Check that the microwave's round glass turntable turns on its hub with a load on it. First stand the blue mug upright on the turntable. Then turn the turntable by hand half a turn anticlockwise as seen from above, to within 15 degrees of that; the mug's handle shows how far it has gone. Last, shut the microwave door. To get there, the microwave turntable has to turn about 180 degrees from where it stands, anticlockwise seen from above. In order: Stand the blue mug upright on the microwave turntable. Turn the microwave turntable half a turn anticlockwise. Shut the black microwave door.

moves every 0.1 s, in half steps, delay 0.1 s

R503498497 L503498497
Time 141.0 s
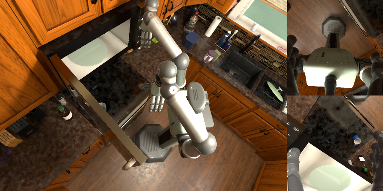C562 R530683448500600501507501400126t500425645i523574647m500574647r477574647e578660387 L542675335500600499493501600126t500576645i523426647m500426647r477426647e593658276

R510498506503500495500t500503500i500496500m500496500r500496500
R518496523508500488500t500505500i500495500m500495500r500495500
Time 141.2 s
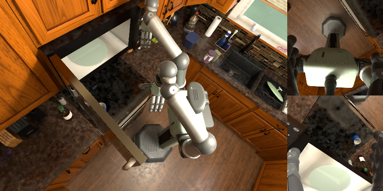C562 R531683448502600501507501400126t500425645i523573647m500573647r477573647e578660387 L542675335500600499493501600126t500576645i523426647m500426647r477426647e592658276

R527494539512498479500t500502500i500501500m500501500r500501500
R534494550514498470500t500509502i500497501m500497501r500497501
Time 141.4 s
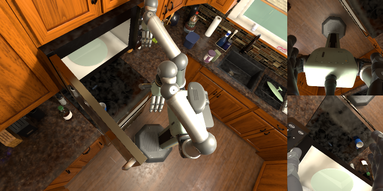C562 R533682451506600504507503400123t500428645i523569647m500569647r477569647e576661387 L542675335500600499493501600126t500576645i523426647m500426647r477426647e592658276

R541490552516498461500t500500499i500498500m500498500r500498500 L502500500
R544484547516498455500t500504502i500497501m500497501r500497501
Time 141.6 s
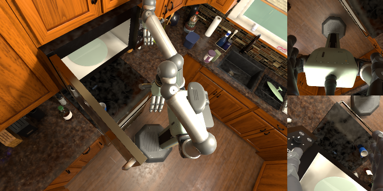C562 R537681457519598509509508401121t500431646i523570647m500570647r477570647e571663387 L542675335500600499493501600126t500576645i523426647m500426647r477426647e592658276

R543478533515498451500t500514503i500493502m500493502r500493502
R541474519515500449500t500501500i500501500m500501500r500501500
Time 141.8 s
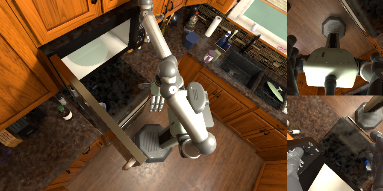C562 R541680463535593514511511401119t500432646i523568648m500568648r477568648e563666387 L542675335500600499493501600126t500576645i523426647m500426647r477426647e592658276

R537468502513500448500t500507501i500497500m500497500r500497500
R529466485511502448500t500512501i500494501m500494501r500494501
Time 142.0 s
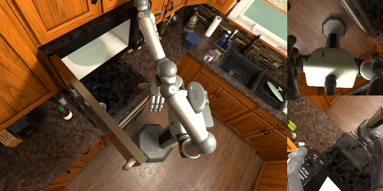C562 R547675464556581519514514402112t500437647i523566648m500566648r477566648e551675385 L541675335500600499493501600126t500576645i523426647m500426647r477426647e593658276

R521464466509502449500t500495498i500503499m500503499r500503499
R514464452506504447500t500489497i500505498m500505498r500505498
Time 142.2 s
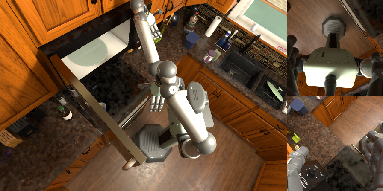C562 R549671461570568521516514402103t500442648i523563649m500563649r477563649e544682383 L542675335500600499493501600126t500576645i523426647m500426647r477426647e593658276

R505466439504506448500
R496470431504506448500t500493498
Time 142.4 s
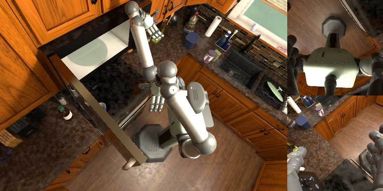C562 R550667455582553521517512402118t500432646i523568647m500568647r477568647e537690380 L542675335500600499493501600126t500576645i523426647m500426647r477426647e593658276

R491476426504502448500
R485484425505500450500
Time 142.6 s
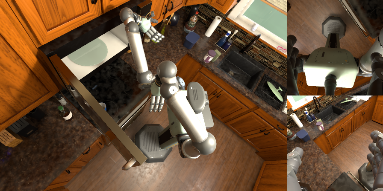C562 R549664447591536521519510402121t500431645i523569647m500569647r477569647e531701377 L541675335500600499493501600126t500576645i523426647m500426647r477426647e593658276

R479492427509498451500
R476500432511494450500
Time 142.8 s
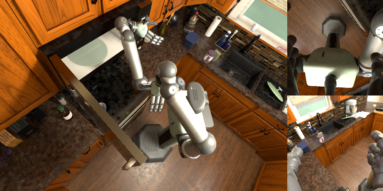C562 R547663441595523522520509403121t500430645i523569647m500569647r477569647e528706375 L542675335500600499493501600126t500576645i523426647m500426647r477426647e593658276

R472510441514488452500
R470520449516482455500
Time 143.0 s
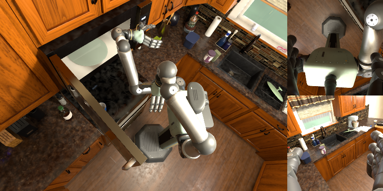C562 R543664433596499528528510404121t500430645i523569646m500569646r477569646e522728372 L542675334500600499493501600126t500576645i523426647m500426647r477426647e593658276

R470530460518478461500
R472538469519472465500
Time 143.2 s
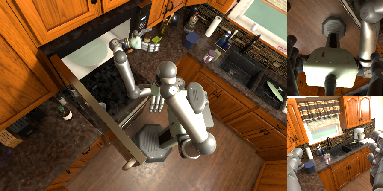C562 R540666429593486534535511407122t500430645i523569646m500569646r477569646e521736373 L542675334500600499493501600126t500576645i523426647m500426647r477426647e593658276

R475542481519468467500
R477544489517466467500
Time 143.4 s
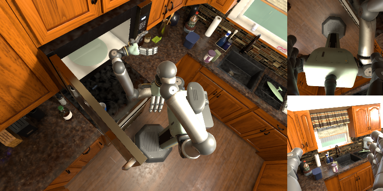C562 R536670427586472543547512413122t500430645i523569646m500569646r477569646e520753375 L541675335500600499493501600126t500576645i523426647m500426647r477426647e593658276

R478546495516464470500
R478550501516462470500
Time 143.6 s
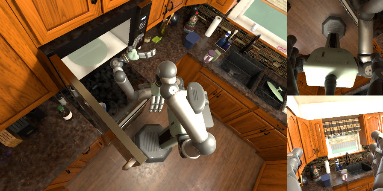C562 R532676426572456553563510423122t500430645i523569646m500569646r477569646e525775380 L542675335500600499493501600126t500576645i523426647m500426647r477426647e593658276

R477554507516462472500
R476556512516462472500
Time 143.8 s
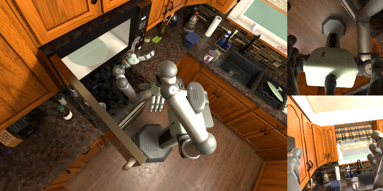C562 R530680427562448558572507431122t500430645i523569646m500569646r477569646e528782381 L542675335500600499493501600126t500576645i523426647m500426647r477426647e593658276

R475558516514460472500
R474560520513460475500
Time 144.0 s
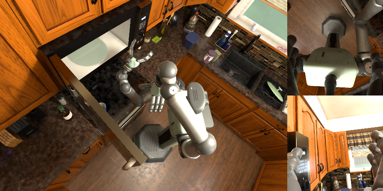C562 R527686429547438563581503442122t500430645i523569646m500569646r477569646e535794383 L542675334500600499493501600126t500576645i523426647m500426647r477426647e593658276

R470564521513458475500
R469566524513458475500
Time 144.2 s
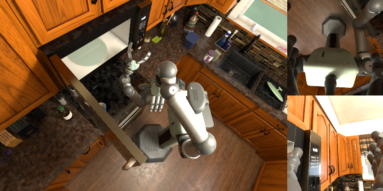C562 R522694432526430566591495459122t500430645i523569646m500569646r477569646e549809385 L542675335500600499493501600126t500576645i523426647m500426647r477426647e593658276

R469570524513458475500
R467574524511458475500
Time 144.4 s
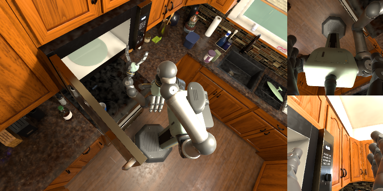C562 R519700434513426566595490470122t500430645i523569646m500569646r477569646e554813387 L542675335500600499493501600126t500576645i523426647m500426647r477426647e593658276

R466576520507456476500
R466580514504456474500
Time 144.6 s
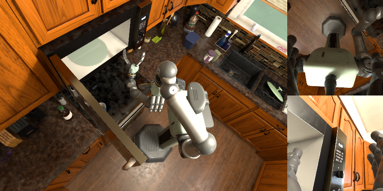C562 R514708436495423564597482485122t500430645i523569646m500569646r477569646e565821391 L542675335500600499493501600126t500576645i523426647m500426647r477426647e593658276

R467588508498456474500
R467592501492456475500
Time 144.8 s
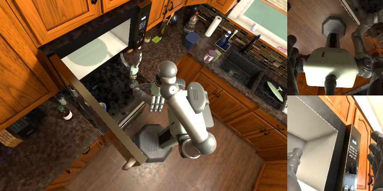C562 R510717437477424560596472501122t500430645i523569646m500569646r477569646e577826395 L542675335500600499493501600126t500576645i523426647m500426647r477426647e593658276

R468596493486458476500
R469598489482460475500
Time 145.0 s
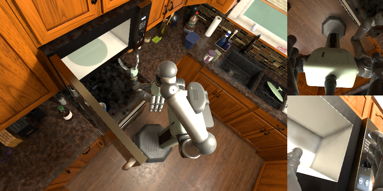C562 R504731437457431558590462522122t500430645i523569646m500569646r477569646e594829397 L542675335500600499493501600126t500576645i523426647m500426647r477426647e592658276

R467600483480460476500
R468604477478462474500
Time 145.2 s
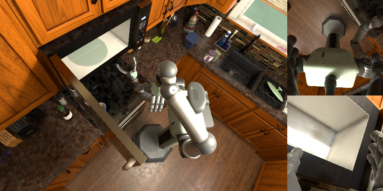C562 R500742435442439555582456538122t500430645i523569646m500569646r477569646e603830398 L542675335500600499493501600126t500576645i523426647m500426647r477426647e592658276

R473604471476464475500
R474604467474464475500
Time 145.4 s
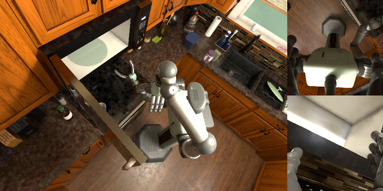C562 R496754432430450551571453553122t500430645i523569646m500569646r477569646e611830398 L542675335500600499493501600126t500576645i523426647m500426647r477426647e592658276

R475604463474464475500e556492522
R476606460473466473500e552490529
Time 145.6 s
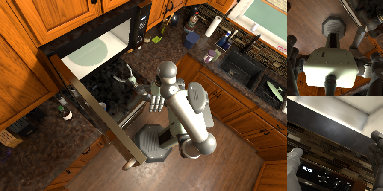C562 R494763429422459547562453563122t500430645i523569646m500569646r477569646e615829399 L542675335500600499493501600126t500576645i523426647m500426647r477426647e592658276

R478606458471466474500
R479606454471466474500
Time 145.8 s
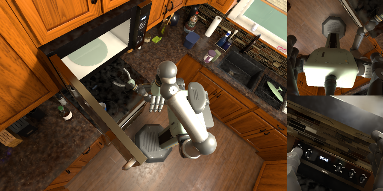C562 R490778423411475537545456578122t500430645i523569646m500569646r477569646e623827403 L542675335500600499493501600126t500576645i523426647m500426647r477426647e592658276

R481604451473466473500
R482602449473468471500
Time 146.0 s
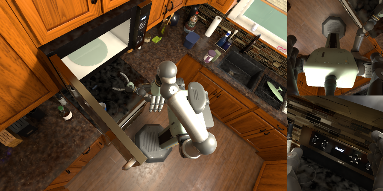C562 R488787419406484530534459585122t500430645i523569646m500569646r477569646e625827405 L542675335500600499493501600126t500576645i523426647m500426647r477426647e592658276

R484602446473468471500
R486602446473470471500
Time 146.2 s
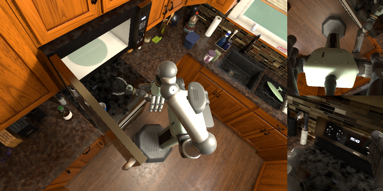C562 R486798413402497520519466592122t500430645i523569646m500569646r477569646e628826409 L542675335500600499493501600126t500576645i523426647m500426647r477426647e592658276

R487602443473470471500
R489600441473470471500
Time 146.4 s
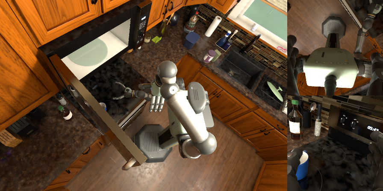C562 R484810407401509508506474596122t500430645i523569646m500569646r477569646e629825414 L542675335500600499493501600126t500576645i523426647m500426647r477426647e592658276

R489594443473472471500
R490582449475476473500e470496548
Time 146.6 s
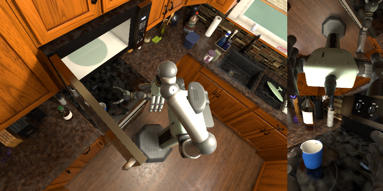C562 R482824399403522493490487599122t500430645i523569646m500569646r477569646e627824421 L542675335500600499493501600126t500576645i523426647m500426647r477426647e592658276

R494568458482480475500
R496550466487484480500
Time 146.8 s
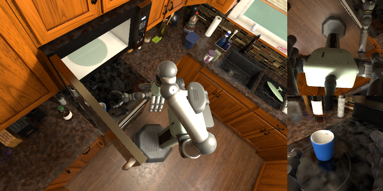C562 R481830395405528486483493598122t500430645i523569646m500569646r477569646e625824424 L542675335500600499493501600126t500576645i523426647m500426647r477426647e592658276

R499528478491490488500
R502510489
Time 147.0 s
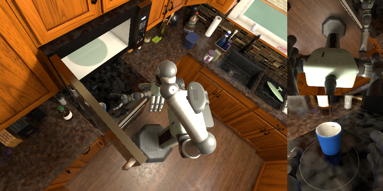C562 R481836391408533480478499598122t500430645i523569646m500569646r477569646e622823426 L541675335500600499493501600126t500576645i523426647m500426647r477426647e592658276

hold
hold
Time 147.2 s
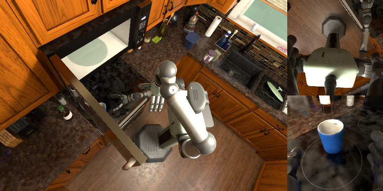C562 R481836391409534479477500597122t500430645i523569646m500569646r477569646e621823427 L542675335500600499493501600126t500576645i523426647m500426647r477426647e592658276

hold
hold
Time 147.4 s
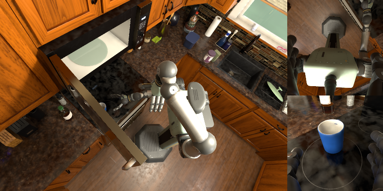C562 R481836391409534479477500597122t500430645i523569646m500569646r477569646e621823427 L542675335500600499493501600126t500576645i523426647m500426647r477426647e592658276

hold
R502496498
hold
R503496497
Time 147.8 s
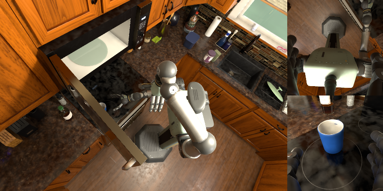C562 R481836391409534479477500597122t500430645i523569646m500569646r477569646e621823427 L542675335500600499493501600126t500576645i523426647m500426647r477426647e592658276

hold
hold
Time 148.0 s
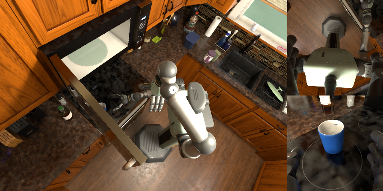C562 R481836391408534479477500597122t500430645i523569646m500569646r477569646e621823427 L542675335500600499493501600126t500576645i523426647m500426647r477426647e592658276

R483510489t500502500i500498500m500498500r500498500
R461522482t500506500i500494500m500494500r500494500
R448532477t500509500i500491500m500491500r500491500
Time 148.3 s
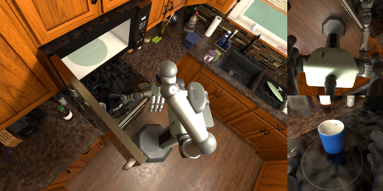C562 R478837389408534479477500597119t500431645i523568647m500568647r477568647e617825425 L542675335500600499493501600126t500576645i523426647m500426647r477426647e592658276

R443536476t500509500i500495500m500495500r500495500
R445534476t500501500i500495500m500495500r500495500
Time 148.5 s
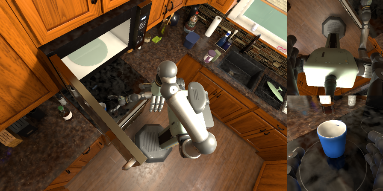C562 R474840388408534479477500597110t500435645i523563647m500563647r477563647e614826423 L542675335500600499493501600126t500576645i523426647m500426647r477426647e592658276

R448528479t500499500
R453522482t500500499i500497500m500497500r500497500
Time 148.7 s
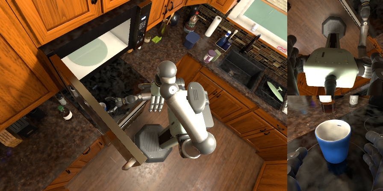C562 R467844385408534478477500597104t500439645i523560647m500560647r477560647e608827420 L541675335500600499493501600126t500576645i523426647m500426647r477426647e592658276

R456518486t500503499
R463516490t500502500i500498500m500498500r500498500
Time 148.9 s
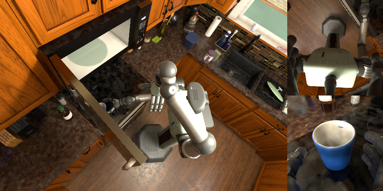C562 R461847383408534478477500597103t500437645i523558647m500558647r477558647e603828418 L542675335500600499493501600126t500576645i523426647m500426647r477426647e592658276

R469512491t500509502i500494501m500494501r500494501
R482504494t500502500i500499500m500499500r500499500
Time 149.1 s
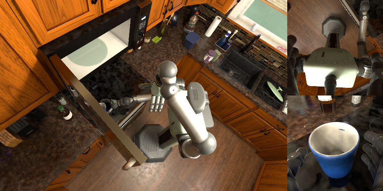C562 R457849382408534478477500597101t500439645i523558647m500558647r477558647e598828416 L542675335500600499493501600126t500576645i523426647m500426647r477426647e592658276

R495500497i500501500m500501500r500501500
Rt500498499
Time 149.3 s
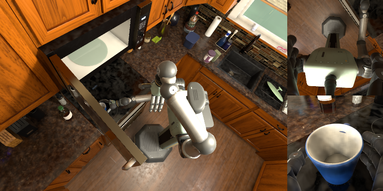C562 R454850381408534478477500597094t500443646i523555647m500555647r477555647e596828415 L541675335500600499493501600126t500576645i523426647m500426647r477426647e592658276

hold
hold
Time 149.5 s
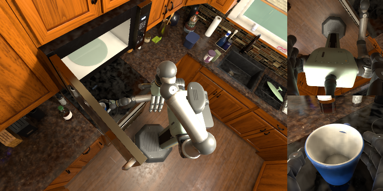C562 R454850381408534478477500597098t500441645i523557647m500557647r477557647e596828415 L542675335500600499493501600126t500576645i523426647m500426647r477426647e592658276

hold
Rt500505500i500497500m500497500r500497500
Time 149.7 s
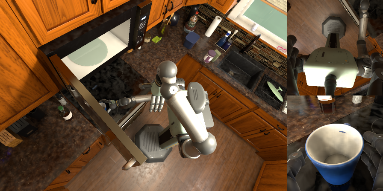C562 R454850381408534478477500597098t500441645i523557647m500557647r477557647e596828415 L542675335500600499493501600126t500576645i523426647m500426647r477426647e592658276

Rt500507500i500496500m500496500r500496500
Rt500506500i500496500m500496500r500495500
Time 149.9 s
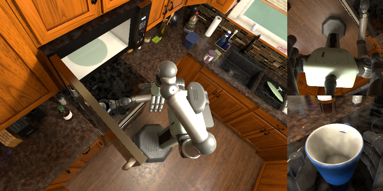C562 R454850381409534478477500597095t500443645i523556647m500556647r477556647e596828415 L542675335500600499493501600126t500576645i523426647m500426647r477426647e592658276

Rt500503500i500495500m500495500r500495500
Ri500495500m500495500r500495500
Rt500501500i500495500m500495500r500495500
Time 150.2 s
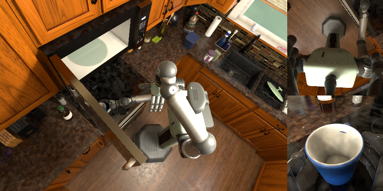C562 R454850381409534478477500597087t500447645i523552647m500552647r477551647e596828415 L542675335500600499493501600126t500576645i523426647m500426647r477426647e592658276

Rt500502500i500495500m500495500r500495500
Rt500503500i500495500m500495500r500495500
Rt500504500i500495500m500495500r500495500
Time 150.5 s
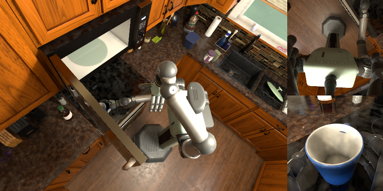C562 R454850381409534478477500597081t500448645i523546647m500546647r477546647e596828415 L542675335500600499493501600126t500576645i523426647m500426647r477426647e592658276

Rt500504500i500495500m500495500r500495500
Rt500504500i500495500m500501500r500500499
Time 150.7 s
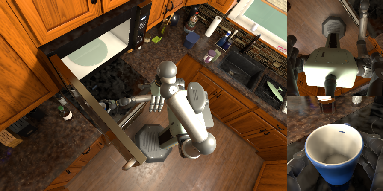C562 R454850381408534479477500597078t500450645i523544647m500545647r477545647e596828415 L542675335500600499493501600126t500576645i523426647m500426647r477426647e592658276

Rt500504500i500495500m500501500r500501500
Rt500505500i500495500m500502500
Ri500498500m500497500r500497500
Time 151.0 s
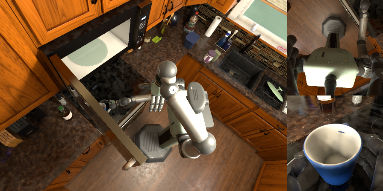C562 R454850381409534478477500597074t500453645i523541647m500545647r477544646e596828415 L542675335500600499493501600126t500576645i523426647m500426647r477426647e592658276

Rt500516499i500492499m500491500r500490500
Rt500527496i500485498m500485499r500484499
R504486499t500530494i500483497m500484498r500484498e497498507
R505464497t500532494i500481497m500483498r500482498e498498509
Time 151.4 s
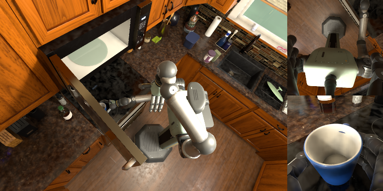C562 R454850381409534478477500597071t500454645i523540647m500543647r477543647e596828415 L542675335500600499493501600126t500576645i523426647m500426647r477426647e592658276

R505438497m500483498e497498507
R507420494e495498505
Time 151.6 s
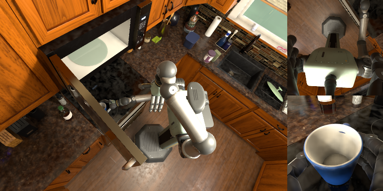C562 R454847381409534478477500597071t500455645i523540646m500543647r477542647e596828416 L541675335500600499493501600126t500576645i523426647m500426647r477426647e592658276

R509406494500502500500e491498504
R509398494500504500500e486498501
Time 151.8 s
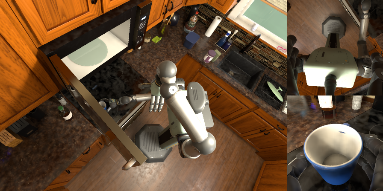C562 R455837381409534479477500597070t500455645i523540646m500543647r477542647e595828417 L542675335500600499493501600126t500576645i523426647m500426647r477426647e593658276

R509392494500504500500e479498497
R508390492500506500500e472498492
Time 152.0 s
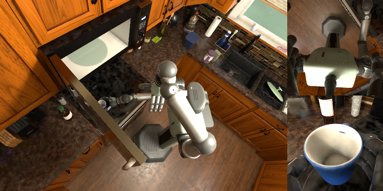C562 R456828380408535480479500598070t500455645i523540646m500543647r477542647e595827417 L542675335500600499493501600126t500576645i523426647m500426647r477426647e593658276

R508386492500506502500e465498490
R510384491498506502500e458496487
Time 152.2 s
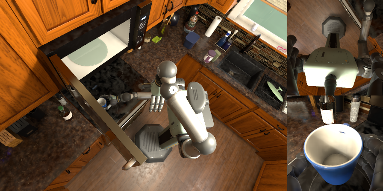C562 R457817380408535482481500598070t500455645i523540646m500543647r477542647e592827416 L542675335500600499493501600126t500576645i523426647m500426647r477426647e593658276

R510386491498506500500e449492485
R510384491500508500500
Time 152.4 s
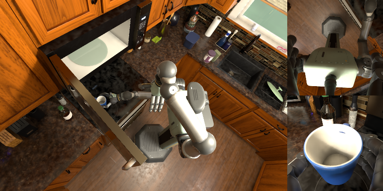C562 R458805380407534484483500599070t500455645i523540646m500543647r477542647e588827415 L541675335500600499493501600126t500576645i523426647m500426647r477426647e592658276

R511386493500508500500
R511386493500506500500
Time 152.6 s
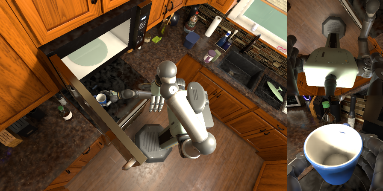C562 R459790379407534487486500599070t500455645i523540646m500543647r477542647e578825412 L542675335500600499493501600126t500576645i523426647m500426647r477426647e593658276

R509384496500506500500
R510384500500506500500
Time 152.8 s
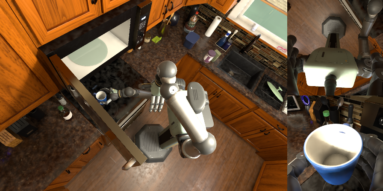C562 R460778379407534489489500599070t500455645i523540646m500543647r477542647e569822410 L542675335500600499493501600126t500576645i523426647m500426647r477426647e593658276

R509386504500508500500
R510386508500508500500
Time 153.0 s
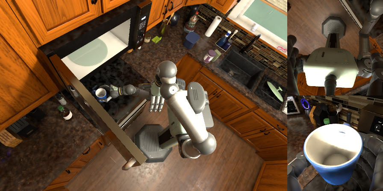C562 R460768379407534491490500600070t500455645i523540646m500543647r477542647e565820409 L541675335500600499493501600126t500576645i523426647m500426647r477426647e593658276

R512384516500508502500e415442477
R511386520500508502500e419438469
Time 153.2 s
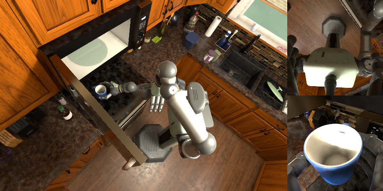C562 R461757380406535494494500600070t500455645i523540646m500543647r477542647e555814409 L541675335500600499493501600126t500576645i523426647m500426647r477426647e593658276

R510388526500508500500e420432475
R508394535500508500500e426428482
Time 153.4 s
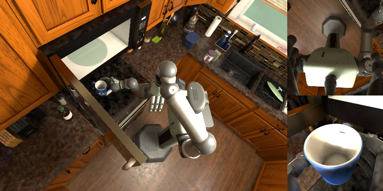C562 R462742383406534498497500600070t500455645i523540646m500543647r477542647e542804404 L542675335500600499493501600126t500576645i523426647m500426647r477426647e593658276

R509398547500508500500e436426488
R508406560500508500500e445428494
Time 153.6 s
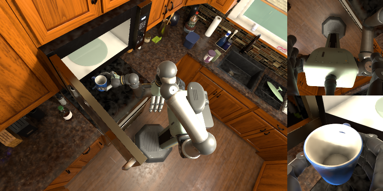C562 R463731388406534500500500600070t500455645i523540646m500543647r477542647e535795402 L542675335500600499493501600126t500576645i523426647m500426647r477426647e593658276

R503420575500508500500e457438502
R498438589500506500500
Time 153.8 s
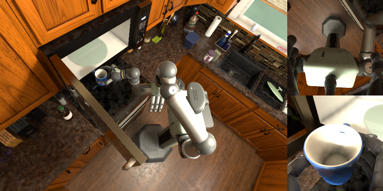C562 R463721395406534503503500600070t500455645i523540646m500543647r477542647e530788402 L541675335500600499493501600126t500576645i523426647m500426647r477426647e593658276

R491456596500506502500
R484472602
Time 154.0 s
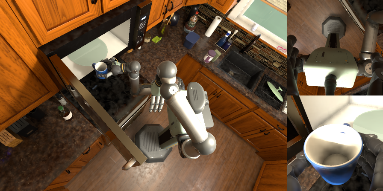C562 R462715405406535505505500600070t500455645i523540646m500543647r477542647e527784402 L542675335500600499493501600126t500576645i523426647m500426647r477426647e593658276

R479486605500504500500
R477494604
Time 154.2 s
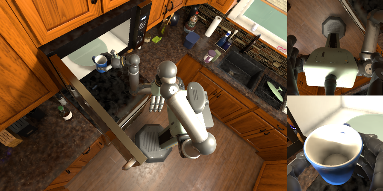C562 R460713417406534506506500600070t500455645i523540646m500543647r477542647e526781402 L542675335500600499493501600126t500576645i523426647m500426647r477426647e593658276

R473502597500504502500
R470504591
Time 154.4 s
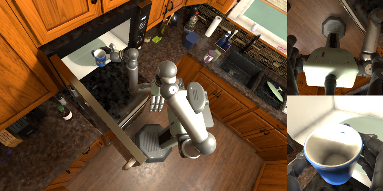C562 R457713428406535506507500600070t500455645i523540646m500543647r477542647e525779403 L542675335500600499493501600126t500576645i523426647m500426647r477426647e593658276

R466506584
R464506574
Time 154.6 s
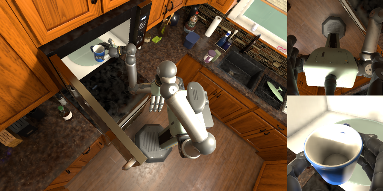C562 R453714438406534507508500600070t500455645i523540646m500543647r477542647e524776403 L541675335500600499493501600126t500576645i523426647m500426647r477426647e593658276

R460508567500504500500
R459508561
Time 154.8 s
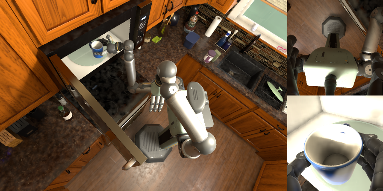C562 R449715444406534507508500600070t500455645i523540646m500543647r477542647e523775404 L542675335500600499493501600126t500576645i523426647m500426647r477426647e593658276

R457508555
R458508549502504502500
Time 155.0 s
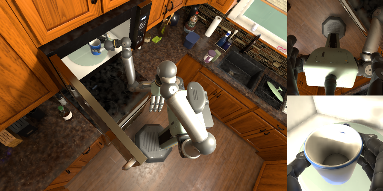C562 R444716451407535508509501600070t500455645i523540646m500543647r477542647e522772406 L542675335500600499493501600126t500576645i523426647m500426647r477426647e593658276

R462508540
R470506530
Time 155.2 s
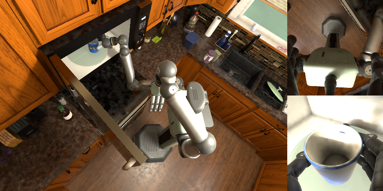C562 R438718458407535509510500600070t500455645i523540646m500543647r477542647e522770409 L541675335500600499493501600126t500576645i523426647m500426647r477426647e593658276

R484500518
R495496507
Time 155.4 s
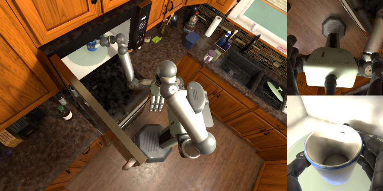C562 R435719461407535509510500600070t500455645i523540646m500543647r477542647e521769409 L541675335500600499493501600126t500576645i523426647m500426647r477426647e593658276

hold
R505496495
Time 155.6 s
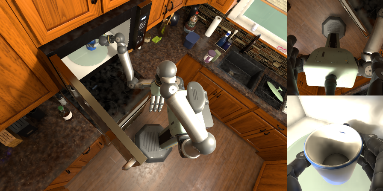C562 R434719462407534509510500600070t500455645i523540646m500543647r477542647e521768410 L541675335500600499493501600126t500576645i523426647m500426647r477426647e593658276

hold
R503498495
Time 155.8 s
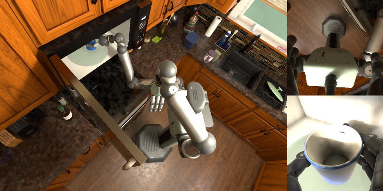C562 R434719462407534510510500599070t500455645i523540646m500543647r477542647e521768410 L542675335500600499493501600126t500576645i523426647m500426647r477426647e593658276

R503502497
R503506497
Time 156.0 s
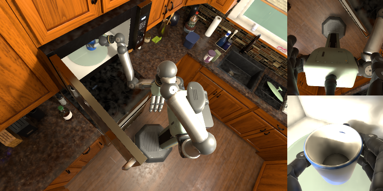C562 R434719462407534510510500599070t500455645i523540646m500543647r477542647e522769410 L542675335500600499493501600126t500576645i523426647m500426647r477426647e593658276

R503508497
R505508497
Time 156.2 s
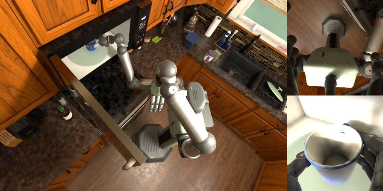C562 R434721462407534510510500599070t500455645i523540646m500543647r477542647e522770409 L541675335500600499493501600126t500576645i523426647m500426647r477426647e593658276

R505508497
R505506497
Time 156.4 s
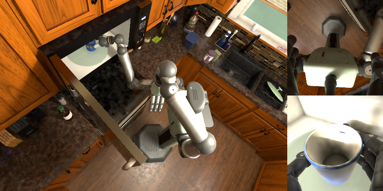C562 R434722462406534510510500599070t500455645i523540646m500543647r477542647e522771409 L541675335500600499493501600126t500576645i523426647m500426647r477426647e593658276

R503494497
hold
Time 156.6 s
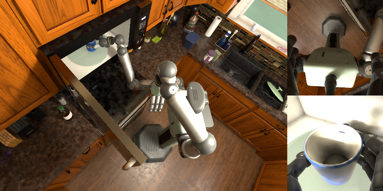C562 R434722462406534510510499599070t500455645i523540646m500543647r477542647e522771409 L542675335500600499493501600126t500576645i523426647m500426647r477426647e593658276

R502496500
hold
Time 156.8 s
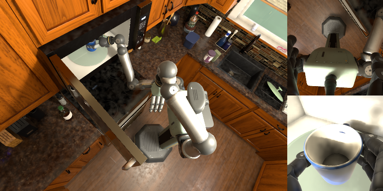C562 R434721462407534510510500599070t500455645i523540646m500543647r477542647e522770409 L542675335500600499493501600126t500576645i523426647m500426647r477426647e593658276

hold
hold
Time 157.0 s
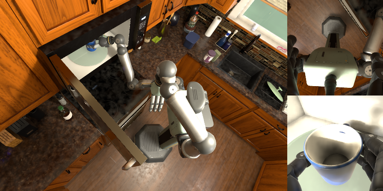C562 R433722462407534510510500599070t500455645i523540646m500543647r477542647e522770409 L541675335500600499493501600126t500576645i523426647m500426647r477426647e593658276

Rt500522497i500487499m500488499r500487499
Rt500507500i500496500m500496500r500496500
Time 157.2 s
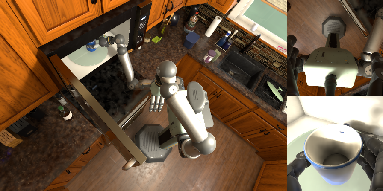C562 R434722462407534510510500599070t500455645i523540646m500543647r477542647e522770409 L542675335500600499493501600126t500576645i523426647m500426647r477426647e593658276

Rt500499500i500501500m500501500r500501500
hold
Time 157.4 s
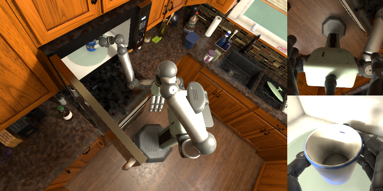C562 R434722462407534510510500599072t500453645i523540647m500543647r477543647e522770409 L542675335500600499493501600126t500576645i523426647m500426647r477426647e593658276

R503496497i500501500m500501500r500501500
Rt500499500i500501500m500501500r500501500
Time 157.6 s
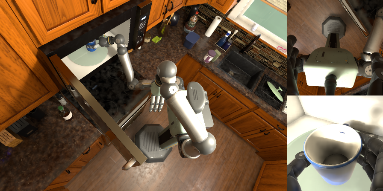C562 R434722462407534510510500599074t500452645i523541647m500544647r477544647e522770409 L542675335500600499493501600126t500576645i523426647m500426647r477426647e593658276

Rt500497500i500503500m500503500r500503500
Rt500494500i500509500m500507500r500507500
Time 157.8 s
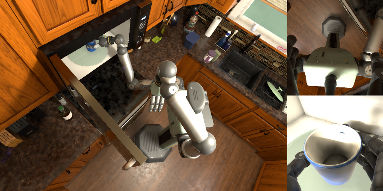C562 R434722462407534510510500599075t500452645i523542647m500545647r477544647e522770409 L542675335500600499493501600126t500576645i523426647m500426647r477426647e593658276

Rt500490500i500512500m500509500r500510500
Rt500491500i500512500m500510500r500510500
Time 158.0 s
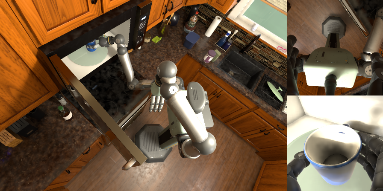C562 R434721462406534510510500599080t500450645i523545647m500547647r477547647e522770409 L542675335500600499493501600126t500576645i523426647m500426647r477426647e593658276

Rt500494500
Rt500498500
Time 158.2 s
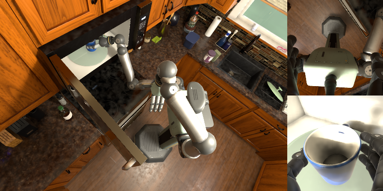C562 R434721462406534510510500599094t500443645i523554647m500555647r477555647e522770409 L542675335500600499493501600126t500576645i523426647m500426647r477426647e593658276

hold
hold
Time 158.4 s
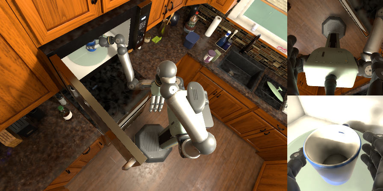C562 R434721462407534510510500599097t500442645i523556647m500557647r477556647e522770409 L542675335500600499493501600126t500576645i523426647m500426647r477426647e593658276

R507496496
R525490494
R546482494
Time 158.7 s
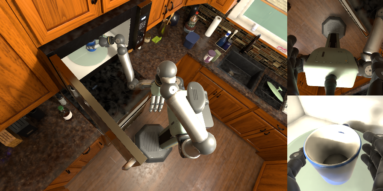C562 R434721462406534510510500599097t500442645i523556647m500557647r477556647e522770409 L542675335500600499493501600126t500576645i523426647m500426647r477426647e593658276

R566474491
R577472488
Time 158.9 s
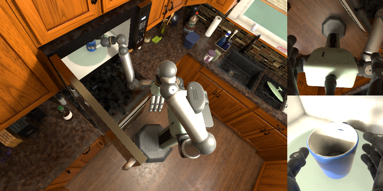C562 R438720462406534510510500599097t500442645i523556647m500557647r477556647e522771409 L541675335500600499493501600126t500576645i523426647m500426647r477426647e593658276

R586474489
R588478488
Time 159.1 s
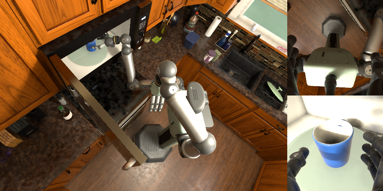C562 R446717461406534510511500599097t500442645i523556647m500557647r477556647e522771408 L542675335500600499493501600126t500576645i523426647m500426647r477426647e593658276

R577484488
R562488492
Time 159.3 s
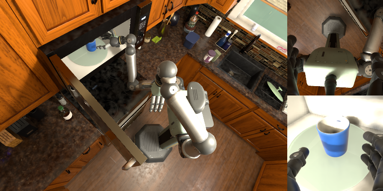C562 R456715460406534510511500599097t500442645i523556647m500557647r477556647e522772408 L542675335500600499493501600126t500576645i523426647m500426647r477426647e593658276

R534492494
hold
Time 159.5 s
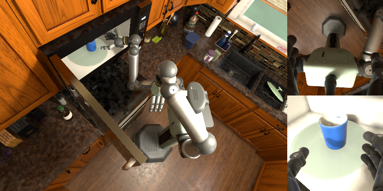C562 R463714459406534510511500599097t500442645i523556647m500557647r477556647e522772408 L542675335500600499493501600126t500576645i523426647m500426647r477426647e593658276

hold
hold
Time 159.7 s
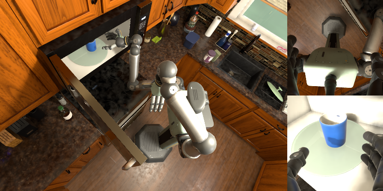C562 R464714459406534510511500599097t500442645i523556647m500557647r477556647e522771408 L542675335500600499493501600126t500576645i523426647m500426647r477426647e593658276

hold
hold
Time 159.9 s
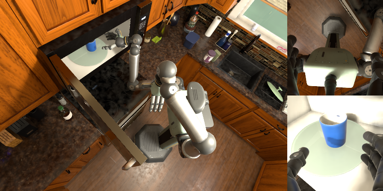C562 R463714459407534510510500599097t500442645i523556647m500557647r477556647e522771408 L541675335500600499493501600126t500576645i523426647m500426647r477426647e593658276

R505496497
R507496496
hold
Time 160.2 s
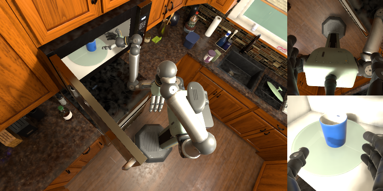C562 R464714459407534510510500599097t500442645i523556647m500557647r477556647e522771408 L542675335500600499493501600126t500576645i523426647m500426647r477426647e593658276

hold
R501498496t500501500
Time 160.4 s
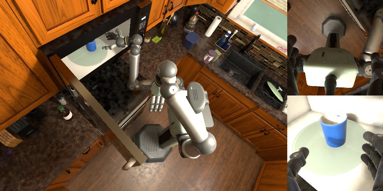C562 R464714459407534510510500599097t500442645i523556647m500557647r477556647e522771408 L542675335500600499493501600126t500576645i523426647m500426647r477426647e593658276

R492500483500498500500t500506500i500496500m500497500r500496500
R480504468500496498500t500509500i500493500m500493500r500493500
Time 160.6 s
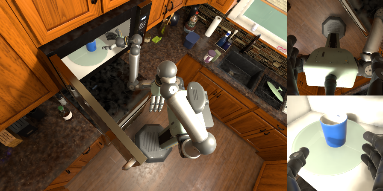C562 R464714458407534510510500599096t500443645i523556647m500557647r477556647e522771408 L542675335500600499493501600126t500576645i523426647m500426647r477426647e593658276

R468506450499496496500t500511500i500490500m500490500r500490500
R457508438501496494500i500489500m500489500r500489500
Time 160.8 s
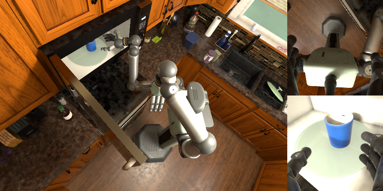C562 R461715455407535508509500600087t500448645i523552647m500553647r477552647e522772407 L542675335500600499493501600126t500576645i523426647m500426647r477426647e593658276

R451510431501496494500t500506500i500489500m500489500r500489500
R451512431499496494500t500504500i500489500m500489500r500489500
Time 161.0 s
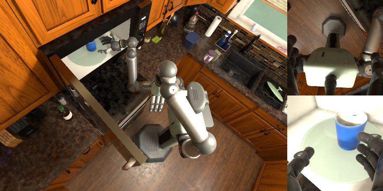C562 R455716447408538507507500600075t500453645i523545647m500546647r477545647e523774406 L542675335500600499493501600126t500576645i523426647m500426647r477426647e593658276

R452512435499494494500t500505500i500488500m500488500r500488500
R453514439499494496500t500507500i500488500m500488500r500488500
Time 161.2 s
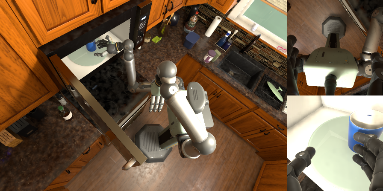C562 R449718440409540505506500600067t500455645i523538647m500539647r477539647e523775405 L542675335500600499493501600126t500576645i523426647m500426647r477426647e593658276

R454514445499496496500t500508500i500488500m500488500r500488500
R453518449499496496500t500510500i500488500m500488500r500488500
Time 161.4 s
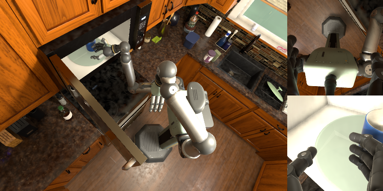C562 R444720434409542503504500600056t500458645i523531647m500532647r477531647e523776404 L542675335500600499493501600126t500576645i523426647m500426647r477426647e593658276

R455518455500496498500t500511500i500495500m500494500r500495500
R456520459502498498500t500512500i500495500m500495500r500495500
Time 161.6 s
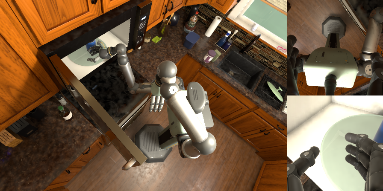C562 R437722428410543501502501600042t500465645i523524647m500524647r477524647e524777402 L542675335500600499493501600126t500576645i523426647m500426647r477426647e593658276

R457520467502498498500t500512500m500497500
R461520472500498498500t500506498i500494499m500494499r500494499
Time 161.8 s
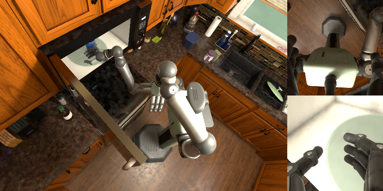C562 R433724425410544501502500600035t500470645i523523647m500523647r477523647e524777402 L542675335500600499493501600126t500576645i523426647m500426647r477426647e593658276

R468516477t500501500i500499500m500499500r500499500
R478512483t500502500
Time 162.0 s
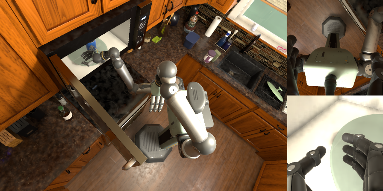C562 R428727421411545501501500600028t500474644i523520646m500520646r477520646e524777401 L542675335500600499493501600126t500576645i523426647m500426647r477426647e593658276

R490506490t500507498i500498499m500498499r500498499
R499500496500498500500t500516495i500493498m500492498r500493498
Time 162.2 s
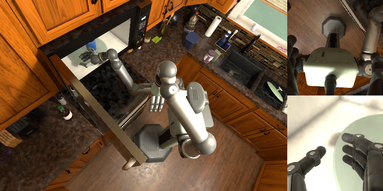C562 R426728421411545500501500600028t500475645i523520647m500521647r477520647e524777401 L542675335500600499493501600126t500576645i523426647m500426647r477426647e593658276

Rt500501500i500501500m500501500r500501500
Rt500497502m500503501
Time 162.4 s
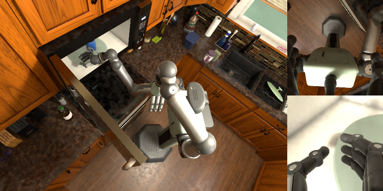C562 R426728420411545500500500600016t500483642i523517645m500517646r477517645e524777400 L542675335500600499493501600126t500576645i523426647m500426647r477426647e593658276

hold
R503498497
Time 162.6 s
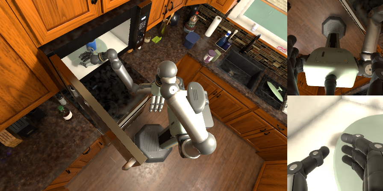C562 R426728420411545500500500600023t500479644i523520646m500520646r477520646e524777400 L542675335500600499493501600126t500576645i523426647m500426647r477426647e593658276

R503500497
R503502497
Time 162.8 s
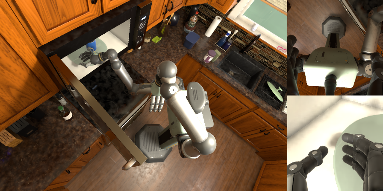C562 R426728420411545500500500600025t500478645i523521646m500521647r477521646e524777400 L542675335500600499493501600126t500576645i523426647m500426647r477426647e593658276

R504502499
R504502499
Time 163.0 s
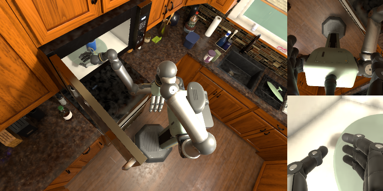C562 R426729420411545500500501600025t500478645i523521646m500521647r477521646e524777400 L542675335500600499493501600126t500576645i523426647m500426647r477426647e593658276

R506502499
R512502497502502500500
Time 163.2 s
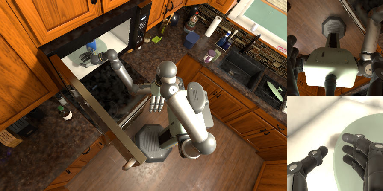C562 R426729421411545500500501600025t500478645i523521646m500521647r477521646e524778400 L542675335500600499493501600126t500576645i523426647m500426647r477426647e593658276

R520502497502506500500
R533502499500506500500
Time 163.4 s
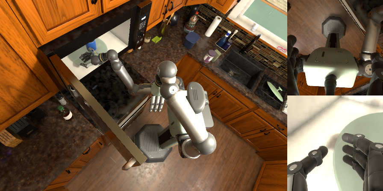C562 R427729420411545501501500600025t500478645i523521646m500521647r477521646e524778401 L542675335500600499493501600126t500576645i523426647m500426647r477426647e593658276

R541502501500506500500
R553502506500508498500
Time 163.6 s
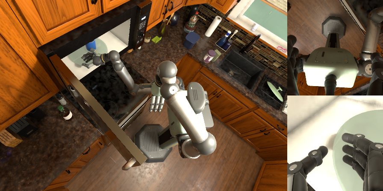C562 R432729421411545504504500600025t500478645i523521646m500521647r477521646e526782403 L542675335500600499493501600126t500576645i523426647m500426647r477426647e593658276

R558500511500510498500r500501501
R562500521500510498500
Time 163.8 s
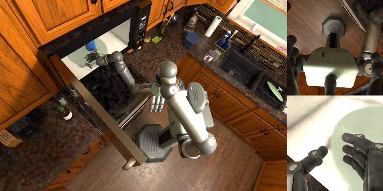C562 R438729422411545507508500600025t500478645i523521646m500521647r477521646e528784406 L542675335500600499493501600126t500576645i523426647m500426647r477426647e593658276

R562502527500510500500
R559502534500510500500
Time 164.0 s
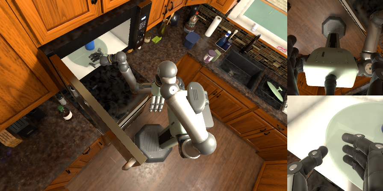C562 R445730425411545511512500599025t500478645i523521646m500521647r477521647e529787410 L542675335500600499493501600126t500576645i523426647m500426647r477426647e593658276

R554502539500508498500
R548500547498508498500
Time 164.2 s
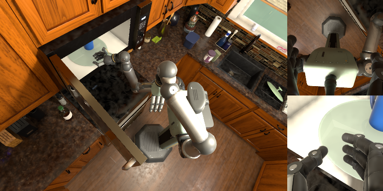C562 R451730430412545514515499599025t500478645i523521646m500521647r477522647e531788413 L542675335500600499493501600126t500576645i523426647m500426647r477426647e593658276

R542500550498508498500
R537500555500508500500
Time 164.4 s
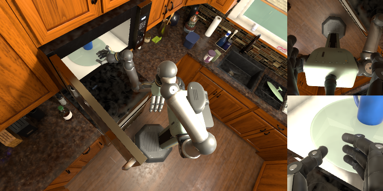C562 R455730435412545516518500598026t500478645i523521646m500521647r477522647e532789415 L542675335500600499493501600126t500576645i523426647m500426647r477426647e593658276

R532502558500508500500
R525500562500508500500r500499499
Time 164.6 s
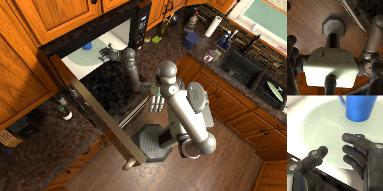C562 R457730440412545518520500598026t500478645i523521646m500521647r477522647e532789416 L542675335500600499493501600126t500576645i523426647m500426647r477426647e593658276

R519500563500508498500
R511500565500508500500
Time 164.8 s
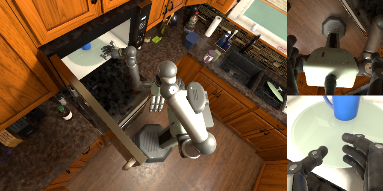C562 R460730447413545520523500597026t500478645i523521646m500521647r477520646e532789417 L542675335500600499493501600126t500576645i523426647m500426647r477426647e593658276

R505500565500508500500
R497500566500508500500r500502501
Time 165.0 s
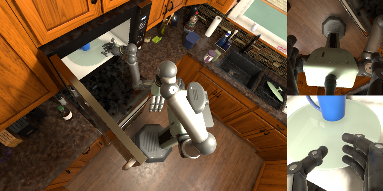C562 R460730456414545523526500597026t500478645i523521646m500521647r477519646e533788420 L542675335500600499493501600126t500576645i523426647m500426647r477426647e593658276

R489500566500508500500
R481500562500506502500
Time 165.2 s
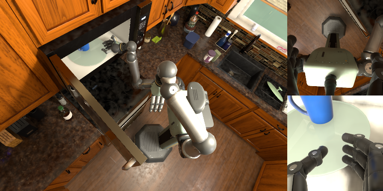C562 R459730463414545525528500596026t500478645i523521646m500521647r477519646e532786422 L542675335500600499493501600126t500576645i523426647m500426647r477426647e593658276

R475500561500506502500r500503501
R468500557500506502500
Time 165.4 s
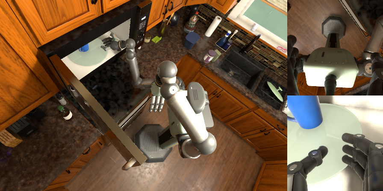C562 R457730468414544527530500596026t500478645i523521646m500521647r477519646e532785423 L542675335500600499493501600126t500576645i523426647m500426647r477426647e593658276

R463500554500506502500r500504502
R457500547500506502500
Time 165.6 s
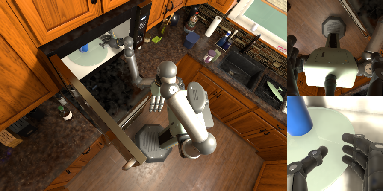C562 R453730474415544528532500595026t500478645i523521646m500521647r477519646e531783424 L542675335500600499493501600126t500576645i523426647m500426647r477426647e593658276

R452500542500506502500r500504502
R448500534500504502500r500504501
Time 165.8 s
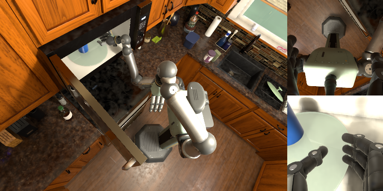C562 R447730479415543530533500594026t500478645i523521646m500521647r477520647e530781425 L542675335500600499493501600126t500576645i523426647m500426647r477426647e593658276

R447500529500504502500r500504501
R452500521500504502500
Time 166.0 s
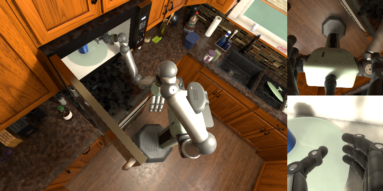C562 R441729483415543531535500594026t500478645i523521646m500521647r477521647e529778427 L542675335500600499493501600126t500576645i523426647m500426647r477426647e593658276

R460500513r500504501
R469500507500502502500
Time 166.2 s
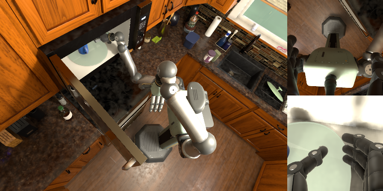C562 R436729485415542532536500593026t500478645i523521646m500521647r477521647e528775428 L542675335500600499493501600126t500576645i523426647m500426647r477426647e593658276

R479500505
hold
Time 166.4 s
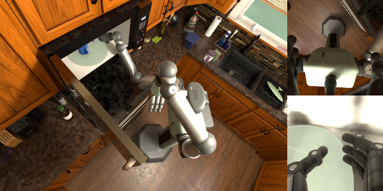C562 R432729486415542533536500593026t500478645i523521646m500521647r477521647e528772428 L542675335500600499493501600126t500576645i523426647m500426647r477426647e593658276

hold
R502500498r500504500
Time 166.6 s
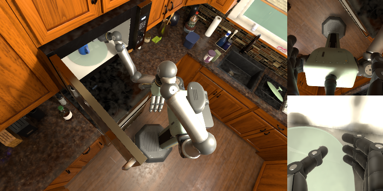C562 R432729486415541533536500593026t500478645i523521646m500521647r477521647e528772428 L542675335500600499493501600126t500576645i523426647m500426647r477426647e593658276

hold
R500500498
R496500499
R490500500r500502501
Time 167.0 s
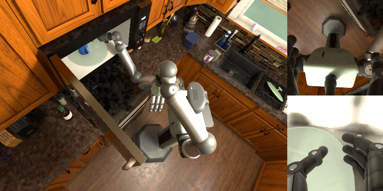C562 R432729486415541533536500593026t500478645i523521646m500521647r477523646e527772428 L542675335500600499493501600126t500576645i523426647m500426647r477426647e593658276

R482500502
R476502501
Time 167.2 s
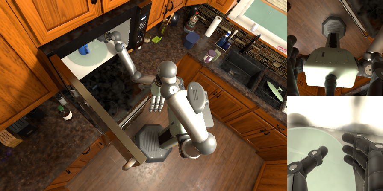C562 R430729486415541533536500593026t500478645i523521646m500521647r477522646e527771428 L542675335500600499493501600126t500576645i523426647m500426647r477426647e593658276

R478502501
R484502500r500501501
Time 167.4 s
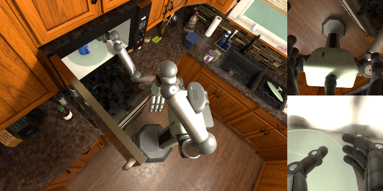C562 R427729486415541533536500593026t500478645i523521646m500521647r477522646e526769428 L542675335500600499493501600126t500576645i523426647m500426647r477426647e593658276

hold
hold
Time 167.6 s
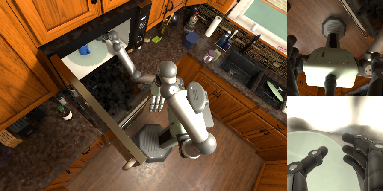C562 R426729486415541533536500593026t500478645i523521646m500521647r477522646e526769429 L542675335500600499493501600126t500576645i523426647m500426647r477426647e593658276

hold
R508486490 L503494487508502498500t500496500i500504500m500504500r500504500
R516472480 L502488475516502496500t500495500i500505500m500505500r500505500
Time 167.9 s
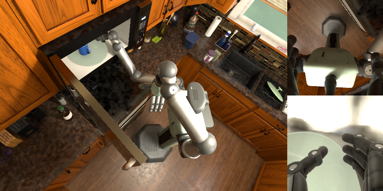C562 R426729486415541533536500593026t500478645i523521646m500521647r477522647e526768428 L542675335500600499493501600126t500576645i523426647m500426647r477426647e592658275

R535464457502498500500r500499500 L503482458524504497500t500495500i500505500m500505500r500505500
R555468434504496501500 L504476448530504495500t500496500i500504500m500504500r500504500
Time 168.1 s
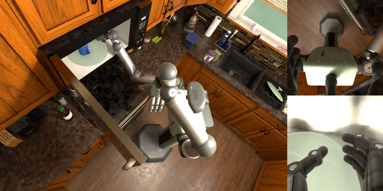C562 R428726484415542533536500593026t500478645i523521646m500521647r477523647e526769428 L541674332502600506494494600123t500572645i523431647m500431647r477431647e592659268

R568476421505496503500 L508470437534504494500t500496500i500505500m500505500r500505500
R573484416505496503500r500499499 L509468430536506496500i500504500m500504500r500504500
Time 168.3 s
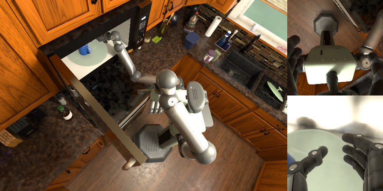C562 R434724477415540532535498594026t500478645i523521646m500521647r477522647e528774427 L542671327504598518496482598118t500569645i523433647m500433647r477433647e591661259

R572488412505496503500 L512466426538506497500t500497500i500504500m500504500r500504500
R570492410505494503500 L512462419539504499500t500497500i500504500m500504500r500504500
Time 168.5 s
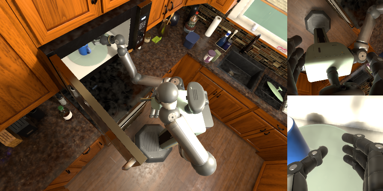C562 R442722467414539532534497594026t500478645i523521646m500521647r477521647e530780427 L542667319506595532498468595113t500567645i523436647m500436647r477436647e591665248

R565494409503494503500 L514460411537502502500t500497500i500504500m500504500r500504500
R563494408503494503500 L518460401535500502500t500497500i500504500m500504500r500504500
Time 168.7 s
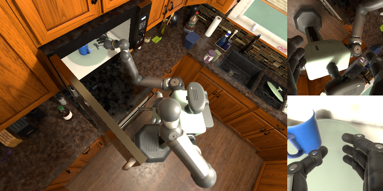C562 R448722460413537531532496595026t500478645i523521646m500521647r477521646e531782427 L543664313506591542499458591110t500566645i523438647m500438647r477438647e591667243

R564498405505492503500 L523462394534498505500t500497500i500504500m500504500r500504500
R562502404505492505500e519528504 L522464392532498507500t500497500i500504500m500504500r500504500e524550427
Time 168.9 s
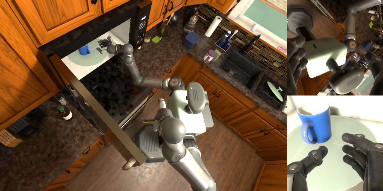C562 R456721448411535530530495595026t500478645i523521646m500521647r477521646e535787429 L545659300505582556499443583105t500564645i523441647m500441647r477441647e593675229

R560510404503492505500 L522470390530496507500t500496500i500504500m500504500r500504500e526552433
R557522407503492503500 L520480391530494505500i500504500m500504500r500504500e514560435
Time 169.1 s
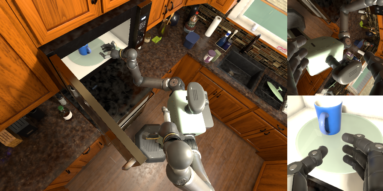C562 R462722437410532528527494596026t500478645i523521646m500521647r477521646e538790430 L547655289502575566500434575101t500562646i523443647m500443647r477443647e597681222

R546544415502492500500 L512498391530492503500t500496500i500504500m500504500r500504500e506568437
R532566427500492498500 L500514393528492498500t500496500i500504500m500504500r500504500e507572441
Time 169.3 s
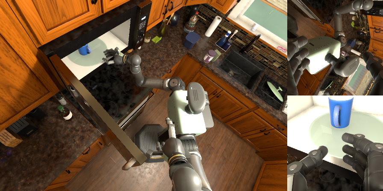C562 R467724429409531526525493596026t500478645i523521646m500521647r477521646e540792431 L549654280500569573500427569098t500560646i523445647m500445647r477445647e597685218

R518586443499494494500 L488528396529492493500t500496499i500504500m500504500r500504500
R509600459498496492500 L483538399529492493500t500496499i500505500m500505500r500505500
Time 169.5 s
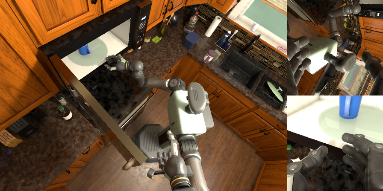C562 R471734419408532523522493597026t500478645i523521646m500521647r477521646e547799434 L548656265497558581497419558092t500558646i523448647m500448647r477448647e599696208

R502608475498496492500 L476544403525492494500t500496500i500505500m500505500r500505500
R501608487496496493500 L469548411523492495500t500496500i500505500m500505500r500505500
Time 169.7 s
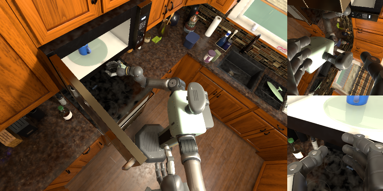C562 R471745415409535522521493597026t500478645i523521646m500521647r477521646e555804436 L545660254496549587493413548087t500555645i523451647m500451647r477451647e600704204

R499610496497498495500 L457552420521490493500t500496500i500505500m500505500r500505500
R497610505497498497500 L447554428519488492500t500495500i500505500m500505500r500505500
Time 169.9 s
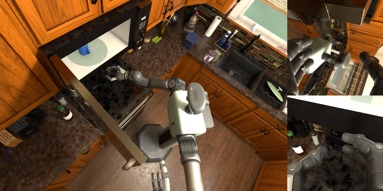C562 R471754414410537521520493598026t500478645i523521646m500521647r477521646e560807437 L543664246495543590490410542084t500554645i523453647m500453647r477453647e600708202

R499612513 L437556439514488491500t500495500i500505500m500505500r500505500
R503610514498498498500 L429556449512488489500t500495500i500505500m500505500r500505500
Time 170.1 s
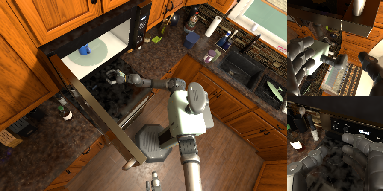C562 R471766414410539520519494598026t500478645i523521646m500521647r477521646e569812439 L536670238492536593486407535078t500552645i523456647m500456647r477456647e599713200

R510610516498498500500 L422558456509488488500t500495500i500505500m500505500r500505500
R514608517e596522507 L419558467507486486500t500496500i500505500m500505500r500505500e472502504
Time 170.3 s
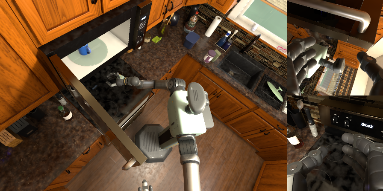C562 R471781415410540519518495598026t500478645i523521646m500521647r477521646e585817440 L526678230489531594479406528072t500548645i523459647m500459647r477459647e595716200

R518600516498498502500e588512508 L415560480507486486500t500496500i500505500m500505500r500505500e469498507
R520584516 L415556495505488487500t500495500i500505500m500505500r500505500
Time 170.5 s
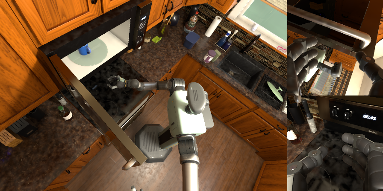C562 R472790416410539518518496598026t500478645i523521646m500521647r477521646e590818440 L519683227487530595474407525068t500547645i523461647m500461647r477461647e594716200

R515564513 L413556514503488485500i500505500m500505500r500505500
R510544510 L413556532505490485500t500495500i500505500m500505500r500505500
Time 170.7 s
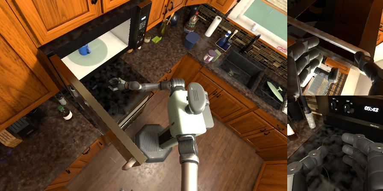C562 R474800418409539517517496598026t500478645i523521646m500521647r477521646e599819441 L510689226484528595468408522063t500544645i523464647m500464647r477464647e590716201

R505522505 L424552554505494485500t500495500i500505500m500505500r500505500
L435546573505498485500t500495500i500505500m500505500r500505500
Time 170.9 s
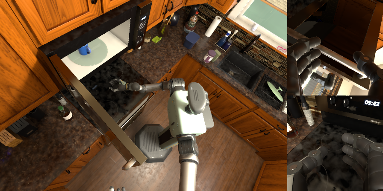C562 R475806419409539517517497598026t500478645i523521646m500521647r477521646e603819441 L498697230483527595460410518056t500541645i523468647m500468647r477468647e583717203

L454538585505500485500t500495500i500505500m500505500r500505500
L468534585507502484500t500495500i500506500m500506500r500506500
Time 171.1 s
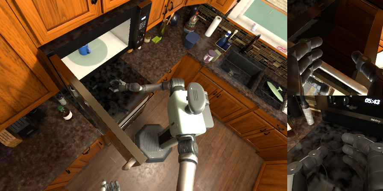C562 R474806418409539517517497598026t500478645i523521646m500521647r477521646e603819441 L492701236484527595456412517052t500539645i523470647m500470647r477470647e582717204

L486524573506504488500t500495500i500505500m500505500r500505500
L494518555504504491500t500495500i500505500m500505500r500505500
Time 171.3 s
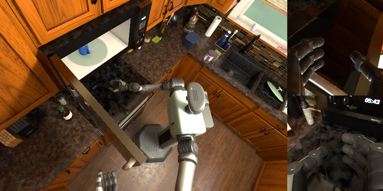C562 R475806419409539517517497598026t500478645i523521646m500521647r477521646e603819441 L488706247487525596450415516045t500536645i523474647m500474647r477474647e579717205

L501508531t500495500i500505500m500505500r500505500
R502498502 Lt500495500i500506500m500506500r500506500
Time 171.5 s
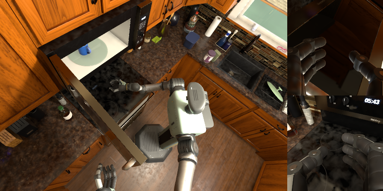C562 R475806419409539517517497598026t500478645i523521646m500521647r477521646e603819441 L487708252489524596448416515039t500534645i523477647m500477647r477477647e578717205

Lt500495500i500505500m500505500r500505500
Lt500494500i500506500m500506500r500506500
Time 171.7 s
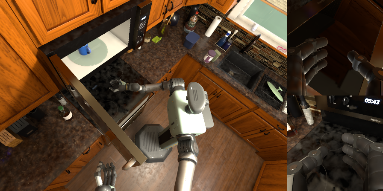C562 R475806419409539517517497598026t500478645i523521646m500521647r477521646e603819441 L487708253489524596448416515035t500532645i523479647m500479647r477479647e579717205

Lt500494500i500506500m500506500r500506500
Lt500494500i500506500m500506500r500506500
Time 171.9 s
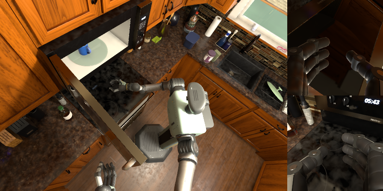C562 R475806419409539517517497598026t500478645i523521646m500521647r477521646e603819441 L487708252489524596448416515029t500529645i523482647m500482647r477482647e579717205

R501500504 L503496505t500494500i500506500m500506500r500506500
R499502506 L506494507t500494500i500506500m500506500r500506500
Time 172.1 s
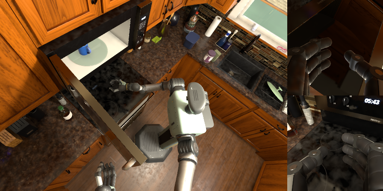C562 R475806419409539517517497598026t500478645i523521646m500521647r477521646e603819441 L487708252489524596448416515022t500525645i523486647m500486647r477486647e579717205

Lt500494500i500506500m500506500r500506500
R503500503 Lt500494500i500506500m500506500r500506500
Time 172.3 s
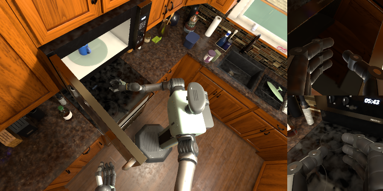C562 R474806419409539517517497598026t500478645i523521646m500521647r477521646e604819441 L487707253489524596448416515015t500522645i523489647m500489647r477489647e579716205

Lt500494500i500505500m500505500r500505500
Lt500494500
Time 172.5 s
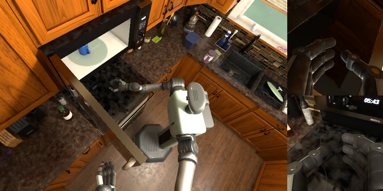C562 R474806419409539517517497598026t500478645i523521646m500521647r477521646e604819441 L488707253489524596448416515009t500519645i523493647m500493647r477493647e579716205

Rt500498500i500502500m500502500r500502500 L505498505t500494500
Rt500495500i500505500m500505500r500505500 L514500515t500494500
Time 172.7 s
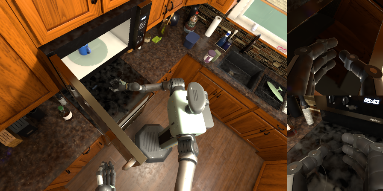C562 R474806419409539517517497598026t500478645i523521646m500521647r477521646e604819441 L488707253489524596448416515002t500515645i523495647m500495647r477495647e579716205

Rt500491500i500509500m500508500r500508500 L525500527t500494500
Rt500489500i500511500m500510500r500510500 L534498533t500494500
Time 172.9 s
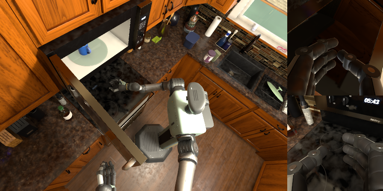C562 R474806419409539517517497598029t500476645i523523646m500523647r477523646e604819441 L488707254489524596448416515000t500512645i523496647m500496647r477496647e580716205

Rt500488500i500511500m500512500r500511500 L539498534498502500500t500496498i500502499m500502499r500502499
Rt500488500i500511500m500512500r500512500 L543500537498506500500t500495497i500503498m500504498r500503498
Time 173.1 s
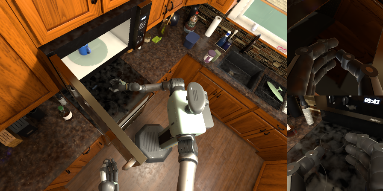C562 R474806419409539517517497598040t500470645i523529646m500528647r477528646e604819441 L491707257489524597448416515000t500510646i523496647m500495647r477496647e584714204

Rt500488500i500512500m500512500r500512500 L547502543498506500500t500497498i500501499m500503498r500501499
Rt500487500i500512500m500512500r500512500 L552502546498508500500i500501500e536490496
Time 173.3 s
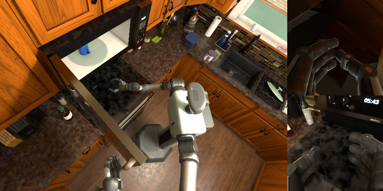C562 R475806419409539517517497598054t500464645i523535646m500535647r477535646e604819441 L496707261491524597448416516000t500509645i523497646m500495647r477497646e587712203

Rt500487500i500512500m500512500r500512500 L557500551498508500500t500497499e539498491
Rt500487500i500512500m500512500r500512500 L561502558498508500500e539502491
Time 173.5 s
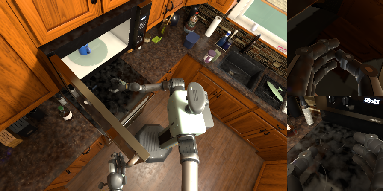C562 R474806419409539517517497598072t500455645i523544647m500544647r477544647e604819441 L502708267494525597449416519000t500509645i523498646m500494647r477498646e594711202

Rt500488500i500512500m500511500r500512500 L564502563496506501500e537508490
Rt500487500i500511500m500511500r500511500 L564504572496506501500e530516489
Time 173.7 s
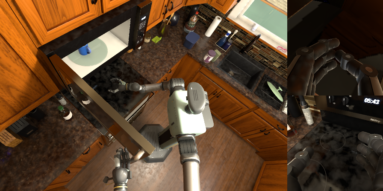C562 R474806419409539517517497598083t500450645i523550647m500550647r477550647e604819441 L507708272496525597450416520000t500509645i523498646m500494647r477498646e596711201

Rt500487500i500511500m500511500r500511500 L565504579496506501500e520526487
Rt500488500i500511500m500512500r500511500 L562504584498506500500e510526490
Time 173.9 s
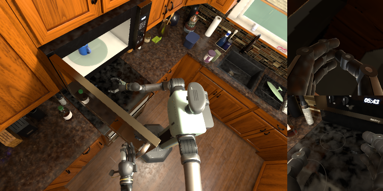C562 R475806419409539517517497598096t500443646i523557647m500557647r477557647e604819441 L514709279499526597450416522000t500509645i523498646m500494647r477497646e600713200

Rt500487499i500511500m500511499r500510500 L564504590498504500500e501522494
Rt500492500i500510500m500509500r500508500 L561504595497502503500e493518495
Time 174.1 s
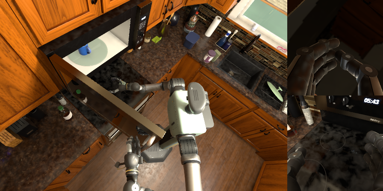C562 R474806419409539517517497598111t500435646i523564647m500564647r477564647e604819441 L521709288501527596451416524000t500508645i523498646m500494647r477497646e601716199

Rm500506500r500506500 L557504598497502503500e484510500
Rt500496500m500503500 L554504600e479498505
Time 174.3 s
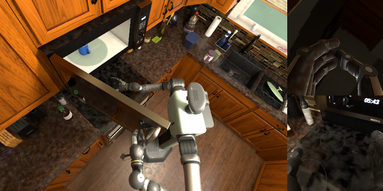C562 R474806419409539517517497598126t500428645i523573647m500572647r477571647e604819441 L529710301501528596452416526000t500508645i523498646m500494647r477498646e600719198

L548502602498500500500
L545504605
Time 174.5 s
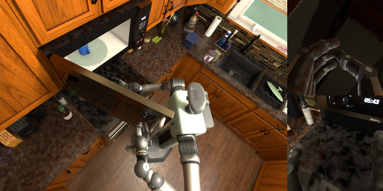C562 R474806419409539517517497598126t500426645i523574647m500574647r477574647e604819441 L534711312502529596452416526000t500508645i523498646m500494647r477497646e597717199

L539504606498498502500
L529504608498496502500
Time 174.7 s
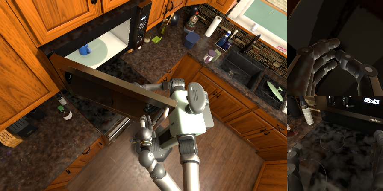C562 R474806419409539517517497598126t500424645i523574647m500574647r477574647e603819441 L538712323501530595453416527000t500508645i523498646m500494647r477497646e594712202

L519504610498494500500e451430544
L503504610498494500500e444424558
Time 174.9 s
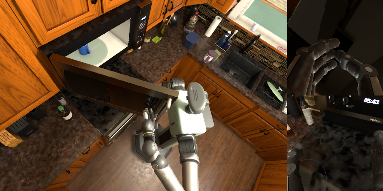C562 R474806419409539517517497598126t500424645i523574647m500574647r477574647e604819441 L541712334500531595453416527000t500508645i523498646m500494647r477497646e588705206

L488504609498494502500e436426570
L473504607498492502500e432434579
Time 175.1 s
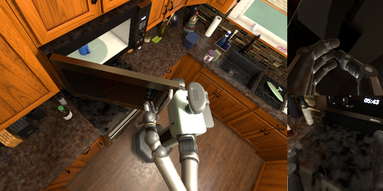C562 R474806419409539517517497598126t500424645i523574647m500574647r477574647e604819441 L541713343498532595452417527000t500508645i523498646m500494647r477497646e585701210

L462504603498492500500e431440586
L451504598498492500500e432450589
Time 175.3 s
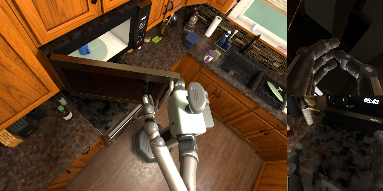C562 R474806420409539517517497598126t500424645i523574647m500574647r477574647e604819441 L538714355495533594452416527000t500508645i523498646m500494647r477497646e578693218

L443502593498490502500e437460590
L436504589498490500500e441472592
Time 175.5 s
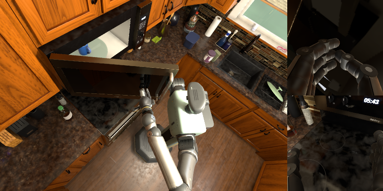C562 R474806420410539517517497598126t500424645i523574647m500574647r477574647e604819441 L531714368492534594451417527000t500508645i523498646m500494647r477497646e567686233

L431504582498490500500t500488495i500505498m500509497r500505498e445480591
L423506577498488502500t500479488i500510495m500514494r500510495e449486590
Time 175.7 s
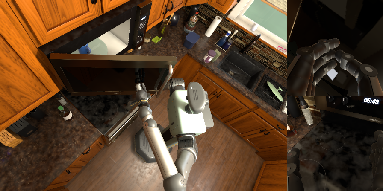C562 R474806420410539517517497598126t500424645i523574647m500574647r477574647e604819441 L524715378489536593450417526000t500508645i523498646m500494647r477497646e561683243

L423506575498488502500t500475484i500512493m500517492r500513494e455492588
L422506573498488500500t500479487i500507496m500517492r500508496e459498589
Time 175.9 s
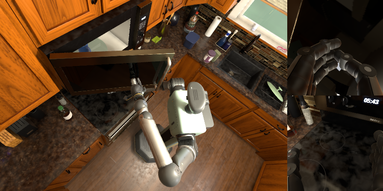C562 R474806420409539517517497598126t500424645i523574647m500574647r477574647e604819441 L517715384486536592450417525000t500505644i523502644m500493648r477501644e559683248

L426504572496488501500t500482488
L433506575496486501500t500485491i500499501m500518492r500499501
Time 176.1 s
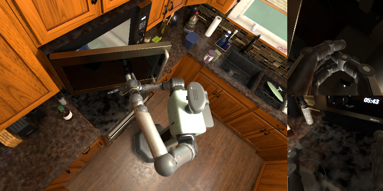C562 R474806420410539517517497598126t500424645i523574647m500574647r477574647e604819441 L509716393483537591449417524000t500501642i523509640m500491648r477508641e554682258

L444506577496488501500t500486491i500498501m500518492
L455506570498490500500r500498501
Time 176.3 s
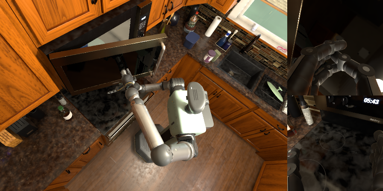C562 R474806420410539517517497598126t500424645i523574647m500574647r477574647e604819441 L499718403477539589448418523000t500501642i523509641m500491648r477509641e549683273

L463504564498490502500t500487492
L467502555498492502500t500486491
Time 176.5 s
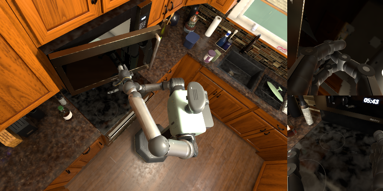C562 R474806420410539517517497598126t500424645i523574647m500574647r477574647e604819441 L494719411475540588447418522000t500501642i523508641m500491648r477508641e548684281

L472502547498494500500t500485491r500501500e493512569
L474504539498496500500t500489493i500498501m500516493r500499501e495512561
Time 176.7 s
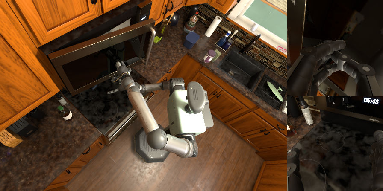C562 R474806420410539517517497598126t500424645i523574647m500574647r477574647e604819441 L491719416473541587448418522000t500501642i523507641m500491648r477507641e547685285

L476502536498496500500t500495496i500496502m500512495r500496502
L478500530t500501499i500493503m500509497r500493503
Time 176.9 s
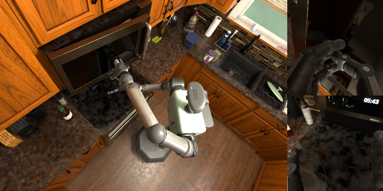C562 R474806420409539517517497598126t500424645i523574647m500574647r477574647e604819441 L487720422471542586447418522000t500502642i523506642m500491648r477507642e547687294

L479500525t500505501i500492504m500505498r500492504
L482502521500498500500t500504501r500494503
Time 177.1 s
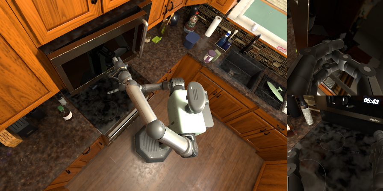C562 R474806420409539517517497598126t500424645i523574647m500574647r477574647e604819441 L485720425471542586447418522000t500504642i523504643m500491648r477504643e546688296

L486502518
L487498515
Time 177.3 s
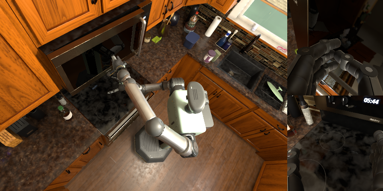C562 R474806420410539517517497598126t500424645i523574647m500574647r477574647e604819441 L482720427470542586446418522000t500507643i523499645m500493647r477500645e546690300

L489498513498500502500r500499500
L495500507
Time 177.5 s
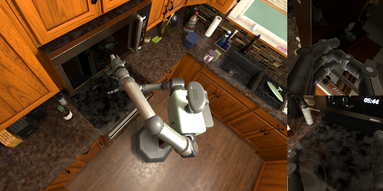C562 R474806420409539517517497598126t500424645i523574647m500574647r477574647e604819441 L480720430470542586446418522000t500508643i523498646m500493647r477499646e545691303

Lt500499500m500503499
hold
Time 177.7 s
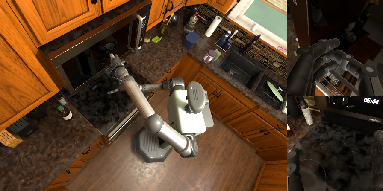C562 R474806420409539517517497598126t500424645i523574647m500574647r477574647e604819441 L479720431470543585447418523000t500508644i523498646m500493647r477498646e546692305

hold
Lm500503499
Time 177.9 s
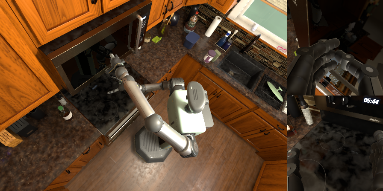C562 R474806420409539517517497598126t500424645i523574647m500574647r477574647e604819441 L479721431470543585447418523000t500508644i523498646m500493647r477498646e545692305

hold
R503498495 L503498497m500504499
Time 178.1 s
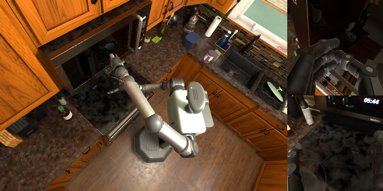C562 R474806420409539517517497598126t500424645i523574647m500574647r477574647e604819441 L479720431470543585447418522000t500508644i523498646m500493647r477498646e545692305

R503496493 L503498493
Lt500498500
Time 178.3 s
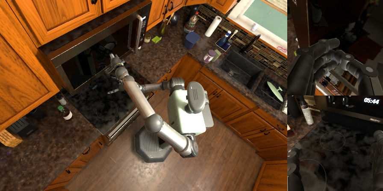C562 R474806419409539517517497598126t500424645i523574647m500574647r477574647e603819441 L479720431470543585447418523000t500508644i523498646m500494648r477498646e545692304

hold
hold
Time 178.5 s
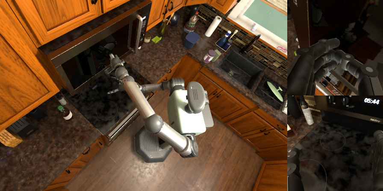C562 R474806419409539517517497598126t500424645i523574647m500574647r477574647e603819441 L479720430470543585447418523000t500508644i523498646m500494648r477498646e545692304

R503498497
L509498494t500501500i500497501m500501499r500497501
L524498480t500520507i500477507m500481505r500477507
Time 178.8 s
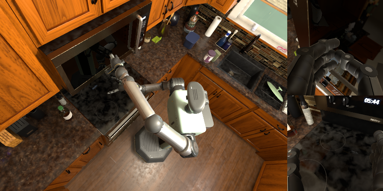C562 R474806419409539517517497598126t500424645i523574647m500574647r477574647e603819441 L479720430470543585447418523000t500508644i523498646m500494648r477498646e545692304

L539496464t500551507i500452507m500454505r500452507
L550496448t500561501i500445502m500446501r500445502
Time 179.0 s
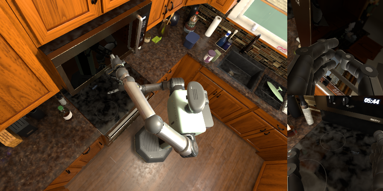C562 R474806420409539517517497598126t500424645i523574647m500574647r477574647e603819441 L481721429470543585447418523004t500511646i523492648m500490649r477492648e546691302

L555496434t500548495i500451495m500459497r500451495
L550496423t500531492i500469493m500471493r500469493e517468422
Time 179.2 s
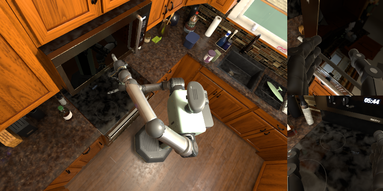C562 R474806419409539517517497598126t500424645i523574647m500574647r477574647e603819441 L486721424470543585447418522073t500546653i523457654m500455654r477457654e547687295

L540498417t500516494e519474422
L532498415e518482420
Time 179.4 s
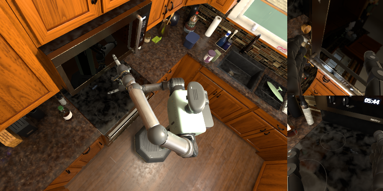C562 R474806419409539517517497598126t500424645i523574647m500574647r477574647e603819441 L491720416470542585447418522115t500569648i523433649m500436650r477432649e549683286

L525498422
L519498440t500501499m500498499
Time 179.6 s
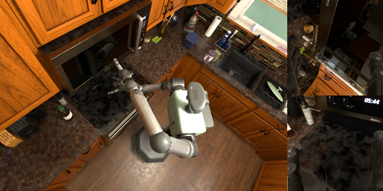C562 R475806419409539517517497598126t500424645i523574647m500574647r477574647e603819441 L495720406470542585447418522126t500575646i523427647m500428647r477427647e551681277

L513500460
hold
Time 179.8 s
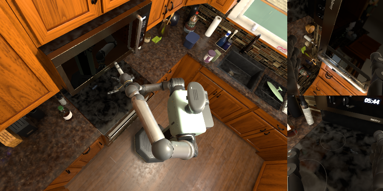C562 R474806419409539517517497598126t500424645i523574647m500574647r477574647e603819441 L497720400470542585447418522126t500576645i523427647m500427647r477427647e552680270

L505498495
L504498499
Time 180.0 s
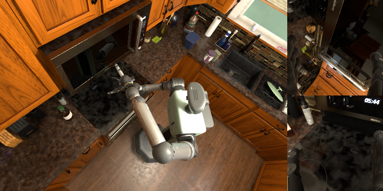C562 R474806419409539517517497598126t500424645i523574647m500574647r477574647e603819441 L497720397470543585447418522126t500575645i523427647m500426646r477427647e553680268

hold
hold
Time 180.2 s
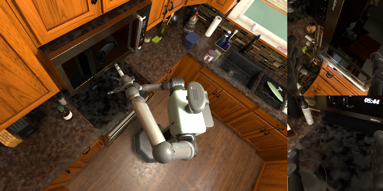C562 R474806419409539517517497598126t500424645i523574647m500574647r477574647e603819441 L497720398470543585447418522126t500575645i523427647m500426646r477427647e553680268

hold
hold
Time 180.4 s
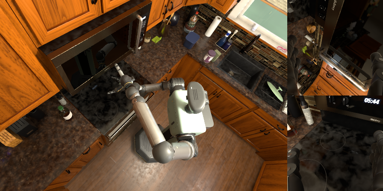C562 R474806419409539517517497598126t500424645i523574647m500574647r477574647e603819441 L497720398470543585447418522126t500575645i523427647m500426646r477427647e553680268

hold
hold
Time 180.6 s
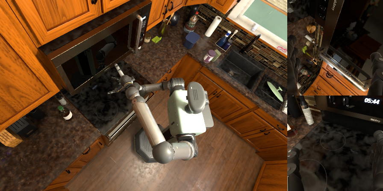C562 R474806419409539517517497598126t500424645i523574647m500574647r477574647e603819440 L497720398470543585447418522126t500575645i523427647m500426646r477427647e553680268

hold
hold
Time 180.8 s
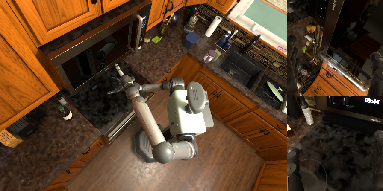C562 R474806419409539517517497598126t500424645i523574647m500574647r477574647e603819440 L497720398470543585447418522126t500575645i523427647m500426646r477427647e553680268

hold
hold
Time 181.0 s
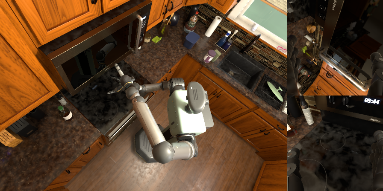C562 R474806419409539517517497598126t500424645i523574647m500574647r477574647e603819441 L497720398470543585447418522126t500575645i523427647m500426646r477427647e553680268

hold
hold
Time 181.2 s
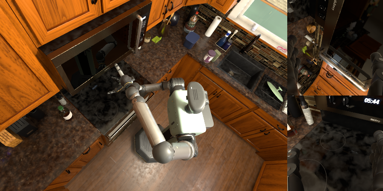C562 R474806419409539517517497598126t500424645i523574647m500574647r477574647e603819441 L497720398470543585447418522126t500575645i523427647m500426646r477427647e553680268

done
